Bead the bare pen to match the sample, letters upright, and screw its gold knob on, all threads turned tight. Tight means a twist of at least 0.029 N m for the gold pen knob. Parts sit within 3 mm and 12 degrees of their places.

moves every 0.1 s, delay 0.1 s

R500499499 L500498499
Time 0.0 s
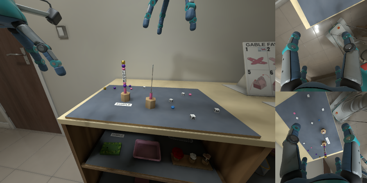C522 R526479324500600499402500479126t500427623i572500623m500572623r428500623e592437299 L444506290499600500598501522126t500573623i573500623m500427623r427500623e381462258 E487522

L500489499
L500473499
L500463499
L501461499e504477498
L501471498e504478497
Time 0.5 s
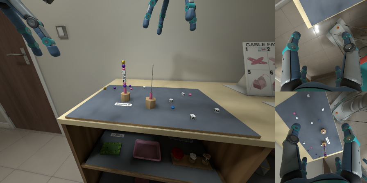C522 R526479324500600499402500479126t500427623i572500623m500572623r428500623e592437299 L444493291500600500598500522126t500573623i573500623m500427623r427500623e382454257 E487522

L500486499e502491499
Le500500500
R500498499
hold
hold
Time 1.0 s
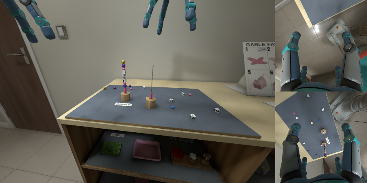C522 R526479324500600499402500479126t500427623i572500623m500572623r428500623e592437299 L444490290500600500598501522126t500573623i573500623m500427623r427500623e383452257 E487522

hold
R501497498 L500498498
L501497498
hold
hold
hold
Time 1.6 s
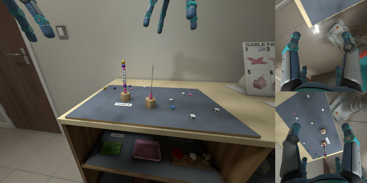C522 R526479324500600499402500479126t500427623i572500623m500572623r428500623e592437299 L445489290499600500598501522126t500573623i573500623m500427623r427500623e383451257 E487522

L500499499 B502500496
B507500485
B515499467
B521498451
R502500502 L502500502 B527497441
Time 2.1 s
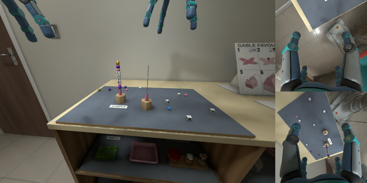C522 R527479328500600500402500483126t500427623i572500623m500572623r428500623e592438302 L444490298500600500598500519126t500573623i573500623m500427623r427500623e381452267 E487522

B530495438
B531493442
B530491453
B527489467
L499499500 B520488479
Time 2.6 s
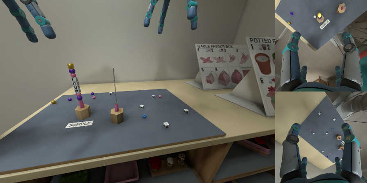C521 R527482326500600499402500482126t500427623i572500623m500572623r428500623e592441299 L444493295500600500598501519126t500573623i573500623m500427623r427500623e381455264 E487522

B512486494
R499497496 L500497496 B505485510
hold
hold
hold
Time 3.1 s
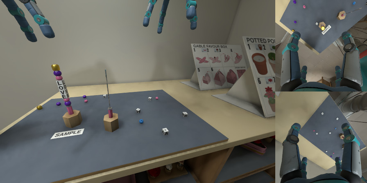C522 R523480327500600499402500478126t500427623i572500623m500572623r428500623e590438303 L442490292500600500597500523126t500573623i573500623m500427623r427500623e380453259 E487522

hold
hold
hold
L500499499
hold
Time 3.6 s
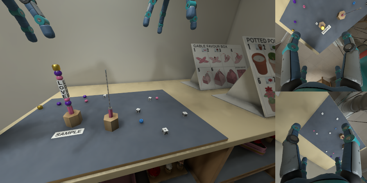C522 R523480327500600499402500479126t500427623i572500623m500572623r428500623e589439303 L442491293499600500597501523126t500573623i573500623m500427623r427500623e380453259 E487522

hold
B500500500 E502501
E517505
E539511
E556515
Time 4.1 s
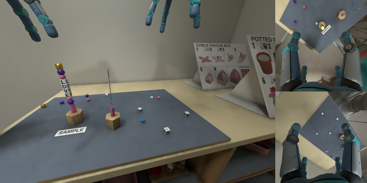C523 R524480327500600499402500480126t500427623i572500623m500572623r428500623e591438301 L443491294500600500598501521126t500573623i573500623m500427623r427500623e380453261 E491523

E552514
hold
hold
hold
hold
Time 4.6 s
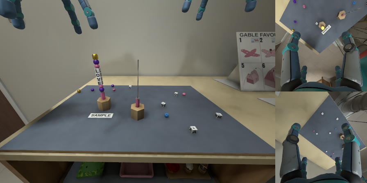C525 R548479318500600499400500503126t500427623i572500623m500572623r428500623e606437278 L461490305499600500600501498126t500573623i573500623m500427623r427500623e392452287 E501526

hold
hold
hold
Li501500500r499500500
Li507500497r493500497
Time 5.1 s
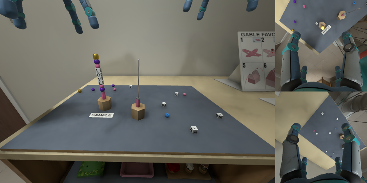C525 R548479318500600499400500503126t500427623i572500623m500572623r428500623e606437278 L461490305499600500600501498126t500573623i573500623m500427623r427500623e393452287 E501526

Li513500493r487500493
Li519500488r481500488
hold
Li511500492r489500492
Li506500495r494500495
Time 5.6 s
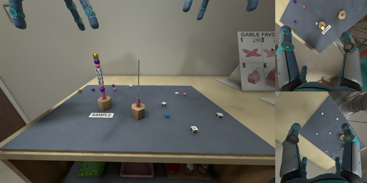C525 R548479318500600499400500503126t500427623i572500623m500572623r428500623e606437278 L461490305499600500600501498126t500573623i592500612m500427623r407500612e393452287 E501526

Li504500497r496500497
hold
Ri501500499r499500499
Ri507500497r493500497
Ri512500494r488500494
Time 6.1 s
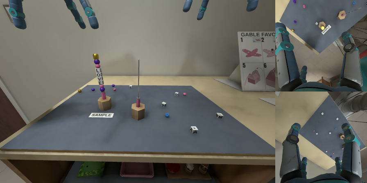C525 R548479318500600499400500503126t500427623i574500622m500572623r426500622e606437278 L461490305499600500600501498126t500573623i597500608m500427623r403500608e393452287 E501526

Ri519500489r481500489
hold
Ri511500492r489500492
Ri507500494r493500494
hold
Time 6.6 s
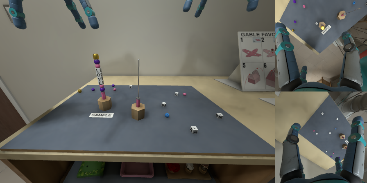C525 R548479318500600499400500503126t500427623i593500611m500572623r407500611e606437278 L461490305499600500600501498126t500573623i596500608m500427623r404500608e393452287 E501526

hold
R506504493500497500500t500507500m500493500 L501504506t500492500m500508500
R512510486500493500500t500512500m500488500 L502511515t500488500m500512500
R520517481500489500500t500511500m500489500 L504518523t500489500m500511500
R524521477501486500500t500509499m500490499 L505523529t500491499m500511499
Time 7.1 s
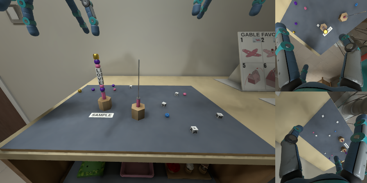C526 R552484313500600499400500493111t500438623i596500608m500562624r404500608e612440275 L461495311499600500600501498111t500562623i596500608m500438624r404500608e393455289 E501526

R523520476501487500500t500507500m500490500 L506526534t500493500m500511500
R521518477500488500500t500505500m500489500 L506528536t500495500m500511500
R517515482500491500500t500505500m500488500 L505529537501503500500t500495500m500512500
R512510487500494500500t500506500m500489500 L505529537502506499500t500494500m500512500
R506504493t500507500m500489500 L506530537503508499500t500493500m500512500
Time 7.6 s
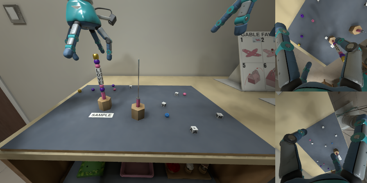C525 R563493302500600500403500474086t500447623i596500608m500546623r404500608e625445266 L465510331500600500600500493085t500552623i596500608m500454623r404500608e403464295 E501526

R502500497500499500500t500508500m500488500 L506530537503509499500t500492500m500512500
R500499499t500508500m500488500 L506530537503509499500t500492500m500512500
Rt500508500m500488500 L505530535503509500500t500492500m500512500
Rt500510500m500487500 L505529532503508500500t500489500m500512500
Rt500512500m500487500 L504526529503507499500t500488500m500513500
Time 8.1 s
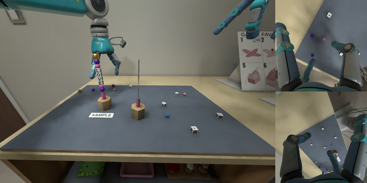C525 R563494302500600500404500473057t500460623i596500608m500530624r404500608e625445265 L468528351501600504597500477055t500540623i596500608m500471623r404500608e415474298 E501526

Rt500512500m500492500 L503522524502506499500t500488500m500506500
Rt500513500m500494500 L503519518502505499500t500487500m500506500
Rt500513500m500496500 L502514512t500487500
Rt500503499m500494498 L501510507501501500500t500497499m500507498
Rt500508496i497500503m500484493r503500503 Lt500492496i498500502m500517493r502500502
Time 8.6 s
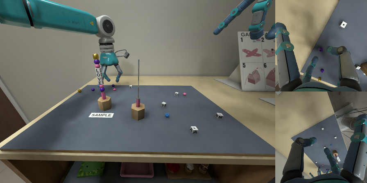C525 R563494302500600500404500473028t500478623i596500608m500519623r404500608e625445265 L469538360502600506595500470028t500522623i596500608m500481623r404500608e424479299 E501526

Rt500503499i500500501m500496498r500500501 Lt500497499i499500500m500504499r501500500
Rt500509497i497500502m500492496r503500502 L500498499t500492498i498500501m500507497r502500501
Rt500511496i496500503m500489494r504500503 Lt500490497i496500503m500509495r504500503
Rt500499502i502500498m500507503r498500498 Lt500501502i503500497m500493503r497500497
Li504500497m500490504r496500497
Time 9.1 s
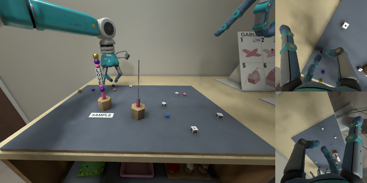C525 R563494302500600500404500473006t500488619i590500613m500507618r410500613e625445265 L469538360502600507595500470007t500513620i590500614m500493618r410500614e424479299 E501526

Ri507500494r493500494 Li504500497r496500497
Ri503500497r497500497 Li503500497r497500497
Ri503500497r497500497 Li503500497r497500497
Ri501500499r499500499
L500499499
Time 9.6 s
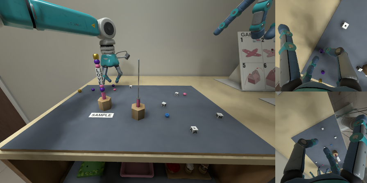C525 R563494302500600500404500473024t500481623i596500609m500518623r404500609e625445265 L469538360502600507595500470023t500519623i593500611m500482623r407500611e424479299 E501526

L499502499
L499506498
L499510498
L499512499
L499510499
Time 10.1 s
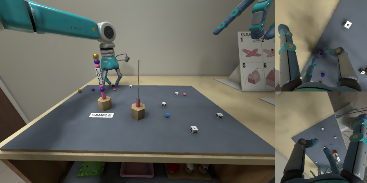C525 R563494302500600500404500473024t500481623i596500608m500518623r404500608e625445265 L469543360502600507595500470024t500519623i593500611m500482623r407500611e424481299 E501526

L500506499
L500503499
hold
hold
Lt500501500
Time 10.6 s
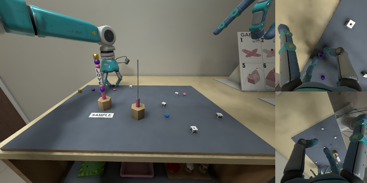C526 R562494302500600500404500473024t500481623i596500608m500518623r404500609e624445266 L467544360502600507595500470023t500518623i593500611m500482623r407500611e422482299 E501526

Lm500499501
hold
hold
L500501499t500496500m500504501
L500500499
Lt500495500
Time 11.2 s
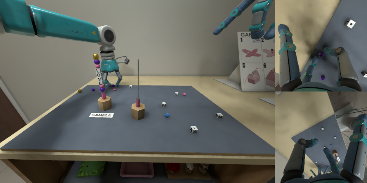C526 R562494302500600500404500473024t500481623i596500608m500518623r404500609e624445266 L467544360502600507595500470021t500517623i593500611m500483623r407500611e422482299 E501526

Lt500496500m500505500
Lt500496500m500505500
Lt500499500m500502499
L502499498t500497498i501500499m500505497r499500499
L505491495i499500500r501500500
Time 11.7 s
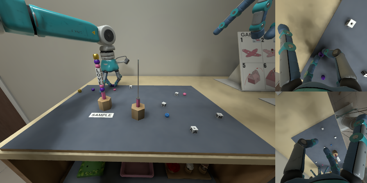C526 R562494302500600500404500473024t500481623i596500608m500518623r404500609e624445266 L467544360502600507595500470012t500512623i593500611m500487623r407500611e422482299 E501526

L509481492500501500500i499500501m500505498r501500501
L517473485t500497499m500504499
L525470478i501500500r499500500
L530469473
L533469470
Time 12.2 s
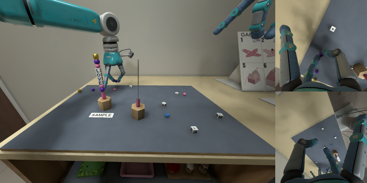C525 R563494302500600500404500473024t500481623i596500608m500518623r404500609e625445265 L478533353502600507595500469011t500512623i591500613m500488623r409500613e423475300 E501526

L533470467i498500501r502500501
L530470465i497500502r503500502
L526470462i496500503r504500503
L521470460
L516470458
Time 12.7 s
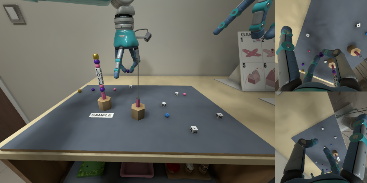C525 R563494302500600500404500474024t500481623i596500608m500518623r404500609e625445265 L494517334502600507595500469011t500512623i588500615m500488623r412500615e427467300 E501526

L512470457
L509473457
L506476458
L505480464
L504484471
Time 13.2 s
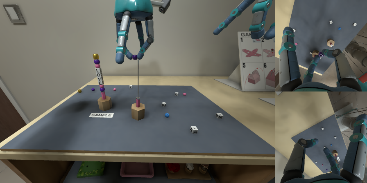C525 R563494302500600500404500473024t500481623i596500608m500518623r404500609e625445265 L499503311502600507595500469011t500512623i586500616m500488623r414500616e427459299 E501526

L503491478
L502497485
L501499492
L500499497
hold
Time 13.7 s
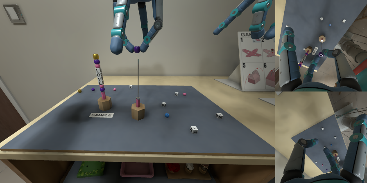C525 R563494302500600500404500473024t500481623i596500608m500518623r404500609e625445265 L500500303502600507595500469011t500512623i586500616m500488623r414500616e427457299 E501526

hold
hold
hold
hold
L501502501
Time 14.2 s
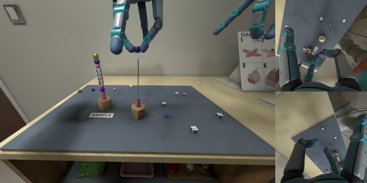C525 R563494302500600500404500473024t500481623i596500608m500518623r404500609e625445265 L500500303503600507595500469011t500512623i586500616m500488623r414500616e427457299 E501526

L502505503
L502506502
L501504500
L500503499
L500502498
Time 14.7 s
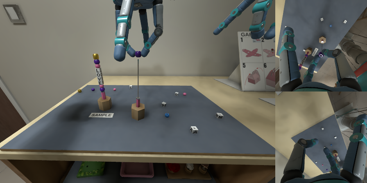C525 R563494302500600500404500474024t500481623i596500608m500518623r404500609e625445265 L501503304503600507595500469011t500512623i586500616m500488623r414500616e428459299 E501526

L500502499
L500502499
L499502499
L500501499
hold
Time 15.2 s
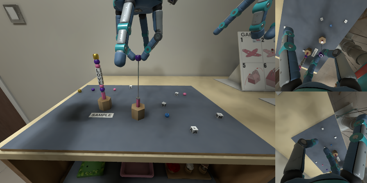C525 R563494302500600500404500474024t500481623i596500608m500518623r404500609e625445265 L501505304502600507595500469011t500512623i586500616m500488623r414500616e427460299 E501526

L500499499
hold
hold
hold
L500509499
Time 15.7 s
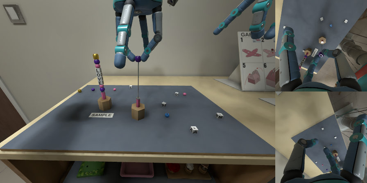C525 R563494302500600500404500474024t500481623i596500608m500518623r404500609e625445265 L501505304503600507595500469011t500512623i586500616m500488623r414500616e427460299 E501526

L500520499
L500525499
L500525499
L500524499
L500523499
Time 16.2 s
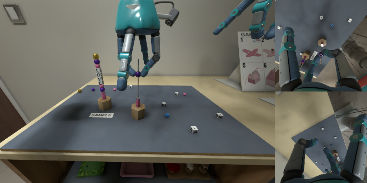C525 R563494302500600500404500474024t500481623i596500608m500518623r404500609e625445265 L501517304502600507595500469011t500512623i586500616m500488623r414500616e427467300 E501526

L500515499
L500506499
hold
hold
L500499500
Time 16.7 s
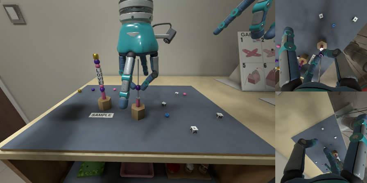C525 R563494302500600500404500474024t500481623i596500608m500518623r404500609e625445265 L501522304502600507595500469011t500512623i586500616m500488623r414500616e427470300 E501526

hold
Lt500498499
Lt500499500m500501500
Lt500501500m500499500
Lt500502500m500498500
Lt500504500m500496500
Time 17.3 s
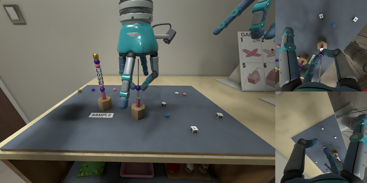C525 R563494302500600500404500474024t500481623i596500608m500518623r404500609e625445265 L501523304502600507595500469013t500513623i586500616m500487623r414500616e427470300 E501526

Lt500505500m500495500
Li504500497r496500497
Li507500495r493500495
L500498499t500501500i508500494r492500494
L500495499t500501500i506500495m500499500r494500495
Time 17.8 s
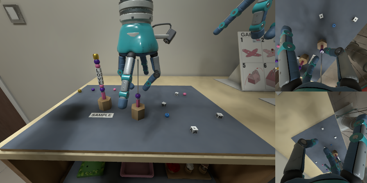C525 R563494302500600500404500473024t500481623i596500608m500518623r404500609e625445265 L501523304502600507595500469023t500518623i592500612m500482623r408500612e427470300 E501526

L500492499
L500487499i502500498r498500498
L500482499i503500497r497500497
L500476499
L500471499
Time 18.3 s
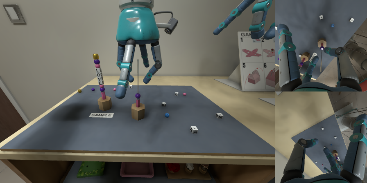C525 R563494302500600500404500474024t500481623i596500608m500518623r404500609e625445265 L501515304503600507595500469024t500518623i594500611m500482623r406500611e427466300 E501526

L500466499
L499463501
L494468509499500501500
L487476520
L479487532499500500500
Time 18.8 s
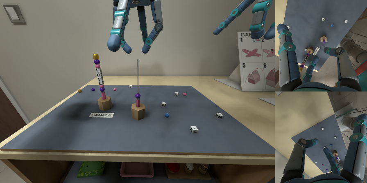C526 R562494302500600500404500473024t500481623i596500608m500518623r404500609e624445266 L497499309502600506595500470024t500518623i594500611m500481623r406500611e425457299 E501526

L473493541499500500500
L471497544
L472499544499500501500
L472501544
L472504544499500500500
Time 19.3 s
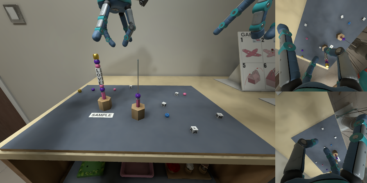C525 R563494302500600500404500473024t500481623i596500608m500518623r404500609e625445265 L483498332501600503595500469024t500518623i594500611m500481623r406500611e419458298 E501526

L475516539
L479529532
L486541522500500501500
L492548512499500501500
L497549505
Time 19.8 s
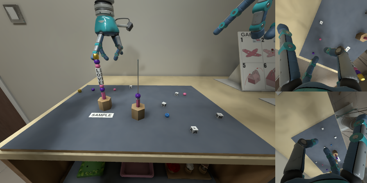C525 R563494302500600500404500474024t500481623i596500608m500518623r404500609e625445265 L473516348500600501595500469024t500518623i594500611m500481623r406500611e419468299 E501526

L499545501500500500500
L500538499499500500500
L501531499
L501522499
L500515499
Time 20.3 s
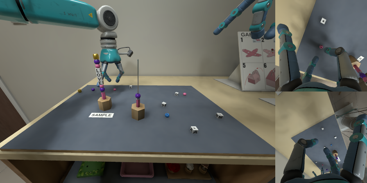C525 R563494302500600500404500474024t500481623i596500608m500518623r404500609e625445265 L473536348500600500595500469024t500518623i594500611m500481623r406500611e420478299 E501526

L500507499
hold
hold
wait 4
L500503499
L500507499
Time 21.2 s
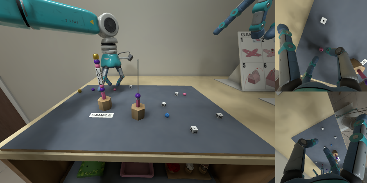C525 R563494302500600500404500474024t500481623i596500608m500518623r404500609e625445265 L473538348500600500595500469024t500518623i594500611m500481623r406500611e420479299 E501526

L499511499
L499511499
L500509499
L500506499
hold
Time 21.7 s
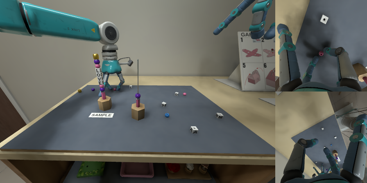C525 R563494302500600500404500473024t500481623i596500608m500518623r404500609e625445265 L473544348500600500595500469024t500518623i594500611m500482623r406500611e420482299 E501526

L500501499
hold
L501500499500499500500m500499501
hold
L500500499500500500500
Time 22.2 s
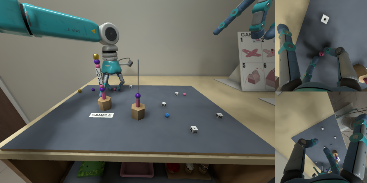C526 R562494302500600500404500473024t500481623i596500608m500518623r404500609e624445266 L471544348500600500596500470023t500518623i594500611m500482623r406500611e419482299 E501526

Lm500499501
hold
Lt500499500i502500498m500500501r498500498
Lt500496500m500504500
hold
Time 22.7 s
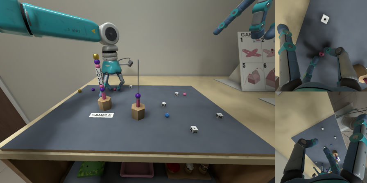C526 R562494302500600500404500473024t500481623i596500608m500518623r404500609e624445266 L471544348500600500595500470021t500517623i593500611m500483623r407500611e419482299 E501526

L501500499t500496500i503500497m500504500r497500497
Lt500496500m500504500
Lt500496500m500504500
Lt500496500m500504500
L500499499t500498499i502500498m500504499r498500498
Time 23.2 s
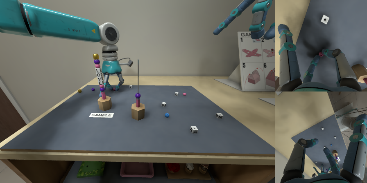C526 R562494302500600500404500473024t500481623i596500608m500518623r404500609e624445266 L472544348500600500595500470010t500511623i593500611m500488623r407500611e419482299 E501526

L500492499t500497499i501500500m500504498r499500500
L500483499i499500500m500505498r501500500
L502469498t500497499i499500501r501500501
L505458498i497500502r503500502
L509452497i495500504r505500504
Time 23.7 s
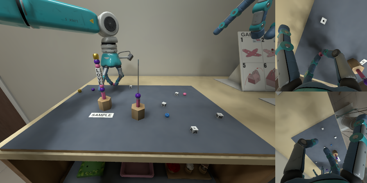C525 R563494302500600500404500473024t500481623i596500608m500518623r404500609e625445265 L474532348500600500595500470008t500511623i592500612m500489623r408500612e420476299 E501526

L514451496t500496498i497500502r503500502
L522454495i497500502r503500502
L531460493
L539470491
L545479488
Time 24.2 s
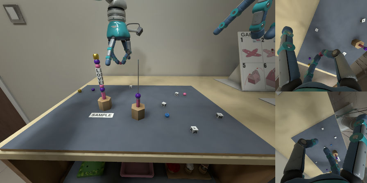C525 R563494302500600500404500474024t500481623i596500608m500518623r404500609e625445265 L488510345500600500595500470008t500510623i587500615m500489623r413500615e432464300 E501526

L542486478
L535488467
L522488457
L511488451
L503489451
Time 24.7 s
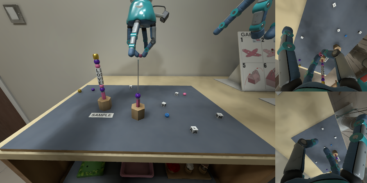C525 R563494302500600500404500473024t500481623i596500608m500518623r404500609e625445265 L504504327500600501595500470008t500510623i587500615m500489623r413500615e437460299 E501526

L498491453
L495492459
L494493467
L495495475
L496496483499500501500
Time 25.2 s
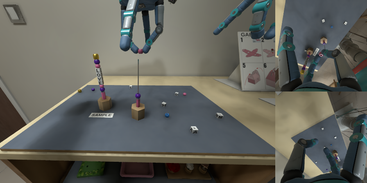C526 R562494302500600500404500473024t500481623i596500608m500518623r404500609e624445266 L500501307500600501596500470008t500510623i587500615m500489623r413500615e429459299 E501526

L498497489
L499498495
hold
hold
hold
hold
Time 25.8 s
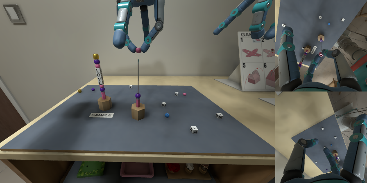C525 R563494302500600500404500474024t500481623i596500608m500518623r404500609e625445265 L501500304500600500595500470008t500510623i587500615m500489623r413500615e430458299 E501526

hold
L500502499
L500506499
L500506499
L500504499
L500503499
L500502499
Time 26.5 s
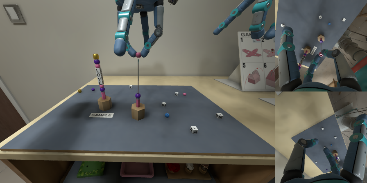C525 R563494302500600500404500473024t500481623i596500608m500518623r404500609e625445265 L501503304499600500595500470008t500510623i587500615m500489623r413500615e430460299 E501526

L500502500
L500502499
L500501499
L500501499
hold
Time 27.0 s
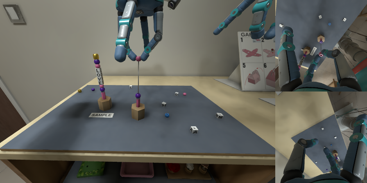C525 R563494302500600500404500473024t500481623i596500608m500518623r404500609e625445265 L501505304500600500595500470008t500510623i587500615m500489623r413500615e430461299 E501526

hold
hold
L500509499
Re500500500 L500520499e498516502
L499525499
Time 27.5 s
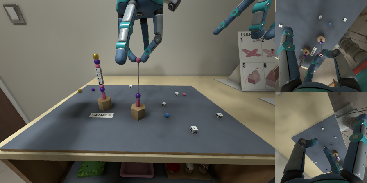C525 R563494302500600500404500474024t500481623i596500608m500518623r404500609e625445265 L501508304499600500595501470008t500510623i587500615m500489623r413500615e429464300 E501526

L500524499
L500524499
L500522499
L500514500
L500506500
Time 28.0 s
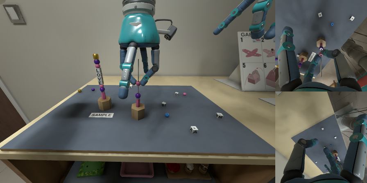C526 R562494302500600500404500473024t500481623i596500608m500518623r404500609e624445266 L499522304499600500595501470008t500510623i587500615m500489623r413500615e428471300 E501526

L500501499
hold
hold
hold
Lt500499500m500503499
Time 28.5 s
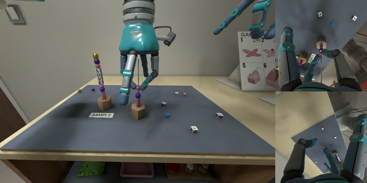C525 R563494302500600500404500474024t500481623i596500608m500518623r404500609e625445265 L501523304499600500595500470008t500510623i587500615m500489623r413500615e429472300 E501526

Lt500501500m500501500
Lt500501500m500498500
Lt500503500m500497500
Lt500504500m500496500
Lt500506500i502500498m500494500r498500498
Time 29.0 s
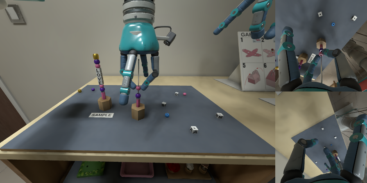C525 R563494302500600500404500474024t500481623i596500608m500518623r404500609e625445265 L501522304499600500595500470014t500514623i587500615m500487623r413500615e429472300 E501526

Li506500496r494500496
Lt500503500i507500495r493500495
Li506500495r494500495
Li503500497r497500497
L500497499i502500498r498500498
L500494499
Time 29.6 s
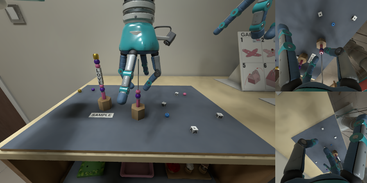C525 R563494302500600500404500473024t500481623i596500608m500518623r404500609e625445265 L501522304499600500595500470023t500518623i593500612m500482623r407500612e429471300 E501526

L500490499
L500485499
L499479500i503500497r497500497
L499473499i503500497r497500497
L500468499
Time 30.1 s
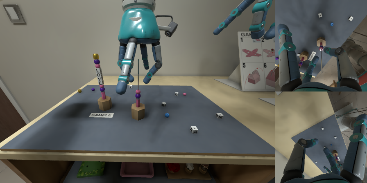C525 R563494302500600500404500473024t500481623i596500608m500518623r404500609e625445265 L501515304499600500595500470024t500518623i594500611m500482623r406500611e429466300 E501526

L500464499
L497467504
L490475514498498499500
L483485525497496498500
L478496534497495498500
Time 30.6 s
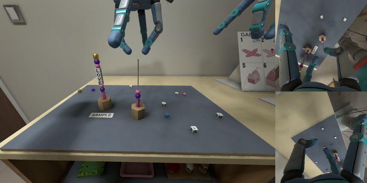C526 R562494302500600500404500473024t500481623i596500608m500518623r404500609e624445266 L497500309501600498596499472024t500518623i593500611m500482623r406500611e425460299 E501526

L472503536497494498500
L466505532496494497500
L460505525497494497500
L456506516497494498500
L458512507497495498500
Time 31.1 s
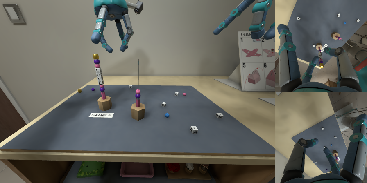C525 R563494302500600500404500473024t500481623i596500608m500518623r404500609e625445265 L480502325506599492598493483024t500518623i593500611m500482623r406500611e412464297 E501526

L463522502497495497500
L473532499497494497500
L486540498497494498500
L496543498497495498500
L501541498497495498500
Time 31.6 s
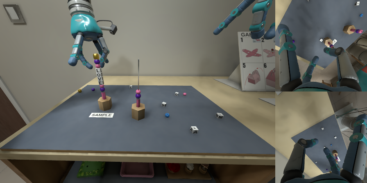C525 R564494302500600500404500474024t500481623i596500608m500518623r404500609e625445265 L466519326512598487599487494024t500518623i593500611m500482623r406500611e399475293 E501526

L503535498497495498500
L505529498498496498500
L505521499
L504515499500499499500
L502508499
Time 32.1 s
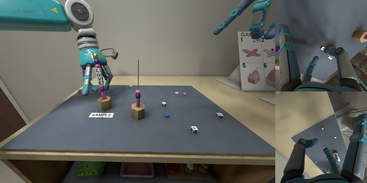C525 R563494302500600500404500474024t500481623i596500608m500518623r404500609e625445265 L468535326516597484599484501024t500518623i593500611m500482623r406500611e400484293 E501526

L501503499
hold
hold
hold
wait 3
L501503495
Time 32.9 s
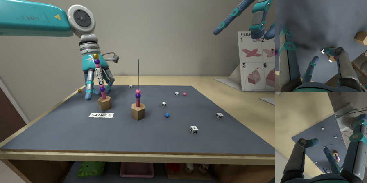C525 R563494302500600500404500473024t500481623i596500608m500518623r404500609e625445265 L468537326516597484599484501024t500518623i593500611m500482623r406500611e400484293 E501526

L502507491
L502508491
L502507493
L502506496
L501505498
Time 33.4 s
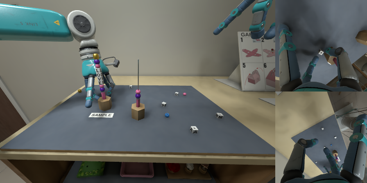C525 R563494302500600500404500473024t500481623i596500608m500518623r404500609e625445265 L469542322516597484599484501024t500518623i593500611m500482623r406500611e399487292 E501526

L500505499
L500504499
L500502499
hold
Lm500498501
hold
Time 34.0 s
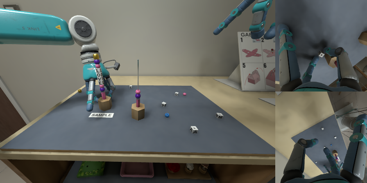C526 R562494302500600500404500473024t500481623i596500608m500518623r404500609e624445266 L468544322516597484599484502023t500518623i593500611m500483622r406500611e398488292 E501526

hold
Lt500495500m500503501
hold
Lt500495500m500503501
Lt500495500m500504501
Lm500504501
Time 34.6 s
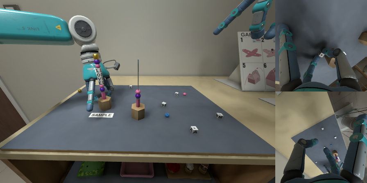C526 R562494302500600500404500473024t500481623i596500608m500518623r404500609e624445266 L468544322516597484599484501012t500512623i593500611m500487623r406500611e398488292 E501526

Lt500498499i503500498m500502499r497500498
L500499498t500496498i501500499m500504498r499500499
L500496498i499500501r501500501
L500492500t500495498i497500502m500505498r503500502
L498484506i496500503r504500503
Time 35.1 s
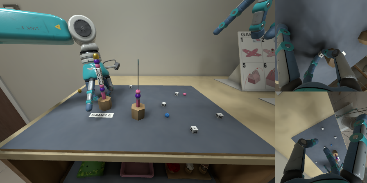C525 R563494302500600500404500473024t500481623i596500608m500518623r404500609e625445265 L469542322516597484599484501009t500510623i593500611m500488623r407500611e399487292 E501526

L495478511
L494472509500502500500t500497499i496500503r505500503
L494467504500503500500
L494458501500505500500
L495450501500506500500i497500502r501500501
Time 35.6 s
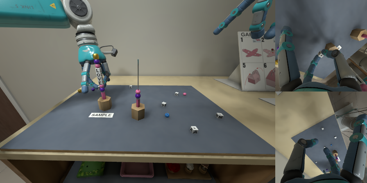C525 R563494302500600500404500474024t500481623i596500608m500518623r404500609e625445265 L466526326516597483599484497009t500510623i588500615m500488623r413500615e399479293 E501526

L501447501500506500500
L510449501500506500500
L526461499500507500500
L540474495500507500500
L546485487500506501500
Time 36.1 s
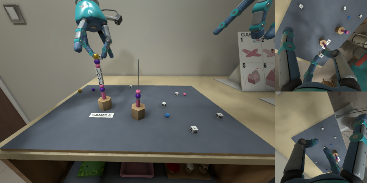C526 R562494302500600500404500473024t500481623i596500608m500518623r404500609e624445266 L475504326514597481597483485009t500510623i586500616m500488623r413500616e408467297 E501526

L546491478500506500500
L540493470500506500500
L534493466500505500500
L526494468500505500500
L520496473500504499500
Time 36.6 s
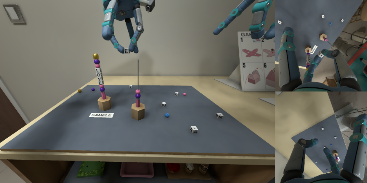C525 R563494302500600500404500473024t500481623i596500608m500518623r404500609e625445265 L496500311511597480595484475009t500510623i586500616m500488623r413500616e424465299 E501526

L513497480500502499500
L508497485500501500500
L505498492
hold
hold
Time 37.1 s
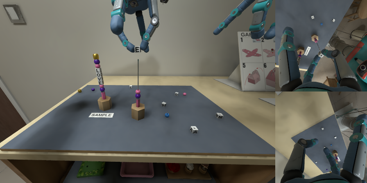C526 R562494302500600500404500473024t500481623i596500608m500518623r404500609e624445266 L499500305511597480595484473009t500510623i586500616m500488623r413500616e425464300 E501526

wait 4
L500502498
L501506497
L501506498
L500504499
L499502499
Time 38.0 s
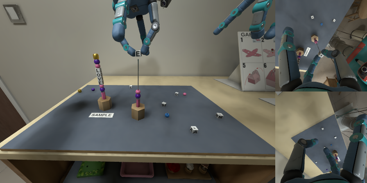C525 R563494302500600500404500474024t500481623i596500608m500518623r404500609e625445265 L501502304511597480595484473009t500510623i586500616m500488623r413500616e426466300 E501526

L499502499
L500502499
L500502499
L500501499
L500501499
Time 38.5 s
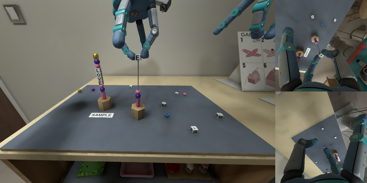C525 R563494302500600500404500474024t500481623i596500608m500518623r404500609e625445265 L501504304511597479595484473009t500510623i586500616m500488623r413500616e426467300 E501526

hold
hold
hold
L500509499500496500500
L500520499500491500500
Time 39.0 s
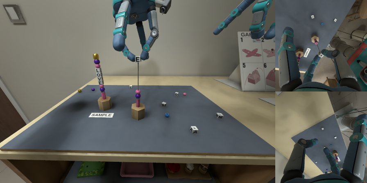C525 R563494302500600500404500474024t500481623i596500608m500518623r404500609e625445265 L501506304511597480595484475009t500510623i586500616m500488623r413500616e425468300 E501526

L499525499500489500500
L499525500500489500500
L500524499500489500500
L500522499500490500500
L500515499500494500500
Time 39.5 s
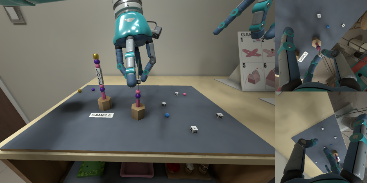C525 R563494302500600500404500473024t500481623i596500608m500518623r404500609e625445265 L501520304515597482599484494009t500510623i586500616m500488623r413500616e422475299 E501526

L500507499
hold
hold
hold
Lt500498499m500503499
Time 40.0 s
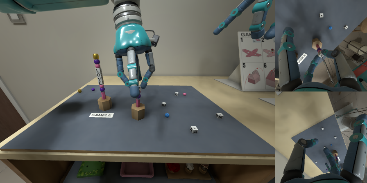C525 R563494302500600500404500474024t500481623i596500608m500518623r404500609e625445265 L501522304515597482599484496009t500510623i586500616m500488623r413500616e422477299 E501526

Lt500499500m500501500
Lt500502500m500498500
Lt500503500m500497500
Lt500504500m500496500
Lt500507500i503500498m500494500r497500498
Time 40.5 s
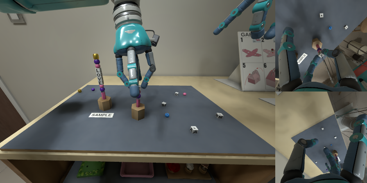C525 R563494302500600500404500474024t500481623i596500608m500518623r404500609e625445265 L501522304515597482599484496015t500513623i586500616m500485623r413500616e422477299 E501526

Li506500496m500496500r494500496
Li508500494r493500495
Li506500495r494500495
Li504500497
L500497500i503500497r498500498
L500494499r497500497
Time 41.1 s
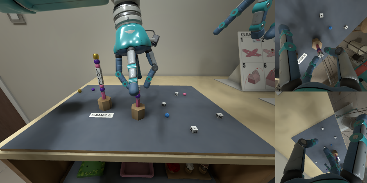C525 R563494302500600500404500473024t500481623i596500608m500518623r404500609e625445265 L501522304515597482599484496024t500519623i594500611m500482623r407500611e422476299 E501526

L500489499i502500498
L499485499r498500498
R497502500500499500500 L499479499
R491508502500497500500 L500473499
R485516505500494500500 L500469499r498500498
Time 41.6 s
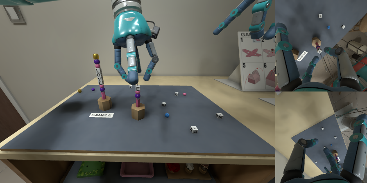C525 R562495302500600500404500472024t500481623i596500608m500518623r404500609e624446267 L501514304515597483599484496024t500519623i596500609m500482623r407500612e422471300 E501526

R479523507500491500500e485508519 L499466499
R474528508500489500500 L492469499501500501500r498500498
R470531509500489500500 L479477499502502501500r498500498
R469533510500488500500 L465484499503504502500r498500498
R469533511500488500500 L456489500503505503500
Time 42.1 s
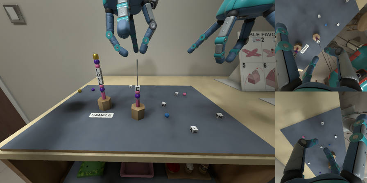C526 R548510308500600500411500455024t500481623i596500609m500518623r404500609e612453280 L493500305514598484599485494024t500519624i596500609m500482623r409500613e415464298 E501526

R469533510500488500500 L452492500503506503500
R469533510501488500500 L451493499504506503500r496500497
R470531509501488500500e472517517 L451494499504506503500
R473528508501489501500 L451494500504506503500e460487479
R477525507500491501500 L451495500504506503500r497500497e462484476
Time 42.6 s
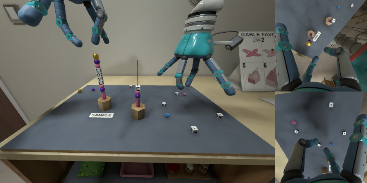C525 R533528313500600500423500436024t500481623i596500609m500518623r404500609e598464290 L468496305508599490598491482024t500519623i596500609m500482623r407500612e394460290 E501526

R481521506500493500500 L451494499504506503500r497500497
R485515505501495500500 L451495500504506503500r497500497
R489510503501497500500 L453496500504505503500
R494505501 L458496500504505502500
R498501500 L463496499503504502500
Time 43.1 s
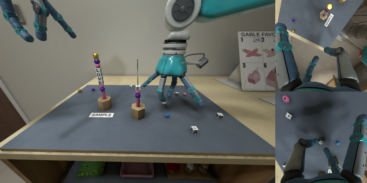C525 R524538316500600500430500429024t500481623i596500609m500518623r404500609e591469293 L442494306502600497596497472024t500519623i596500609m500482623r407500611e376457275 E501526

L470497499502503502500
L477497499
L485498500501501500500
L494498500
hold
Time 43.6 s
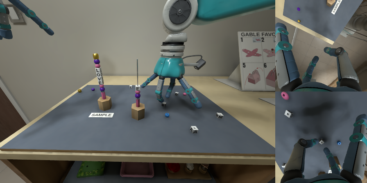C525 R524538316500600500430500429024t500481623i596500609m500518623r404500609e591469293 L428494306500600500595500468024t500519623i596500609m500482623r407500611e369457268 E501526

hold
L500499499
R499499499
R500504499
R500509499
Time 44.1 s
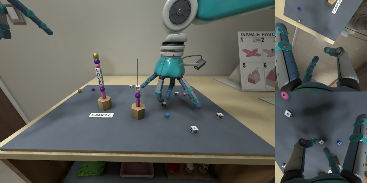C525 R524539316500600500430500429024t500481623i596500609m500518623r404500609e590470293 L428494306500600500595500468024t500519623i596500609m500482623r407500611e369457268 E501526

R500511498
R500512498
R500510499
R500507500
hold
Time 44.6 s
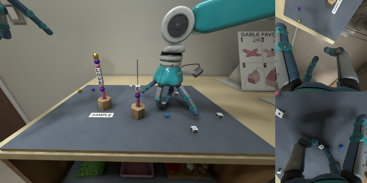C526 R523544317500600501430501429023t500482623i596500609m500518623r404500609e589473294 L427494306500600500595500468024t500519623i596500609m500482623r407500611e368457268 E501526

R500504499
Rm500501501
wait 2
R501502499t500504501m500493501
R502500498m500492501
Rt500505500m500495500
Rt500506500m500495500
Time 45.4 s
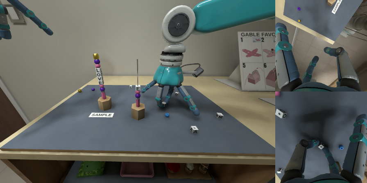C526 R523544316500600501430500428014t500485624i596500609m500513623r404500609e589473294 L427494306500600500595500468024t500519623i596500609m500482623r407500611e368457268 E501526

Rt500503498m500496498
Rt500504498i496500503m500494497r504500503
R500499499t500504498i495500504m500494497r505500504
R500490499499502500500i495500504m500496499r505500504
R500478499500505500500i495500504r505500504
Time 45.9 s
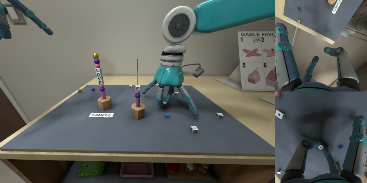C525 R524542316500600500429500430009t500488623i592500612m500510623r408500612e590472293 L429494306500600500595500468024t500519623i596500609m500482623r407500611e369457268 E501526

R499465498500508500500e501477499
R496456497500511500500i496500503m500495498r504500503
R493450496500512500500
R491449494500513500500
R485449490500513500500
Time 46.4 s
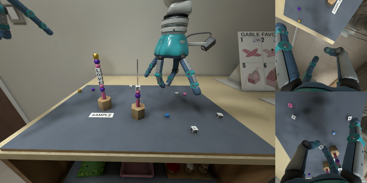C525 R522520315500600500416500445009t500489623i587500615m500511623r413500615e590459292 L429494306500600500595500468024t500519623i596500609m500482623r407500611e369457268 E501526

R479453487500513500500
R472462484500512500500
R469472482500511500500e472480500
R471480483500510500500
R475486486500508500500
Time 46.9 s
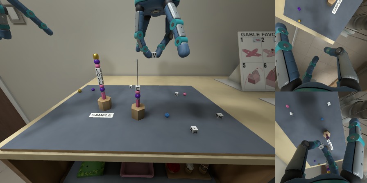C525 R507501307500600500406500465009t500489623i587500616m500511623r413500616e578447292 L428494306500600500595500468024t500519623i596500609m500482623r407500611e369457268 E501526

R482493489499505501500
R488499493
R494500496
R498499498
hold
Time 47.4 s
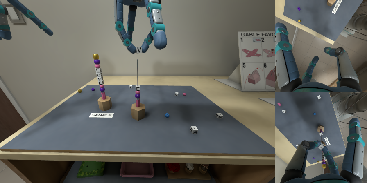C525 R501500304500600499405499469009t500488623i587500616m500511623r413500616e573447292 L428494306500600500595500468024t500519623i596500609m500482623r407500611e369457268 E501526

Rt500502499m500494497
hold
hold
hold
hold
hold
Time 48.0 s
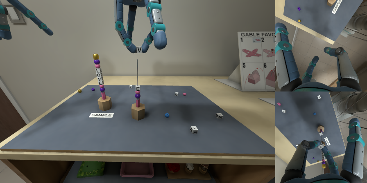C525 R501500304500600499405499469009t500488623i587500616m500510623r413500616e573447292 L428494306500600500595500468024t500519623i596500609m500482623r407500611e369457268 E501526

R500499500
hold
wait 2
R499503499
R498506499
R499506499
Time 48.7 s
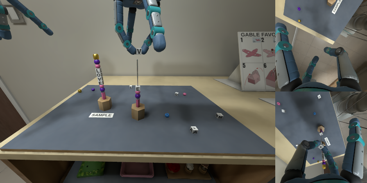C526 R500502304499600499405499469009t500488623i587500616m500510623r413500616e571448293 L427494306500600500595500468024t500519623i596500609m500482623r407500611e368457268 E501526

R500504499
R500503499
R500502499
R500502499
R500502499
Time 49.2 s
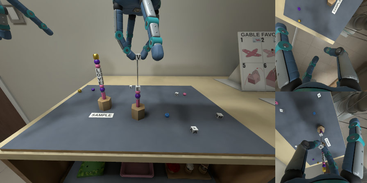C525 R501504304500600499405499469009t500488623i587500616m500510623r413500616e572449293 L428494306500600500595500468024t500519623i596500609m500482623r407500611e369457268 E501526

R500501499
R500501499
hold
hold
hold
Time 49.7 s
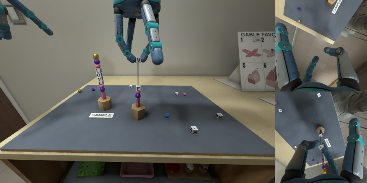C525 R501505304500600499405499469009t500488623i587500616m500510623r413500616e572449293 L428494306500600500595500468024t500519623i596500609m500482623r407500611e369457268 E501526

R500507499501506500500
R500516499501512500500
R500520499500514500500
R500520500500513500500e497507502
R500520500500513500500e499505501
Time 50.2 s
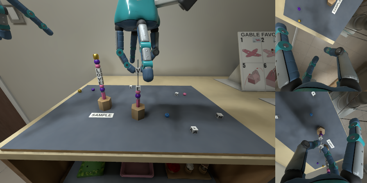C525 R501514304500600500401500487009t500488623i587500616m500510623r413500616e572453294 L428494306500600500595500468024t500519623i596500609m500482623r407500611e369457268 E501526

R500518499500513500500e497508502
R500512499500508500500e498508502
R500505499e499504501
Re500501500
R500499499500500500500
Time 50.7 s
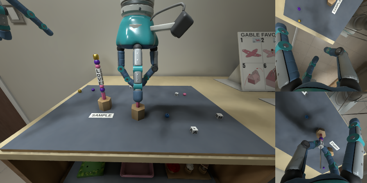C526 R500522303500600500400500500009t500488623i587500616m500510623r413500616e570457293 L427496305500600500594500467024t500519623i596500609m500482623r407500611e368460267 E501526

L500498499
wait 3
Rm500497498
Rt500501500m500499500
Rt500499500m500501500
Rt500498500m500502500
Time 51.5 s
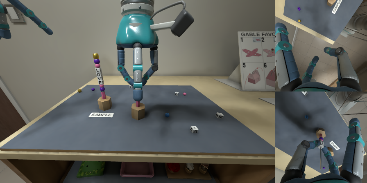C525 R501519304500600500400500500010t500487623i587500616m500511623r413500616e572455294 L428493306500600500595500468024t500519623i596500609m500482623r407500611e369457268 E501526

Rt500496500m500503500
Rt500495500m500504500
Ri504500497m500506500r496500497
Ri507500495r493500495
Rt500499500i507500494m500504500r493500494
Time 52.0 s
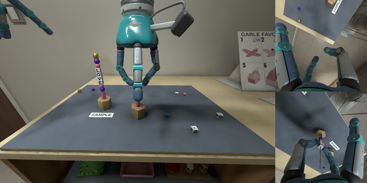C525 R501519304500600500400500500021t500482623i590500613m500516623r410500614e572455294 L428493306500600500595500468024t500519623i596500609m500482623r407500611e369457268 E501526

Ri505500496r495500496
R500498499i502500498r498500498
R500496499i503500497r497500497
R500492499
R500487500
R500482500i502500498r498500498
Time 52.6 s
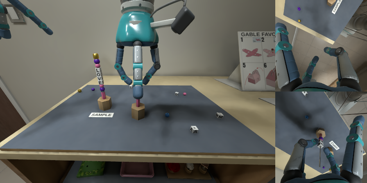C525 R501517304500600500400500500024t500482623i593500611m500518623r407500611e572453294 L428493306500600500595500468024t500519623i596500609m500482623r407500611e369457268 E501526

R501476499
R501471499i502500498r498500498
R500471499i502500498r498500498
R501474499500499500500i502500498r498500498
R508478504500494500500i502500498r498500498
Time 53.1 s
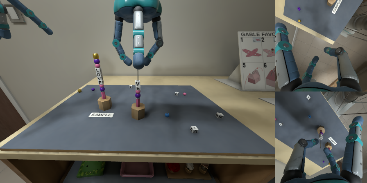C525 R501504304500600500400500499024t500482623i592500613m500518623r408500613e572447292 L428493306500600500595500468024t500519623i596500609m500482623r407500611e369457268 E501526

R515482511500489500500i502500498r498500498
R522496517500486500500e518501499
R527511521500484499500
R528519521500484499500i504500497r496500497
R527523520500484500500
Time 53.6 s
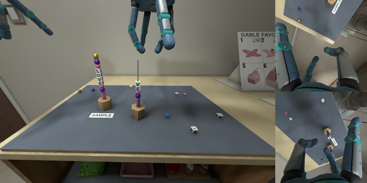C526 R511503313500600500403500476024t500482623i590500614m500518623r410500614e581450293 L427494306500600500595500468024t500519623i596500609m500482623r407500611e368457268 E501526

R526524520501483500500
R526525519501483500500i503500497r497500497
R525526519500484500500i503500497r497500497
R524527519500484500500i503500497r497500497
R524527518501483500500
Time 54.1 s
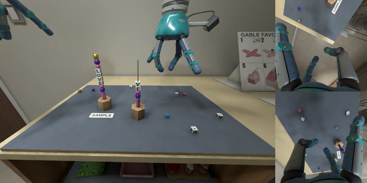C526 R525518323500600500415500448024t500482623i593500612m500518623r407500612e590461292 L427494306500600500595500468024t500519623i596500609m500482623r407500611e368457268 E501526

R524527518501484500500
R523526517500485500500e508513499
R521525516500485499500
R518520514501487500500
R515517511501490500500
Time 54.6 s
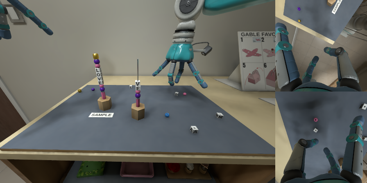C525 R538532333500600500434500425024t500482623i593500611m500518623r407500611e597468291 L428494306500600500595500468024t500519623i596500609m500482623r407500611e369457268 E501526

R511512508500494500500
R507508505500497500500
R503503502
R502500500
hold
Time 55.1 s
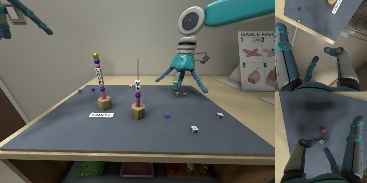C525 R543538336500600500440500420024t500482623i593500611m500518623r407500611e598471291 L429493306500600500595500468024t500519623i596500609m500482623r407500611e369457268 E501526

hold
hold
R500502499
R501507498
R501511498
R501511499
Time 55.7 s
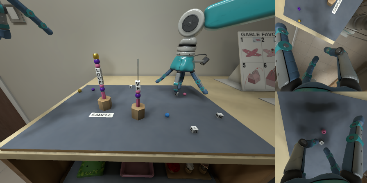C525 R543540336500600500440500420024t500482623i593500611m500518623r407500611e598472291 L428494306500600500595500468024t500519623i596500609m500482623r407500611e369457268 E501526

R501509499
R500506499
R500503499
hold
Rt500499500
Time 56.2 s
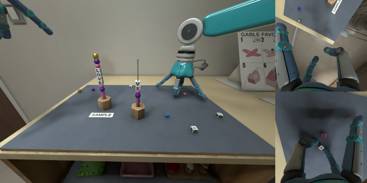C526 R542544336500600500440500420023t500482623i593500611m500518623r407500611e596474291 L427494306500600500595500468024t500519623i596500609m500482623r407500611e368457268 E501526

hold
Rm500501501
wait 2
R500500499t500504501m500496501
hold
Rt500505500m500495500
Rt500506500m500494500
Rt500503499m500497499
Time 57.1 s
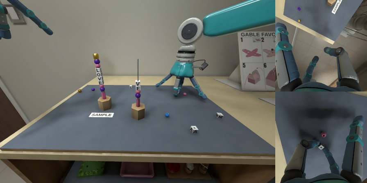C526 R542544336500600500440500420014t500487623i593500611m500513623r407500611e596474291 L427494306500600500595500468024t500519623i596500609m500482623r407500611e368457268 E501526

R500500499t500504498i501500499m500494497r499500499
R500499499t500504498i499500500m500494497r501500500
R497492497500502500500i499500501m500495498r501500501
R493483493500505500500i499500500
R487474489500508500500r499500499
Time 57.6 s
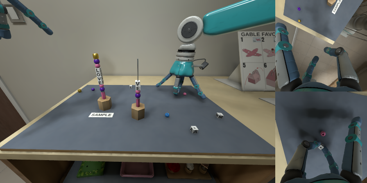C525 R542541335500600500437500422009t500489623i591500613m500511622r409500613e598472291 L428493306500600500595500468024t500519623i596500609m500482623r407500611e369457268 E501526

R481469484500509500500e494482502
R476466481500511500500i497500502e492480502
R474465479500512500500r502500501e489480503
R472465478500512500500r503500502e487479502
R472466477500512500500i498500502r504500503
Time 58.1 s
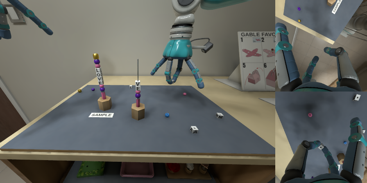C525 R529523325500600501422501437009t500489623i588500615m500511623r411500614e593462292 L429493306500600500595500468024t500519623i596500609m500482623r407500611e369457268 E501526

R471467477499512500500
R471467477499512500500
R471468477500512500500
R471469477500512500500
R473472477500511500500i501500499
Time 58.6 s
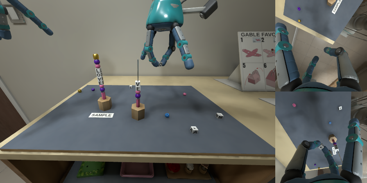C525 R513506313501600500410501456009t500489623i587500616m500511623r413500616e582452293 L428494306500600500595500468024t500519623i596500609m500482623r407500611e369457268 E501526

R474476479500510501500
R477482481500508501500
R481489485500507500500i499500500e484489498
R487498489
R493503494
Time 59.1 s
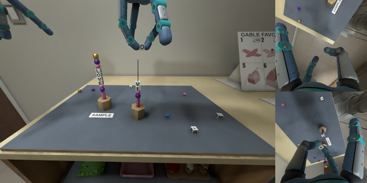C525 R502499304500600500405500469009t500489623i586500616m500511623r413500616e573446292 L428494306500600500595500468024t500519623i596500609m500482623r407500611e369457268 E501526

R498503497
R500501499
hold
hold
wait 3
R500502500
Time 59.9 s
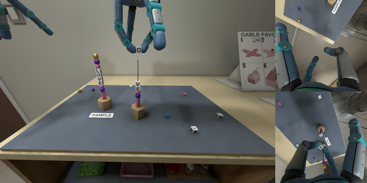C525 R501500304500600500405500469009t500489623i586500616m500511623r413500616e572447292 L428494306500600500595500468024t500519623i596500609m500482623r407500611e369457268 E501526

R501505500500501500500
R501506500
R500504499500500500500
R500503499
R500502499
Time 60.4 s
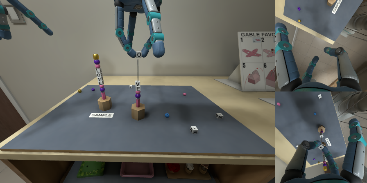C525 R501503304500600500405500470009t500489623i586500616m500511623r413500616e572448293 L428494306500600500595500468024t500519623i596500609m500482623r407500611e369457268 E501526

R500502499
R500502499
R500502499
R500501499
hold
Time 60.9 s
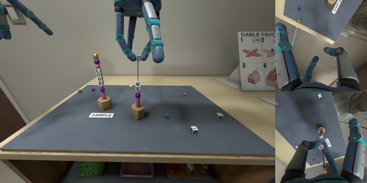C525 R502505304500600500405500470009t500489623i586500616m500511623r413500616e573449293 L428494306500600500595500468024t500519623i596500609m500482623r407500611e369457268 E501526

hold
hold
R500506499500505500500
R500513499500511500500
R499515499500513500500
R499515499500513500500
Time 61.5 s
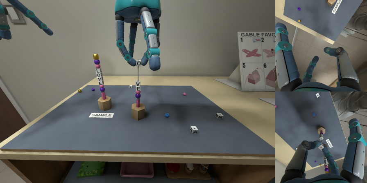C526 R500509305500600500402500479009t500489623i586500616m500511623r413500616e571451294 L427494306500600500595500468024t500519623i596500609m500482623r407500611e368457268 E501526

R500515499500512500500
R500514499500511500500
R500510499500507500500
R500504499
R500500499
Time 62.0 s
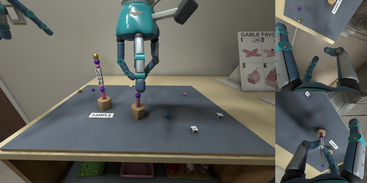C525 R501516304500600500400500498009t500489623i586500616m500511623r413500616e572455294 L428494306500600500595500468024t500519623i596500609m500482623r407500611e369457268 E501526

hold
R500499499
hold
Rm500497499 L501499500
Rt500501500m500499500 L505503506500499500500
R500498499t500499500m500501500 L511509514501498500500
R500496499t500497500m500502500 L518515523501497500500
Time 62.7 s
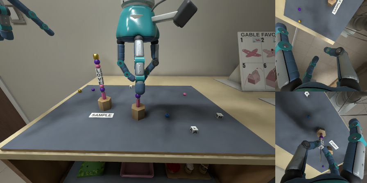C526 R500517304500600500400500497010t500489623i586500616m500512623r413500616e571455295 L429495308500600500595500469024t500519623i596500609m500482623r407500611e370459271 E501526

R500492499t500496500m500503500 L523519529502496500500
R501487500t500495500m500504500e500491498 L528522533502495499500
R501481500t500495500i505500497m500505500r495500497 L530523533503494499500
R500472499500501500500i506500496r493500495 L532523532503495500500
R502465499i508500494m500503500r493500494 L533523531503495500500
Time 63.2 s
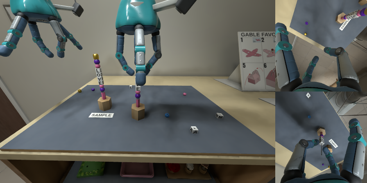C525 R501510304500600500400500497021t500482623i588500615m500516623r411500615e572450293 L444507325501600504597500477024t500519623i596500609m500482623r407500611e386466286 E501526

R512466499500498500500i506500495r495500495 L535523529503495499500
R525473498500496500500 L536524528503495499500
R538480498500495500500i503500498e536491492 L537524527502495499500
R546486498500494500500r494500495e544493489 L538524526502494500500
R550491498500494500500 L539523524503494500500
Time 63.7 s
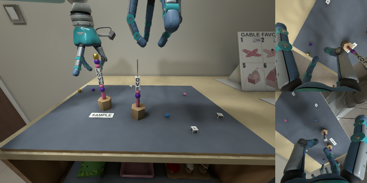C525 R514496304500600500400500492024t500481623i596500608m500518623r408500612e587443289 L464521341501600507599500486024t500519623i596500609m500482623r407500611e407474296 E501526

R551494497500495500500r497500497 L540523522503495499500
R551496497500495500500r498500498 L539523520503495499500
R551496498500494500500 L536520517503496500500
R551497498500494499500r498500498 L531517513502497500500
R548498498500494499500r497500497e539502473 L525513510502497500500
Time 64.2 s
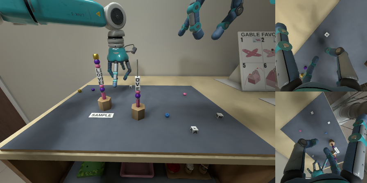C525 R542494303499600500402500481024t500481623i596500609m500518623r406500610e612446278 L484534352500599511600500495024t500519623i596500609m500482623r407500611e431479300 E501526

R542499498500495500500 L519509507
R536499498500496500500 L513506505
R528499498r498500498 L506502502
R520498498500499499500
R510498499
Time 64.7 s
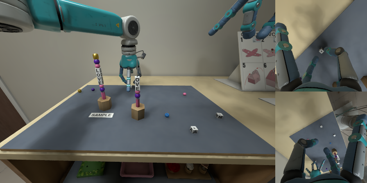C525 R562494302500600500403500474024t500481623i596500609m500518623r406500611e625447266 L492538356500599513600501497024t500519623i596500609m500482623r407500611e439481299 E501526

L500499499
R500499500500500500500 L500499500
Rr498500498
hold
hold
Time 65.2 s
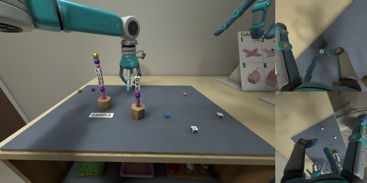C525 R563494302500600500403500474024t500481623i596500609m500518623r407500612e625447266 L492538356500599513600500497024t500519623i596500609m500482623r407500611e439481299 E501526

Rr498500498 L500502499
L500507499
L500510499
Rr498500498 L500511499
L500510499
Rr498500498 L500506499
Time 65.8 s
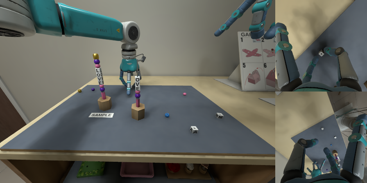C525 R563494302500600500403500474024t500481623i596500609m500518623r408500613e625447266 L492543356500599513600500497024t500519623i596500609m500482623r407500611e440483299 E501526

Rr498500498 L499503499
L499503499500499500500
Rr497500497
hold
Rr496500496
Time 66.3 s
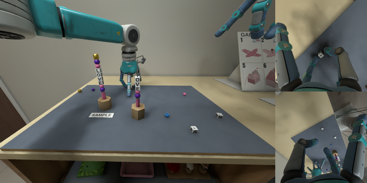C526 R562494302500600500404500474024t500481623i596500609m500518623r410500614e624447267 L490544356500599513600500498024t500519623i596500609m500482623r407500611e438484299 E501526

hold
Lm500499501
hold
Lt500496500m500503501
L499501500t500495500m500504500
L499500500t500495500m500505500
Lt500495500m500505500
L500500499t500495500m500505500
Lt500497500m500503500
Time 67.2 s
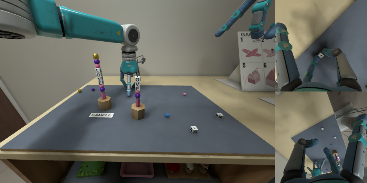C526 R562494302500600500404500474024t500481623i596500609m500518623r410500614e624447267 L490544356500599513600500498012t500512623i596500609m500487623r407500611e438484299 E501526

Lt500496498i498500502m500505498r498500498
L499499498i495500504m500505497r500500499
L500491494500501500500t500496498m500506497r501500501
L501481489500503500500i495500504m500505498
L504471480500505500500i495500504r500500499
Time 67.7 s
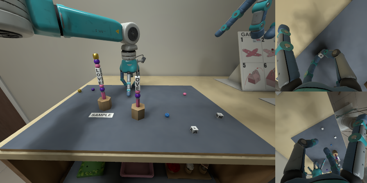C525 R563494302500600500403500474024t500481623i596500609m500518623r410500614e625447266 L492540353500599513600500496009t500511623i591500612m500488623r409500613e437482299 E501526

L505467470500505500500
L506465464500506500500r501500500
L506464461500506500500r504500503
L507464459500506500500r502500502
L507465458500507500500r503500502
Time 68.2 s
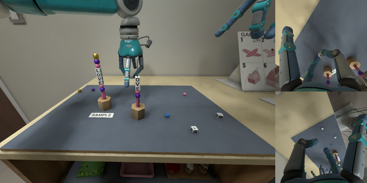C525 R563494302500600500403500474024t500481623i596500609m500518623r410500614e626447266 L495522335502599514599500485009t500510623i587500616m500488623r411500614e427473300 E501526

L507466458499507500500
L507467458499506500500
L506469460499506500500
L506472462500506500500
L505477468500505501500
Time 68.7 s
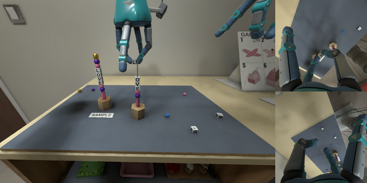C525 R563494302500600500403500474024t500481623i596500609m500518623r410500614e625447266 L499506313504599513596500473009t500510623i587500616m500488623r413500615e426464300 E501526

L505482473500504501500
L504489480499502500500
L502494486
L501498492
hold
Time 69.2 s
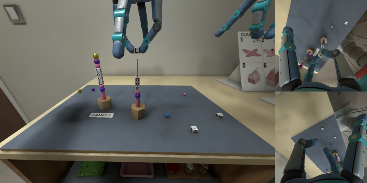C526 R562494302500600500404500474024t500481623i596500609m500518623r410500614e624447267 L499501304504599512595500470009t500510623i587500616m500488623r413500615e426461299 E501526

hold
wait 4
L500501501
L499504502
L499505501
L500503500
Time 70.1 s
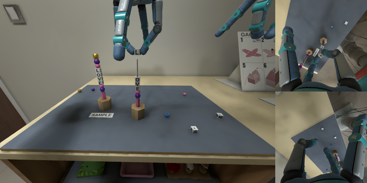C526 R562494302500600500404500474024t500481623i596500609m500518623r410500614e624447267 L499502305504599512596500470009t500510623i587500616m500488623r413500615e426462299 E501526

L500502499
L500502499
L500502499
L500502499
L500501499
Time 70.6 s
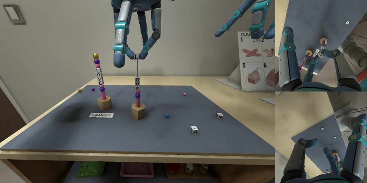C525 R563494302500600500403500474024t500481623i596500609m500518623r410500614e625447266 L500504304504599512595500470009t500510623i587500616m500488623r413500615e427463300 E501526

L500501499
hold
hold
hold
L500506499500493500500
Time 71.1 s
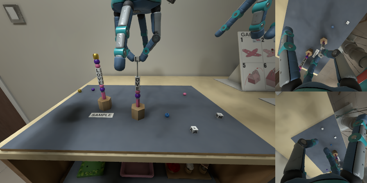C525 R563494302500600500403500474024t500481623i596500609m500518623r410500614e625447266 L500505304504599512595500470009t500510623i587500616m500488623r413500615e427464300 E501526

L501514499500486500500
L501517499500483500500
L500515499501484500500
L500510498500490500500
L500505499500497500500
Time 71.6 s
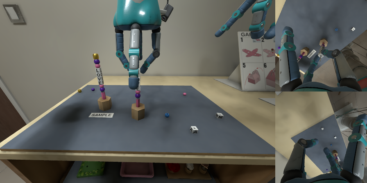C525 R563494302500600500403500474024t500481623i596500609m500518623r410500614e625447266 L500513304501599513600500495009t500510623i587500616m500488623r413500615e428467300 E501526

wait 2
L500499499
hold
R500500500 Lt500498499m500504498
R498506505 Lt500499500m500501500
R496514511500499500500 L500498499t500501500m500499500
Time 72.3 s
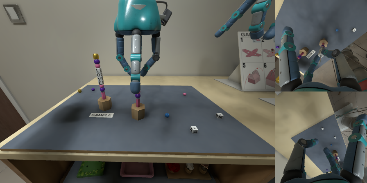C525 R563495303500600500403500474024t500481623i596500609m500518623r410500614e625448267 L501514304501599513600500495009t500511623i587500616m500488623r413500615e428468300 E501526

R493524518 L500495499t500502500m500498500
R491532524500499500500 L500492499t500503500m500497500
R489536528e485517520 L500487499t500504500m500495500
R489538529501499500500 L499482499t500506500i504500497m500495500r495500497
R489538529501499500500 L499477499i506500495r494500496
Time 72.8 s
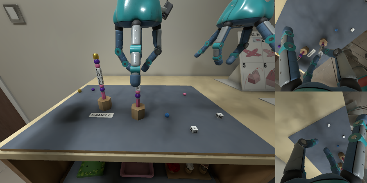C525 R558513316500600500404500472024t500481623i596500609m500518623r410500614e618457277 L500509304501599513600500495019t500516623i588500615m500484623r412500615e428465300 E501526

R490538529500499500500 L498475499i507500494r493500495e498481498
R490536528 L488475499499502500500i506500495r495500496e488476496
R490533526501499500500 L475476500499503500500
R491528521 L463482500498505500500r498500498
R493521518501499500500 L455486500497506500500
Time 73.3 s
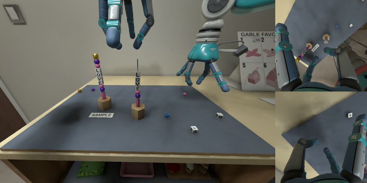C525 R553532331500600499405500470024t500481623i596500609m500518623r410500614e608468286 L491497305501599511600500490024t500519623i596500609m500482623r405500609e419456298 E501526

R495516512 L450491500497506501500r499500499
R496510508 L449494500498505501500
R498504504 L450496500498505501500e453495480
R500500500 L450496500497506501500e454490475
L450496500497506501500e456494473
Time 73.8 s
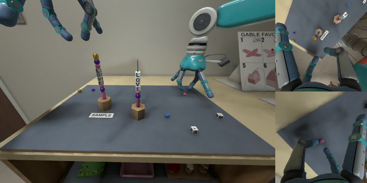C525 R552538336500600500405500470024t500481623i596500609m500518623r410500614e604472288 L463494305501600506598500479024t500519623i596500609m500482623r404500608e393455288 E501526

L450498500497505501500
L451498501498505501500
L453498501498505501500
L458499500498505501500
L465499500498504501500
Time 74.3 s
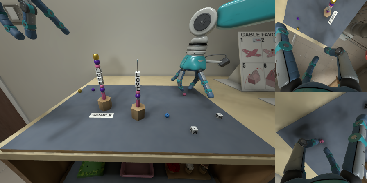C525 R552538335500600500405500470024t500481623i596500609m500518623r410500614e604472288 L437494306501600501595500470024t500519623i596500609m500482623r404500608e374456273 E501526

L473499500
L481499500500501500500
L490499499500501500500
L497499499
hold
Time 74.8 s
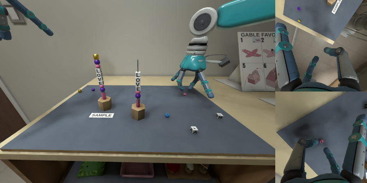C526 R550538336500600500405500469024t500481623i596500609m500518623r410500614e603472288 L427494306500600500595500468024t500519623i596500609m500482623r404500608e368456267 E501526

hold
R500503499 L500498499
R499507499
R499511499
R500511500
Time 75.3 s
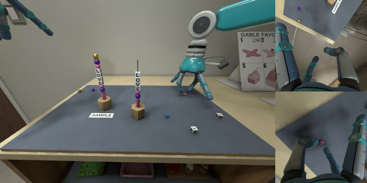C526 R550541336500600500405500469024t500481623i596500609m500518623r410500614e603474288 L427494306500600500595500468024t500519623i596500609m500482623r404500608e368456267 E501526

R500509500
R500506499
hold
hold
hold
R500501499
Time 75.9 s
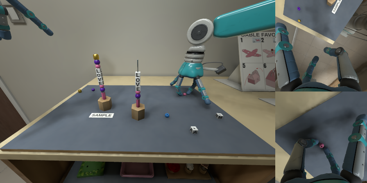C526 R550544336500600500405500469024t500481623i596500609m500518623r410500614e602476289 L427494306500600500595500468024t500519623i596500609m500482623r404500608e368456267 E501526

Rm500501501
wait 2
R501500499t500504500m500496500r494500494
R501500498
Rt500505500m500495500
Rt500504500m500495500
Rt500504500m500495500
Rt500501499m500498499
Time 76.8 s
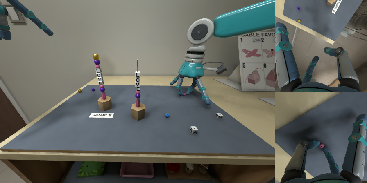C526 R550544336500600500405500469012t500487623i596500609m500512623r408500612e602476288 L427494306500600500595500468024t500519623i596500609m500482623r404500608e368456267 E501526

R500498499t500503499i498500502m500495498r498500498
R497492497t500503499i497500503r499500499
R492482494i496500503r500500499e500488500
R484473489t500503499i497500503r499500500
R476468484i497500502
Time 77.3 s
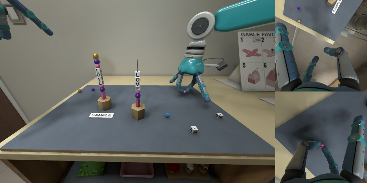C525 R548538333500600500405500470009t500489623i592500612m500511622r410500614e603471288 L428494306500600500595500467024t500519623i596500609m500482623r404500608e369456268 E501526

R471466481i496500503m500496498r499500499
R469466479r501500500
R468466478i496500503r502500502
R467466478r503500502
R467467478e481480504
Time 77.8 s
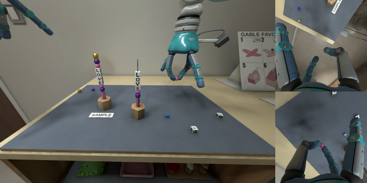C525 R531520323500600500405500470009t500489623i587500616m500511622r411500614e595462291 L428494306500600500595500467024t500519623i596500609m500482623r404500608e369456268 E501526

R466468477e478481504
R466468477e476480503
R466469477
R467472479
R469476480
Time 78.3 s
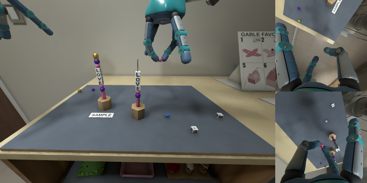C525 R512503311500600500405500470009t500489623i587500616m500511622r413500615e582452293 L428494306500600500595500467024t500519623i596500609m500482623r404500608e369456268 E501526

R473483482
R478489484
R485498489
R491504494
hold
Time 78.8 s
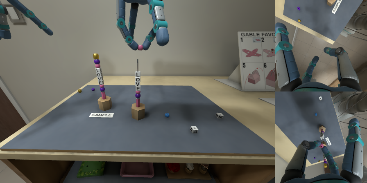C526 R500500305500600500405500469009t500489623i587500616m500511622r413500615e571449293 L427494306500600500595500468024t500519623i596500609m500482623r404500608e368456267 E501526

hold
R500499499
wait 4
R500503499
R499506500
R499506500
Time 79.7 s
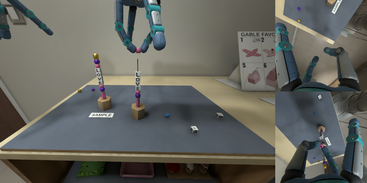C525 R501501304500600500405500470009t500489623i587500616m500511622r413500615e572450293 L428494306500600500595500467024t500519623i596500609m500482623r404500608e369456268 E501526

R499503499
R500502499
R500502499
R500502499
R500502499
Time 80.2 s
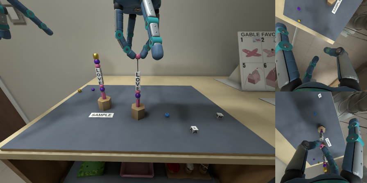C526 R500504305500600500405500469009t500489623i587500616m500511622r413500615e571452294 L427494306500600500595500468024t500519623i596500609m500482623r404500608e368456267 E501526

R500502499
R500501499t500503498m500497499r501500501
hold
hold
hold
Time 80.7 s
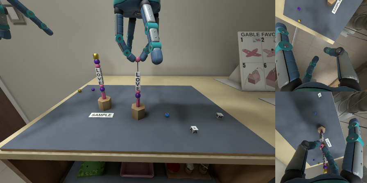C525 R501505305500600500405500470009t500489622i587500616m500511623r413500616e572452294 L428494306500600500595500467024t500519623i596500609m500482623r404500608e369456268 E501526

R500508499
R500516499
R500514499
R500506499
hold
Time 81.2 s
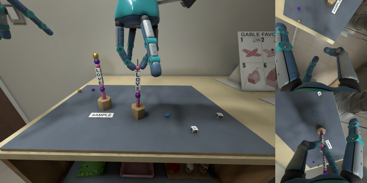C525 R501510305500600500405500470009t500490622i587500616m500511623r414500616e572455294 L429494306500600500595500467024t500519623i596500609m500482623r404500608e369456268 E501526

R500499499
hold
hold
Rt500501499r499500499 L503505505
R500498499t500501500m500499500r499500500 L506512512
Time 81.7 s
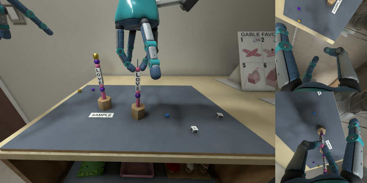C525 R501511304500600500405500470009t500490622i587500616m500511623r414500616e572455294 L429494306500600500595500468024t500519623i596500609m500482623r404500608e370457268 E501526

R500496500t500499500m500501500r500500501 L509520520
R500492500t500498500m500503500 L512525526
R500487499t500497500m500504500 L514530529500499500500
R500483499t500496500m500505500e502488497 L515532531
R501483500t500495500i505500497m500505500r495500496 L515532531
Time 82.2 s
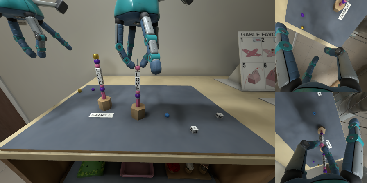C525 R501507304500600500405500470014t500487622i587500616m500514623r415500617e572452294 L435508319500600499595500468024t500519623i596500609m500482623r404500608e378465279 E501526

R503484499t500496501i507500495r493500495 L515532531
R512482499i507500494 L515532532501499500500
R524479498i505500495 L515532531
R537481498t500499500i503500497r493500494 L514530529
R546486497500501500500 L513526526
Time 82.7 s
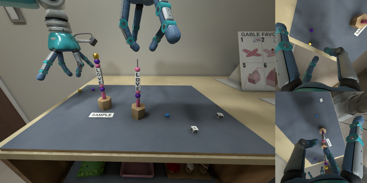C525 R509497304500600500405500470023t500482623i592500612m500518623r409500613e582448291 L443526337500600499595500469024t500519623i596500609m500482623r404500608e391475289 E501526

R551491497r497500497 L511522522
R552494497500501500500r497500497e548498483 L509517518
R551495497r497500497 L506512512
R551496497500501500500r498500498 L504508508
R550497498 L502503504501499499500
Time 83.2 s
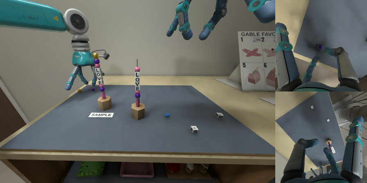C525 R536494303499600500404500471024t500481623i592500612m500518623r407500612e608448281 L448537347499600500595500469024t500519623i596500609m500482623r404500608e400480293 E501526

R548498498
R543498498500501499500r496500496 L499498499500500500500
R537499498
R528499498e519499481
R520499498
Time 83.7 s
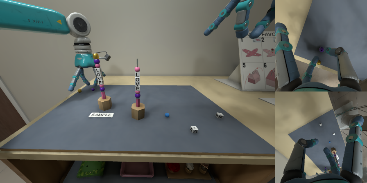C526 R558494303500600500404500472024t500481623i592500612m500518623r408500612e623449269 L446538348500600500595500470024t500519623i596500609m500482623r404500608e399480293 E501526

R510498499500501500500
R503499499
hold
hold
L501503499
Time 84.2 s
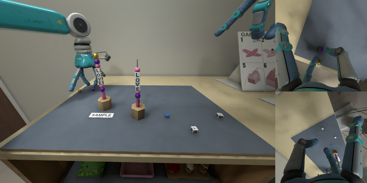C525 R564494302500600500404500474024t500481623i592500612m500518623r408500612e626449267 L448538348500600500595500469024t500519623i596500609m500482623r404500608e400480293 E501526

L501507499
L500511499
L500511499
L501509498
L501506499
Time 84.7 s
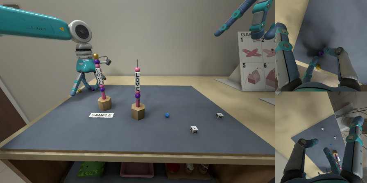C525 R563494302500600500404500474024t500481623i592500612m500518623r408500612e626449267 L448543348500600500595500469024t500519623i596500609m500482623r404500608e401483293 E501526

L500503499
hold
hold
Lm500499501
hold
hold
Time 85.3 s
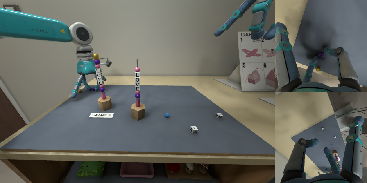C526 R562494302500600500404500473024t500481623i592500612m500518623r408500612e625449267 L447544348500600500595500470023t500519623i596500609m500482623r404500608e399484293 E501526

L499500499t500495500m500504500
L499500498
Lt500495500m500505500
Lt500495500m500504500
Lm500504500
Lt500498499m500503499
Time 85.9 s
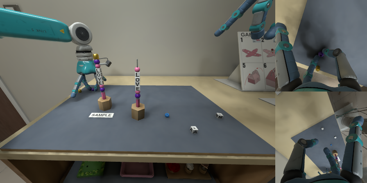C526 R562494302500600500404500473024t500481623i592500612m500518623r408500612e625449267 L447544348500600500595500470012t500512623i596500609m500487623r404500608e399484293 E501526

L499499499t500497498i496500503m500505497r504500503
L500491499t500496498i495500504m500506497r505500504
L502480498i495500504m500505498r505500504
L506467494i496500503
L510460490i496500503r504500503
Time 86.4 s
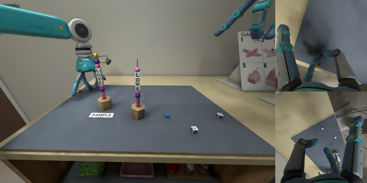C525 R563494302500600500404500474024t500481623i592500612m500518623r408500612e626449267 L449539347500600500595500469010t500511623i591500612m500488623r408500612e400480293 E501526

L516458485i496500503r504500503
L522460481
L527464477
L531468474
L533472472
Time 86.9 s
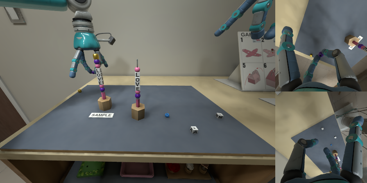C525 R563494302500600500404500474024t500481623i592500612m500518623r408500612e626449267 L460518338500600500595500469010t500511623i587500615m500488623r412500615e403470295 E501526

L534476471
L535479470
L537481469
L537483469
L537485469
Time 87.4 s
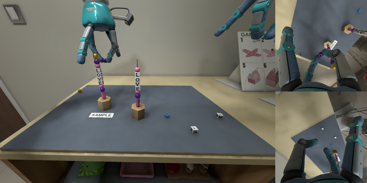C525 R563494302500600500404500474024t500481623i592500612m500518623r408500612e626449267 L479507322500600500595500470010t500511623i587500616m500488623r412500615e413465298 E501526

L535487471
L532489473
L527491477
L522493481
L516495486
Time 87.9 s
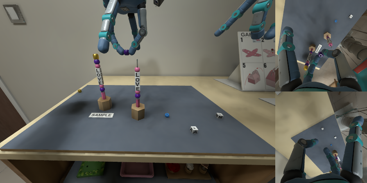C525 R563494302500600500404500474024t500481623i592500612m500518623r408500612e626449267 L496501308500600500595500470010t500511623i587500616m500488623r412500615e427461299 E501526

L511496490
L506497495
hold
hold
hold
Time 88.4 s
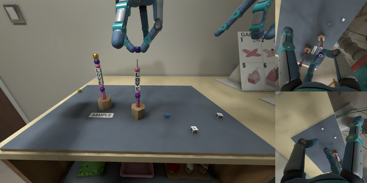C525 R563494302500600500404500474024t500481623i592500612m500518623r408500612e626449267 L500500305500600500595500470010t500511623i587500616m500488623r412500615e429460299 E501526

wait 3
L499503499
L499506498
L499506499
L500504499
L500503499
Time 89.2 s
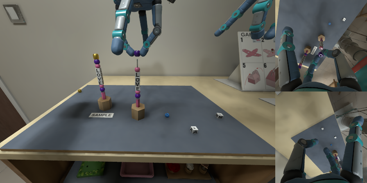C525 R563494302500600500404500474024t500481623i592500612m500518623r408500612e626449267 L500503305500600500595500470010t500511623i587500616m500488623r412500615e429462299 E501526

L500502499
L500502499
L500502499
L500501499
L500501499
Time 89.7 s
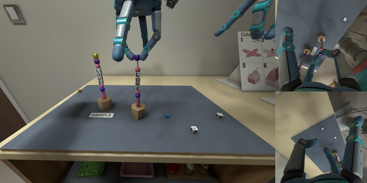C525 R563494302500600500404500474024t500481623i592500612m500518623r408500612e626449267 L500505304500600500595500470010t500511623i587500616m500488623r412500615e429463300 E501526

hold
hold
hold
L500503499
L500507499
L500506499
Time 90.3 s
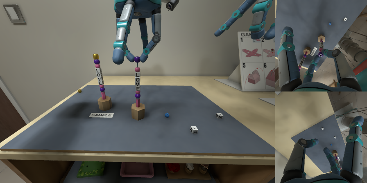C525 R563494302500600500404500474024t500481623i592500612m500518623r408500612e626449267 L500506304500600500595500470010t500511623i587500616m500488623r412500615e429464300 E501526

L500503499
hold
hold
L500499499
hold
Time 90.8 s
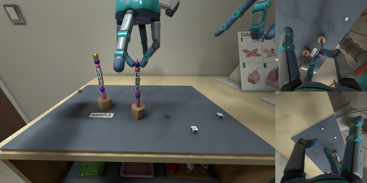C525 R563494302500600500404500474024t500481623i592500612m500518623r408500612e626449267 L500508304500600500595500470010t500511623i587500616m500488623r412500615e429465300 E501526

Lt500498499m500504498r501500501
Lt500499500m500501500r501500500
Lt500501500m500499500r500500499
Lt500502500m500498500r499500500
Lt500503500m500496500
Lt500505500m500495500
Lt500505500i504500497r497500498
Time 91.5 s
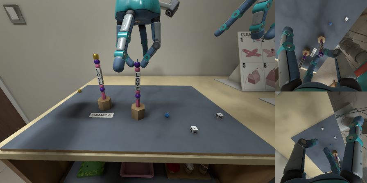C525 R563494302500600500404500474024t500481623i592500612m500518623r408500612e626449267 L500508304500600500595500470016t500514623i587500616m500485623r411500615e429465300 E501526

Li507500495
Li507500494r494500495
Li505500496r495500495
L500498499i503500497r497500497
L500496499r497500497
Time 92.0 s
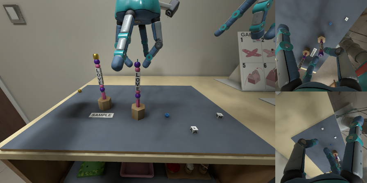C525 R563494302500600500404500474024t500481623i592500612m500518623r408500612e626449267 L500508304500600500595500470023t500518623i594500610m500482623r407500612e429465300 E501526

L500492499r498500498
L500487499i501500499r495500496
L498482500
L491478504
L481477510e484479496
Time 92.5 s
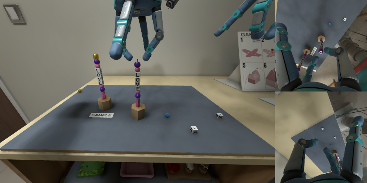C525 R563494302500600500404500474024t500481623i592500612m500518623r408500612e626449267 L500502305500600500595500469024t500518623i596500609m500482623r405500610e428461299 E501526

L470483517e474478494
L462491522e468490494
L458498524e466501494
L457501524
L457504524
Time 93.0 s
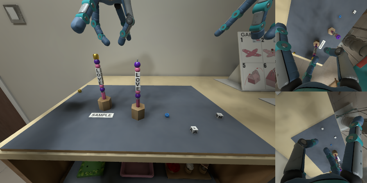C526 R562494302500600500404500473024t500481623i592500612m500518623r408500612e625449267 L480497316500600500595500470024t500518623i596500608m500482623r404500609e409456296 E501526

L458505524
L458507524
L459510524
L460513523
L461516523
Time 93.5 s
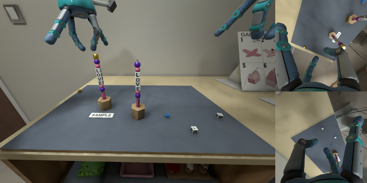C525 R563494302500600500404500474024t500481623i592500612m500518623r408500612e626449267 L458502329500600500595500470024t500518623i596500608m500482623r404500609e396461291 E501526

L463522522
L467527519
L471533517
L476537514
L482538510
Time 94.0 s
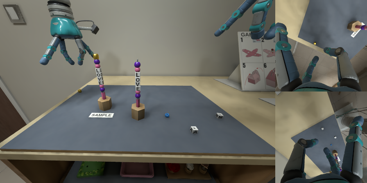C525 R563494302500600500404500474024t500481623i592500612m500518623r408500612e626449267 L440517341500600500595500469024t500518623i596500608m500482623r404500609e390469288 E501526

L487537507
L493532503
L497526501
L499519500
L500512500
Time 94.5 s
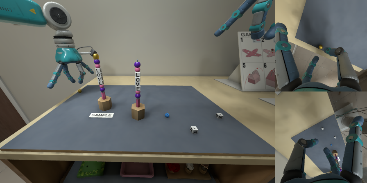C525 R563494302500600500404500474024t500481623i592500612m500518623r408500612e626449267 L435535343500600500595500469024t500518623i596500608m500482623r404500609e389477288 E501526

L500505499
hold
hold
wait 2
L500503500
L499508499
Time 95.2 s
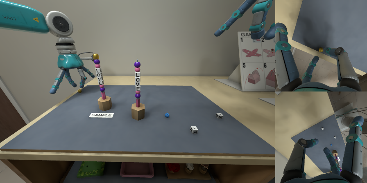C525 R563494302500600500404500474024t500481623i592500612m500518623r408500612e626449267 L435538344500600500595500469024t500518623i596500608m500482623r404500609e389478288 E501526

L499511499
L500511499
L500509499
L500506499
L500503499
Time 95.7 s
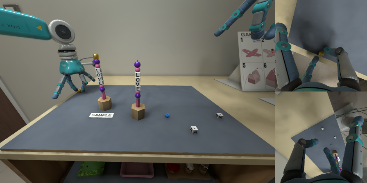C525 R563494302500600500404500474024t500481623i592500612m500518623r408500612e626449267 L435544344500600500595500469024t500518623i596500608m500482623r404500609e389481288 E501526

hold
Lt500501500
hold
Lt500502501
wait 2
Lt500496501m500505500
L500500499
Lt500495500m500505500
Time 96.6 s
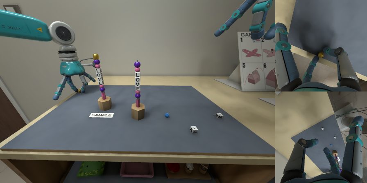C526 R562494302500600500404500473024t500481623i592500612m500518623r408500612e625450267 L433544344500600500595500470020t500516624i596500608m500483624r404500609e388481288 E501526

Lt500494499m500500499
Lt500497498i500500501m500506497
Li498500502m500507497r502500502
Lt500499499i496500503r503500503
Li495500504r504500503
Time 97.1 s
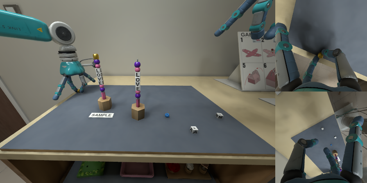C525 R563494302500600500404500474024t500481623i592500612m500518623r408500612e626449267 L434544344500600500595500469014t500511622i594500610m500485623r405500610e389481288 E501526

Li495500504r503500503
Lr502500502
Li496500503r504500503
L501494499i496500503r502500502
L502484498r501500500
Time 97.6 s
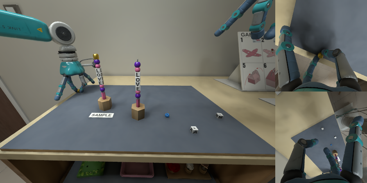C525 R563494302500600500404500474024t500481623i592500612m500518623r408500612e626449267 L434544344500600500595500469013t500511622i588500615m500485623r412500615e389481288 E501526

L503471498
L504460498t500498499
L508453498
L514450496
L521453494
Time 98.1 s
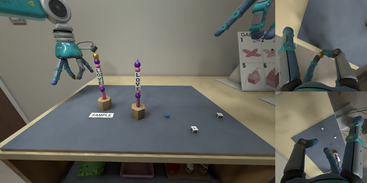C525 R563494302500600500404500474024t500481623i592500612m500518623r408500612e626449267 L438523343500600500595500469011t500511622i586500616m500487622r413500616e390471289 E501526

L530458492
L539469490
L545479489
L548486485
L548490480
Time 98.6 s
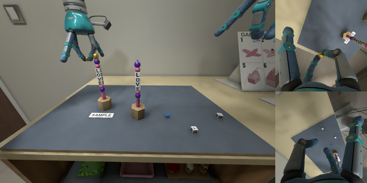C525 R563494302500600500404500474024t500481623i592500612m500518623r408500612e626449267 L460508337500600500595500469011t500511622i586500616m500487622r413500616e402464294 E501526

L545491475
L543491471
L541491469
L540492467
L538492466
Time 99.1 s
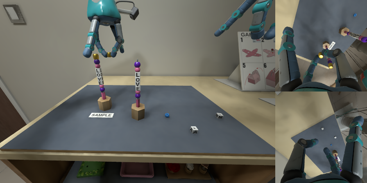C525 R563494302500600500404500474024t500481623i592500612m500518623r408500612e626449267 L483504322500600500595500470011t500511622i586500616m500487622r413500616e416462298 E501526

L535492466
L529493469
L523494474
L518495479
L513496484
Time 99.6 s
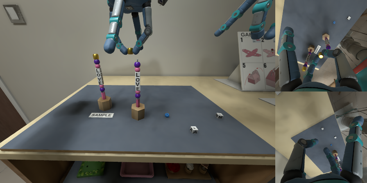C526 R562494302500600500404500473024t500481623i592500612m500518623r408500612e625449267 L497501307500600500595500470011t500511622i586500616m500487622r413500616e426459299 E501526

L508497490m500502499
hold
hold
hold
hold
hold
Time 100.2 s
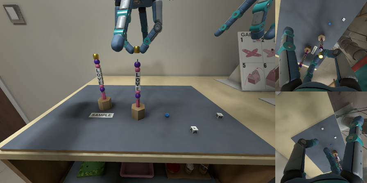C525 R563494302500600500404500474024t500481623i592500612m500518623r408500612e626449267 L500501305500600500595500470011t500511622i586500616m500487623r413500616e429458299 E501526

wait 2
L501502499
L501505499
L501505499
L500504500
L500503499t500497499
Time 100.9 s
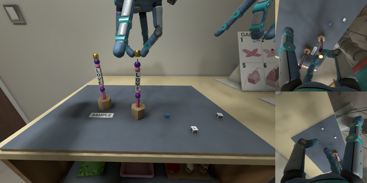C525 R563494302500600500404500474024t500481623i592500612m500518623r408500612e626449267 L500503305500600500595500470011t500511622i586500616m500487623r413500616e429460299 E501526

L500502499
L500501499t500498499
hold
L500500499m500503499
L500501499
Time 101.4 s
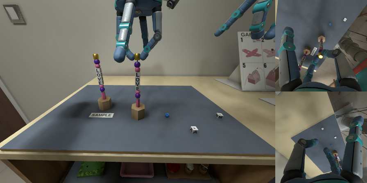C525 R563494302500600500404500474024t500481623i592500612m500518623r408500612e626449267 L500505305500600500595500470011t500511622i586500616m500487623r413500616e429461299 E501526

hold
hold
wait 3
L500500499500517500500
L500500499500534500500
L500499498500538500500
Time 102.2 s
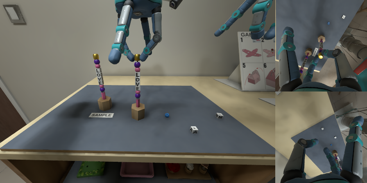C526 R562494302500600500404500473024t500481623i592500612m500518623r408500612e625449267 L499505305500600500585500447011t500510622i586500616m500487623r413500616e428462299 E501526

L500499498500537500500
L500499498500538500500
L500499499500538500500
L500499499501537500500
L499499499501537500500
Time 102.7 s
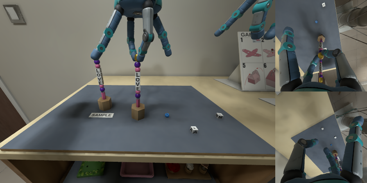C526 R562494302500600500404500473024t500481623i592500612m500518623r408500612e625449267 L499505305500600500531500405011t500510622i586500616m500487623r413500616e428463300 E501526

L499499498500537500500
L499499498500537500500
L500499499500537500500
L500499499500537500500
L500499499500537500500
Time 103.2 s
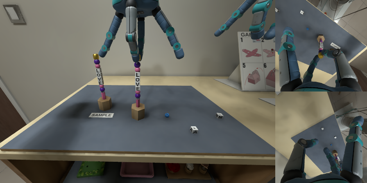C525 R563494302500600500404500474024t500481623i592500612m500518623r408500612e626449267 L500505304500600500462500407011t500510622i586500616m500487623r413500616e429464300 E501526

L499499499500537500500
L499499499500537500500
L499499499500537500500
L500499499501538500500
L500499500501535500500
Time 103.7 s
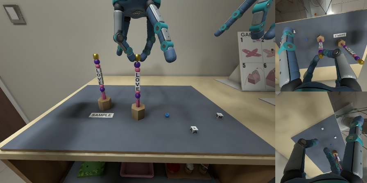C525 R563494302500600500404500474024t500481623i592500612m500518623r408500612e626449267 L500505304500600500411500454011t500510622i586500616m500487623r413500616e429466300 E501526

L500499500500522500500
hold
hold
hold
Lt500501501m500500501r497500498
Lt500514505i496500502m500485505r501500501
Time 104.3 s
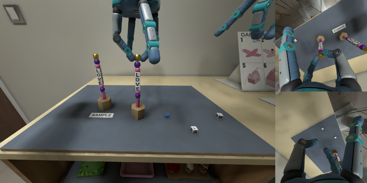C525 R563494302500600500404500474024t500481623i592500612m500518623r408500612e626449267 L500505304500600500404500471011t500511622i586500616m500486623r413500616e429466300 E501526

Lt500539508i491500505m500463506r508500505
Lt500553502i488500506m500455502r513500507
Li490500505m500455496r513500506
Lt500525495m500470494
Lt500513496
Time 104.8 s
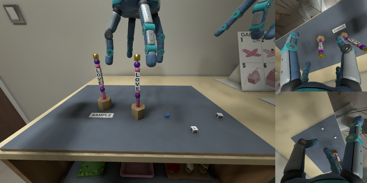C525 R563494302500600500404500474024t500481623i592500612m500518623r408500612e626449267 L500505304500600500404500471118t500565626i574500622m500435626r426500623e429466300 E501526

Lt500508497
Lt500505498
L500498499t500492499i491500500m500507499r508500500
L501497500t500487500i487500500m500511499r512500500
L501496501500488500500i488500500m500510499r511500500e500493500
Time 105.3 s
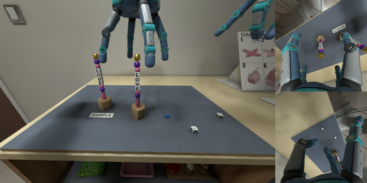C525 R563494302500600500404500474024t500481623i592500612m500518623r408500612e626449267 L500505304500600500404500471117t500565624i565500624m500435624r435500624e429466300 E501526

L501497500500467500500t500492500i489500500m500510500r511500500e497482498
L500498499500452500500t500494500i488500500m500512500r511500500
L500498498500447500500t500495500i488500500m500512500r511500500
L500500499500446500500t500495500i489500500m500511500r511500500
L500499500500446500500t500494500i488500500m500512500r511500500
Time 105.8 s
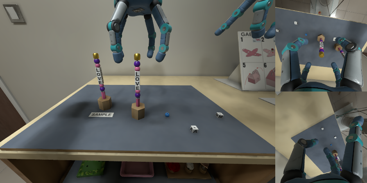C526 R562494302500600500404500473024t500481623i592500612m500518623r408500612e625449267 L499504305500600500457500410090t500554624i548500623m500451623r450500623e427459299 E501526

L500499499500446500500t500493500i488500500m500512500r511500500
L500499498500446500500t500492500i488500500m500512500r512500500
L500498499500446500500t500491500i488500500m500512500r512500500
L500498499500447500500t500491500i488500500m500512500r512500500
L500499499500447500500t500489500i487500500m500513500r513500500
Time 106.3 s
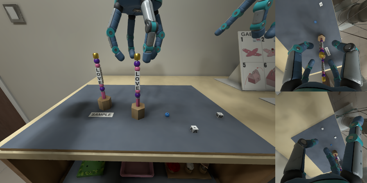C525 R563493302500600500404500474024t500481623i592500612m500518623r408500612e626449267 L500504305500600500553500415061t500542624i532500623m500468623r467500624e429456299 E501526

L500499499500446500500t500488500i487500500m500513500r513500500
L500498499500446500500t500487500i494500500m500508500r512500500
L500498499500446500500t500487499i494500499m500506499r507500499e499490498
L500499499500446500500t500487499m500504499r505500499
L500499499500446500500t500497499i492500498m500507498r506500498
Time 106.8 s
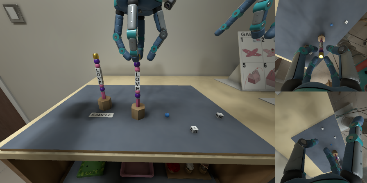C525 R563494302500600500404500474024t500481623i592500612m500518623r408500612e626449267 L500504304500600500600500500029t500523623i520500623m500481623r481500623e428452298 E501526

L500499499500446500500t500498500i498500500m500502500r501500500
L500498499500446500500t500499499i499500499m500501499r502500499
L500499499500446500500t500496499i498500499m500503499r503500499
L500499499500446500500t500499500i500500501m500499500r499500500
L500499499500446500500t500498500i496500499m500504499r503500499
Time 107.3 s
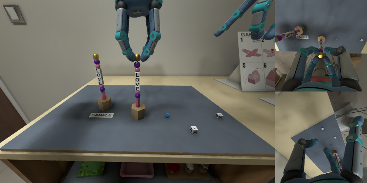C525 R563494302500600500404500474024t500481623i592500612m500518623r408500612e626449267 L500505305500600500553500585022t500519622i516500622m500485622r485500622e428448297 E501526

L500498499500447500500r503500499
L500498499500447500500t500501500i501500500m500499501r499500500
L500498499500446500500t500498499i498500499m500501499r502500499
L500499499499458500500t500499501i504500502m500496502r496500502
L500499499500479500500t500498500i499500500m500501500r501500500
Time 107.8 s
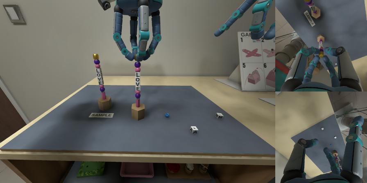C525 R563494302500600500404500474024t500481623i592500612m500518623r408500612e626449267 L500505304500600500464500593019t500518622i514500622m500486622r486500622e429444295 E501526

Li498500499m500502499r502500499
Lt500500501i502500501m500498501r498500501
Lt500500501
Lt500496500i498500501m500502501r502500501
Lt500495500
Lt500495500i495500500m500505500r505500500
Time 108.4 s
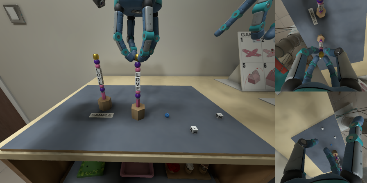C525 R563494302500600500404500474024t500481623i592500612m500518623r408500612e626449267 L500505304500600500459500591015t500515623i514500623m500486623r486500623e429444295 E501526

Lt500495500i495500500m500505500r505500500
Lt500499499i499500499m500501499r501500499
Lt500498498i496500497m500504497r504500497
L500499499500512500500
L500499499500534500500m500503498e499503501
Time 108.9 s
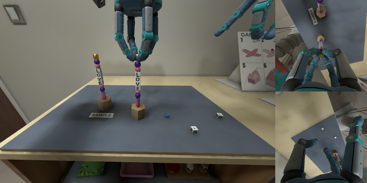C525 R563494302500600500404500474024t500481623i592500612m500518623r408500612e626449267 L500505304500600500465500594010t500512622i512500622m500489622r488500622e429444295 E501526

L500498499500549500500i497500499r503500499
L500498499500553500500
L500499500500555499500m500503499
L499499500500555499500
L500499499501554500500
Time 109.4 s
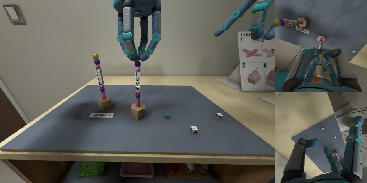C525 R563494302500600500404500474024t500481623i592500612m500518623r408500612e626449267 L500505305500600500558500581011t500512622i512500623m500488622r488500623e428449297 E501526

L500499498501554500500
L500499499500555500500
L500499499500555500500
L500499499500555500500
L500498499500554500500
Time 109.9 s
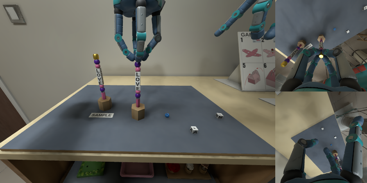C525 R563494302500600500404500474024t500481623i592500612m500518623r408500612e626449267 L500505304499600500600500493011t500512622i512500623m500488622r488500623e429454298 E501526

L500499500500554499500
L500499499501555499500
L500499499501554500500
L500499499500554500500
L500499499500554500500e501504501
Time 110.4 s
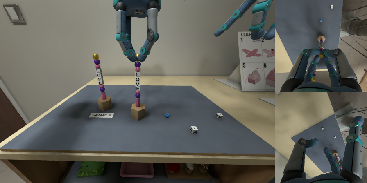C525 R564494302500600500404500474024t500481623i592500612m500518623r408500612e626449267 L500505304500600500547500412011t500512622i512500623m500488622r488500623e429458299 E501526

L500499499500555500500
R500499499 L500498499500555500500
L500499499500554500500
L499499500501554500500
L499498499501555499500
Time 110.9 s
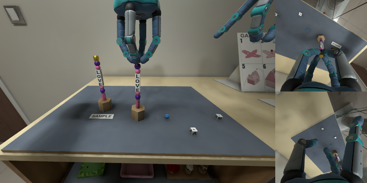C526 R562497301500600500403500474024t500481623i592500612m500518623r408500612e625452265 L499508304500600500449500414011t500512622i512500623m500488622r488500623e428463298 E501526

L500498499500555500500
L500499499500555500500
L500499499500542500500
L500499499500521500500
hold
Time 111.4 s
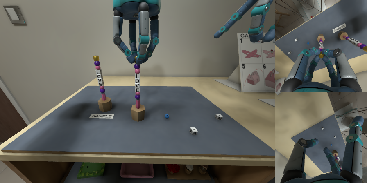C526 R562497301500600500403500474024t500481623i592500612m500518623r408500612e625452265 L499508303500600500403500476011t500512622i512500623m500488622r488500623e428466299 E501526

hold
Lt500499500m500502499
Li499500500m500501500r501500500
L500498499t500501500i501500500m500499500r499500500
Lt500502500i502500500m500498500r498500500
Lt500504500i504500500m500496500r496500500
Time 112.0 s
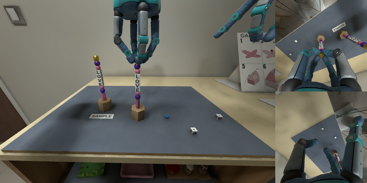C526 R564495302500600500404500472024t500481623i592500612m500518623r408500612e627450268 L501506304500600500403500475012t500513623i513500623m500488623r487500623e429463298 E501526

hold
Li503500500m500497500r497500500
Lt500501500i502500500m500498500r498500500
L500499499500496500500t500501500i502500500m500498500r498500500
L500499499500477500500
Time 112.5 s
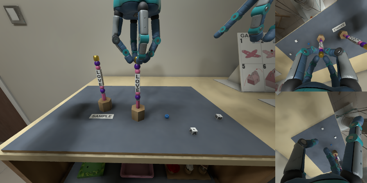C526 R562497301500600500403500474024t500481623i592500612m500518623r408500612e625452265 L499508303500600500403500476020t500517623i516500623m500484623r484500623e428465299 E501526

L500499499500457500500
L500498499500448500500
L500498499500446500500
L500499499500445500500
L500499499500444500500
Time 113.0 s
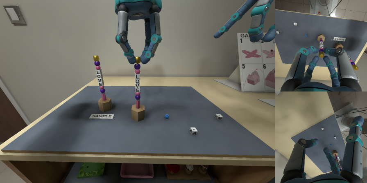C526 R562497301500600500403500474024t500481623i592500612m500518623r408500612e625452265 L499508303500600500453500412022t500517623i518500623m500483623r482500623e428463298 E501526

L500499499500445500500
L500499499500445500500
L499498499500445500500
L499498499499445500500
L500499499499445500500
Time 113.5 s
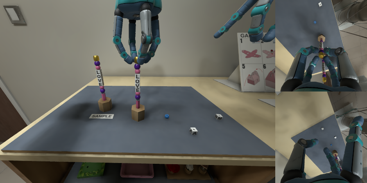C526 R562497301500600500403500474024t500481623i592500612m500518623r408500612e625452265 L499508303500600500552500414022t500517623i518500623m500483623r482500623e427461298 E501526

L501499499500445500500
L500498499500446500500
L500498499500446500500
L500499499500445500500
L500499499500445501500
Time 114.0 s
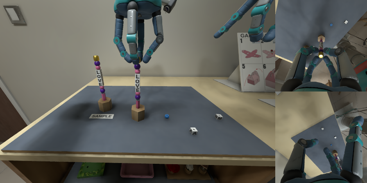C526 R564495302500600500404500472024t500481623i592500612m500518623r408500612e627450268 L501506304500600500600500501022t500517623i518500623m500483623r482500623e429455297 E501526

L500498499500445500500
L500499499500445500500
L499499499499445500500
L500498500500445500500
L500499500500445500500
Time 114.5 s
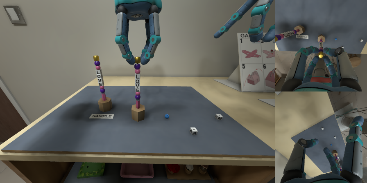C526 R564495302500600500404500472024t500481623i592500612m500518623r408500612e627450268 L501506304500600500551500586022t500517623i518500623m500483623r482500623e429452296 E501526

L500499499500446500500
L500499498500445500500
L500498499500449500500
L500498499500468500500
L500498499500488500500
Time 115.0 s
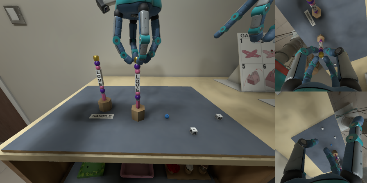C526 R562497301500600500403500474024t500481623i592500612m500518623r408500612e625452265 L499508304500600501460500592022t500517623i518500623m500483623r482500623e427450295 E501526

L500499499
hold
Lt500497500i496500500m500503500r504500500
Lt500496500m500504500
Lt500496500i495500500r504500500
Lt500496500i495500500m500504500r505500500
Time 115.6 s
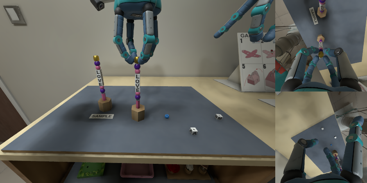C526 R562497301500600500403500474024t500481623i592500612m500518623r408500612e625452265 L499508303500600500456500590016t500514623i515500623m500485623r485500623e427450295 E501526

Lt500496500i495500500m500504500r505500500
Lt500496500i496500500m500504500r505500500
Lt500499500i498500499m500502500r502500499
Lt500498498i495500497m500504497r505500497
L500499499500504500500
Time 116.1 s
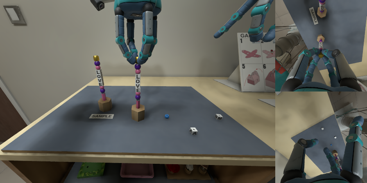C526 R564495302500600500404500472024t500481623i592500612m500518623r408500612e627450268 L501506304500600500455500589011t500512624i512500624m500487624r488500624e429448295 E501526

L500499499500523500500
L500499499500543500500m500503499
L500499499500553500500r504500498e500507502
L500499500500555500500
L500498499500555500500
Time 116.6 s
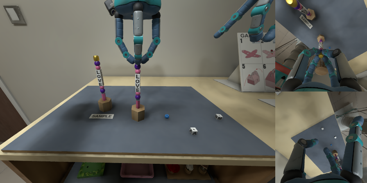C526 R562497301500600500403500474024t500481623i592500612m500518623r408500612e625452265 L499508303500600500519500598011t500511622i511500623m500488623r488500623e427453296 E501526

L500499499501555500500
L500499499501555499500
L500499499500555500500
L500498499500555500500
L500499499500555500500
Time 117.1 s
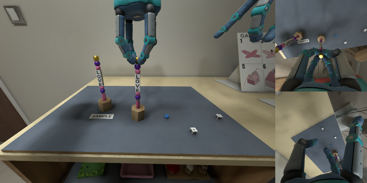C526 R564495302500600500404500472024t500481623i592500612m500518623r408500612e627450268 L501506304499600500593501536011t500511622i511500623m500488623r488500623e429455297 E501526

L499499499501555500500
L500498499501555500500
L500499499500555500500
L500499500500555500500
L500499500500555500500
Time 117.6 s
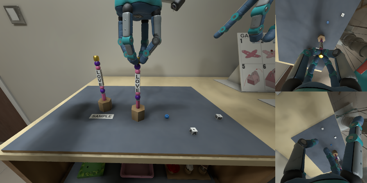C526 R564495302500600500404500472024t500481623i592500612m500518623r408500612e627450268 L501506304499600500579501439011t500511622i511500623m500488623r488500623e429459297 E501526

L500499499500555500500
L500499499500555500500
L500499499500555500500
L500498499500556500500
L500498499500555500500
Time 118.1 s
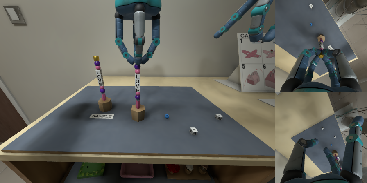C526 R564495302500600500404500472024t500481623i592500612m500518623r408500612e627450268 L501506304499600500488500401011t500511622i511500623m500488623r488500623e429462298 E501526

L500499499500555500500
L500499499500555499500
L500499499500555499500
L500499499501552500500
L500499499501533500500
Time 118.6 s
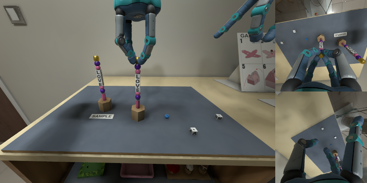C526 R564495302500600500404500472024t500481623i592500612m500518623r408500612e627450268 L501506304500600500409500458011t500511622i511500623m500488623r488500623e429464298 E501526

hold
Lm500504498
hold
Lt500499500i497500499m500503499r503500499
Li499500500m500501500r501500500
Lt500501500i501500500m500499500r499500500
Lt500502500i502500500m500498500r498500500
Lt500504500i503500500m500496500r497500500
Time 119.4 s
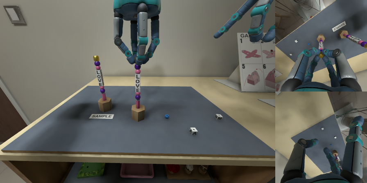C526 R564495302500600500404500472024t500481623i592500612m500518623r408500612e627450268 L501506304500600500403500476013t500513623i513500623m500487623r487500623e429465298 E501526

Lt500504500i504500500m500496500r496500500
Li504500500r496500500
hold
L500498499500497500500t500501500
L500498499500477500500m500499500
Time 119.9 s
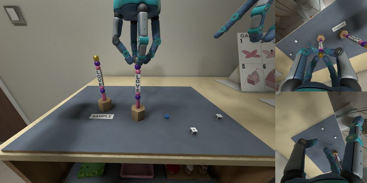C526 R562497301500600500403500474024t500481623i592500612m500518623r408500612e625452265 L499509303500600500403500476020t500517623i517500623m500483623r483500623e428467299 E501526

L500499499500456500500
L500499499499447500500
L500498499499446500500e499492499
L500498499500445500500t500501500
L500498499500444501500
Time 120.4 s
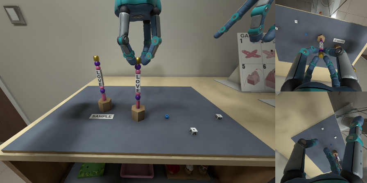C526 R562497301500600500403500474024t500481623i592500612m500518623r408500612e625452265 L499509303500600500461500408022t500517623i517500623m500482623r482500623e428464298 E501526

L500499499500445500500
L500499500500445500500
L499499499500445500500
L500498499500445500500
L500498499500445500500
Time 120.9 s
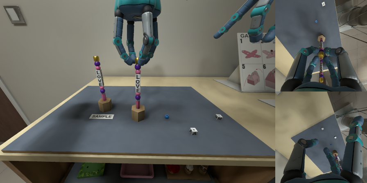C526 R562497301500600500403500474024t500481623i592500612m500518623r408500612e625452265 L499509303500600500559500419022t500518623i517500623m500482623r482500623e427461298 E501526

L500499499500445500500
L500499499500445500500
L500498499500445500500
L500498499500445500500
L500499499500445500500
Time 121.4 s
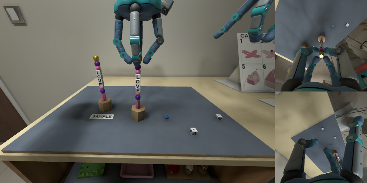C526 R562497301500600500403500474024t500481623i592500612m500518623r408500612e625452265 L499509304500600500600500510023t500518623i517500623m500482623r482500623e427458298 E501526

L500499499500445500500
L500499499500445500500
L500499499500445500500
L500498499499445500500
L500498499499445500500
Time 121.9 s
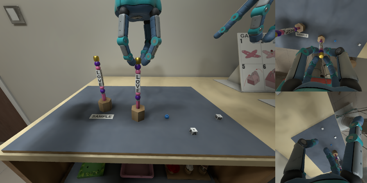C526 R562497301500600500403500474024t500481623i592500612m500518623r408500612e625452265 L499509303500600500543500590023t500518623i517500623m500482623r482500623e427454297 E501526

L500499499500445500500
L500499499500445500500
L500498499500448500500
L500498499500467501500
L500499499
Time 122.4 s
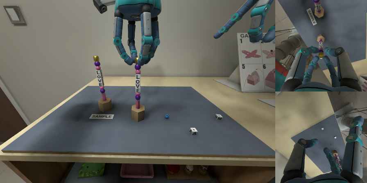C526 R564495302500600500404500472024t500481623i592500612m500518623r408500612e627450268 L501507304500600500455500589023t500518623i517500623m500482623r482500623e429448295 E501526

hold
hold
Lt500496500i495500500m500505500r505500500
hold
Lt500496500i494500500m500505500r506500500
Lt500496501i494500500m500505500r506500500
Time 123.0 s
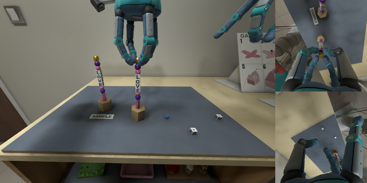C526 R564495302500600500404500472024t500481623i592500612m500518623r408500612e627450268 L501507304499600500454500589016t500515623i514500624m500486623r486500624e429448295 E501526

Lt500496501m500505500
Lt500495500i499500499m500501500r501500499
Lt500497498i493500496m500506497r507500496
hold
L500499499500512500500
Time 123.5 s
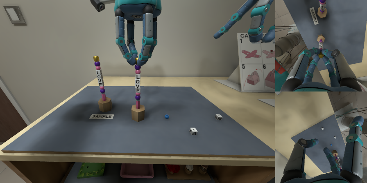C526 R564495302500600500404500472024t500481623i592500612m500518623r408500612e627450268 L501507304499600500454500589011t500512624i512500624m500488624r488500624e429448295 E501526

L500499499500534499500
L500498499500549499500
L500499499501554500500
L500499499501555500500
L500498499500555500500
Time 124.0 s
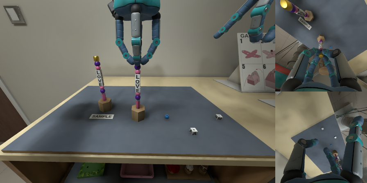C526 R562497301500600500403500474024t500481623i592500612m500518623r408500612e625452265 L499509303500600500528500596010t500512623i511500623m500488623r488500623e427455297 E501526

L500498500500555500500
L500499500500556500500e500505501
L500499499501555500500
L499499499501555499500
L499499499500555500500
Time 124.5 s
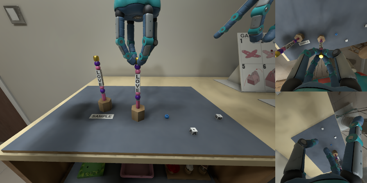C526 R562497301500600500403500474024t500481623i592500612m500518623r408500612e625452265 L499509303500600500597500526010t500512623i511500623m500488623r488500623e427458298 E501526

L500498499500555500500
L501499499500556500500
L500499499500556500500
L499498499500555500500
L500499499500554500500
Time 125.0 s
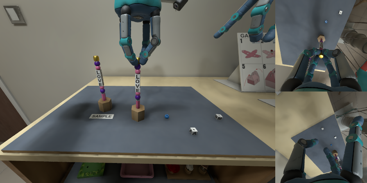C526 R562497301500600500403500474024t500481623i592500612m500518623r408500612e625452265 L499509303499600500571500430010t500512623i511500623m500488623r488500623e427462298 E501526

L500499499500555499500
L500498499500556499500
L500499500501555500500
L500499500501555500500
L500498499500555500500
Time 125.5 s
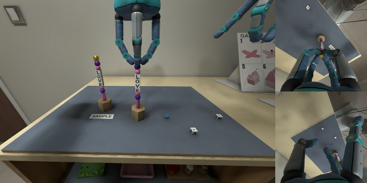C526 R562497301500600500403500474024t500481623i592500612m500518623r408500612e625452265 L499509304500600500477500403010t500512623i511500623m500488623r488500623e428465299 E501526

L500499499500555500500
L500499499500556500500i495500498m500505497r505500498
L500499499501556500500
L500499499501543500500
L500498499500521500500
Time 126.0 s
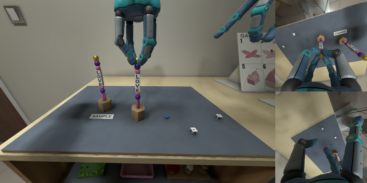C526 R564495302500600500404500472024t500481623i592500612m500518623r408500612e627450268 L501507304500600500406500466010t500512623i511500624m500488623r488500624e430465298 E501526

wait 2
Lt500498499i496500498m500504498r504500498
Lt500499499i499500499m500501499r501500499
Lt500501500i501500500m500499500r499500500
Lt500502500i502500500m500498500r498500500
Lt500504500i503500500m500497500r497500500
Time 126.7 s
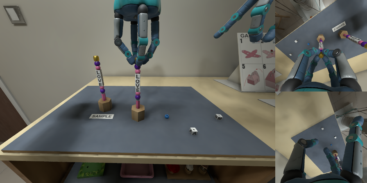C526 R562497301500600500403500474024t500481623i592500612m500518623r408500612e625452265 L499509304500600500403500478013t500513623i513500624m500487623r487500624e428467299 E501526

Lt500505500i505500500m500496500r495500500
Li505500500
Lt500502500m500497500r497500500
L500499499500496500500
L500499499500477500500
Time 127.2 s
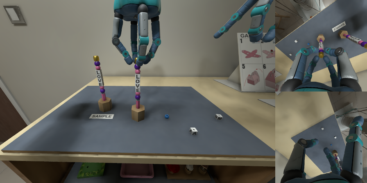C526 R562497301500600500403500474024t500481623i592500612m500518623r408500612e625452265 L499509304500600500403500475022t500518623i518500624m500483623r482500624e428467299 E501526

L500499499500456500500
L500499499500447500500
L500499499500445500500
L500498499500444500500
L500498499500445500500
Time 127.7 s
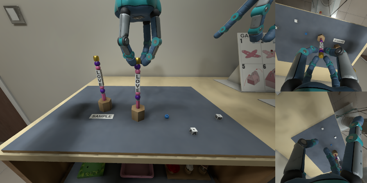C526 R562497301500600500403500474024t500481623i592500612m500518623r408500612e625452265 L499509304500600500463500407022t500518623i518500624m500482623r482500624e428465299 E501526

L500499499500445500500
L500499499500444500500
L500498499500444500500e499493499
L500498499500445500500
L499498499500444500500
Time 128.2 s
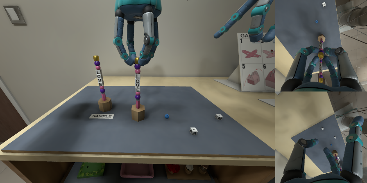C526 R562497301500600500403500474024t500481623i592500612m500518623r408500612e625452265 L499509304500600500561500421022t500518623i518500624m500482623r482500624e428462298 E501526

L500499499500444500500
L500499499500444500500
L500499499500445500500
L500498499500445500500
L500499499500445500500
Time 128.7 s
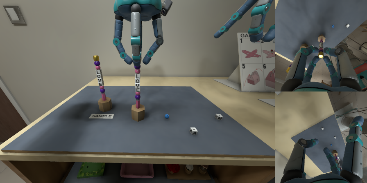C526 R562497301500600500403500474024t500481623i592500612m500518623r408500612e625452265 L499509303500600500599500512022t500518623i518500624m500482623r482500624e427459298 E501526

L500499499500444500500
L500498499500444500500
L500498499500445500500
L500499499500445500500e500491498
L500499499500444500500
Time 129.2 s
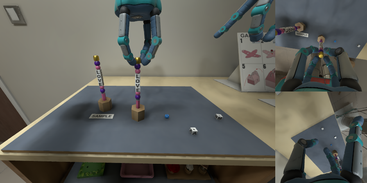C526 R564495302500600500404500472024t500481623i592500612m500518623r408500612e627450268 L501507304500600500538500592022t500518623i518500624m500482623r482500624e429452296 E501526

L500499499500444500500
L500499499499445500500
L500498499499448500500
L500498499500467500500
L500499499500488500500
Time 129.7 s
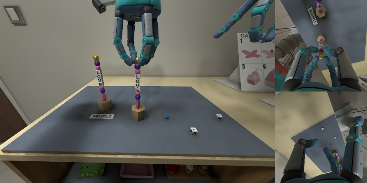C526 R562497301500600500403500474024t500481623i592500612m500518623r408500612e625452265 L499509303500600500452500588022t500518623i518500624m500482623r482500624e427451296 E501526

hold
hold
L500498499t500495500i494500499m500505500r506500499
hold
Lt500495500i494500500r506500500
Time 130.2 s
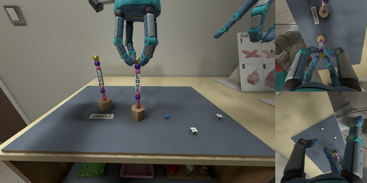C526 R562497301500600500403500474024t500481623i592500612m500518623r408500612e625452265 L499509303500600500451500587016t500514623i515500623m500485623r486500623e427451296 E501526

Lt500495500i495500500m500505500r505500500
Lt500496500i495500500m500505500r504500500
Lt500498498i495500497m500504497r505500497
L500499499501512500500t500498498m500505497
L500499499501534500500m500504497
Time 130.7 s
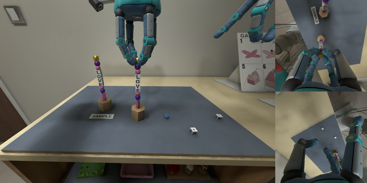C526 R564495302500600500404500472024t500481623i592500612m500518623r408500612e627450268 L501507304500600500456500590011t500512623i512500623m500488623r488500623e429449295 E501526

L500499499500550500500
L500499500500555500500r504500498
L500499499500556500500
L500499499500556500500
L500498499501555500500
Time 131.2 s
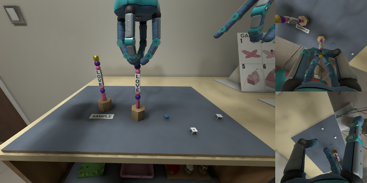C526 R562497301500600500403500474024t500481623i592500612m500518623r408500612e625452265 L499509303500600500553501585011t500512623i512500623m500488623r488500623e427456297 E501526

L500498499501555499500
L499499499500556499500
L499499499500556500500
L500498499501556500500
L500499499500555500500
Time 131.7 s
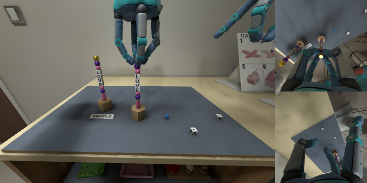C526 R563497301500600500403500474024t500481623i592500612m500518623r408500612e625452265 L499509303500600500600500498011t500512623i512500623m500488623r488500623e427460298 E501526

L500499499500555500500e500502500
L500498500501555500500
L500498500501556500500
L500498499500556500500
L500499499500556500500
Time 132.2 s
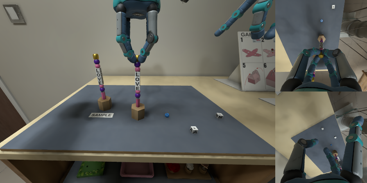C525 R563494302500600500404500474024t500481623i592500612m500518623r408500612e626449267 L500505305500600500549500413011t500512623i512500623m500488622r488500623e428459299 E501526

L500499499500556500500
L500498499500556500500i497501499m500502499
L500498499500556500500
L500499499500556500500
L500499499500556500500
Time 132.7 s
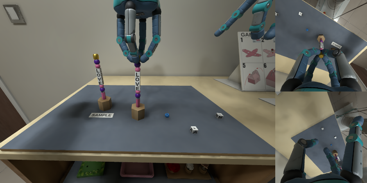C525 R564494302500600500404500474024t500481623i592500612m500518623r408500612e626449267 L500506304500600500450500414011t500512623i512500623m500488622r488500623e429462299 E501526

L500499499500556500500
L500499499500555499500
L500498499501543499500
L500498499501521500500
hold
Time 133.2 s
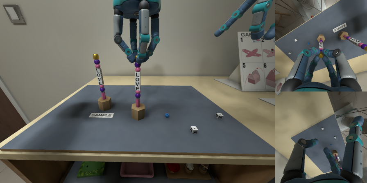C525 R563494302500600500404500474024t500481623i592500612m500518623r408500612e626449267 L500505304500600500403500477011t500512623i513500623m500488622r489500623e429464300 E501526

Li496501498m500503499r503501499
L499499500500500500500i496501498r503501499
Li496501498r502501499
Li496501498r503501499
Li496501498r503501499
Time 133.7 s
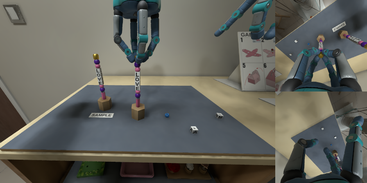C526 R562494302500600500404500473024t500481623i592500612m500518623r408500612e625450267 L499506305500600500403500477011t500512623i512500623m500488623r489500623e428464300 E501526

Li497501499m500502499r502501499
Lt500499500i499500500m500501500r501500500
Lt500501500i501500500m500499500r499500500
Lt500502500i502500500m500498500r498500500
Lt500504500i503500500m500496500r496500500
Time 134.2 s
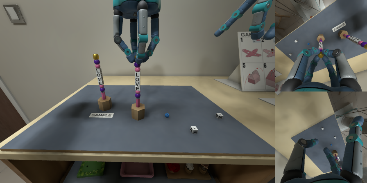C526 R562494302500600500404500473024t500481623i592500612m500518623r408500612e625450267 L499506305500600500403500477013t500513623i514500623m500487623r488500623e428464300 E501526

Lt500505500i504500500m500495500r495500500
Lt500509500i509500500m500491500r490500500
Lt500508500r491500500
Lm500494500
hold
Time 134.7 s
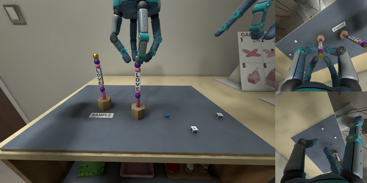C525 R563494302500600500404500474024t500481623i592500612m500518623r408500612e626449267 L500506305500600500403500477032t500523623i522500623m500478623r478500623e429464300 E501526

L500497499
L500492499
L500485498
L495478498
L489473497
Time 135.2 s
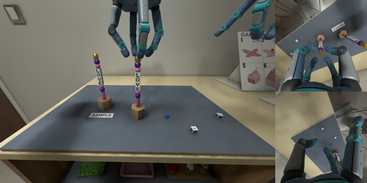C525 R564494302500600500404500474024t500481623i592500612m500518623r408500612e626449267 L500500304500600500403500477034t500524623i523500623m500477623r477500623e429461299 E501526

L477474494
L467477491e468484494
L458483490e459480490
L454488490e454485487
L457492490e458495487
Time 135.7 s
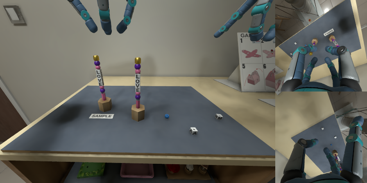C526 R562497301500600500403500474024t500481623i592500612m500518623r408500612e625452265 L480493300500600501403500477034t500524623i523500623m500477623r477500623e409455294 E501526

L462494491e465499487
L472495494
L482496495
L492497497
hold
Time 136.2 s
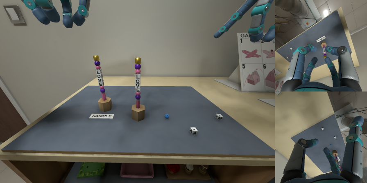C526 R564495302500600500404500472024t500481623i592500612m500518623r408500612e627450268 L468489297500600500403500475034t500524623i523500623m500477623r477500623e398453288 E501526

hold
hold
L500499499
hold
hold
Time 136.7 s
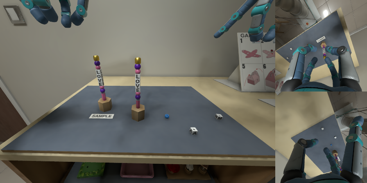C526 R564495302500600500404500472024t500481623i592500612m500518623r408500612e627450268 L468489297500600500403500476034t500524623i523500623m500477623r477500623e398453288 E501526

hold
hold
hold
hold
hold
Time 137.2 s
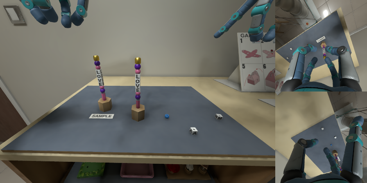C526 R564495302500600500404500472024t500481623i592500612m500518623r408500612e627450268 L468489297500600500403500475034t500524623i523500623m500477623r477500623e398453288 E501526

done
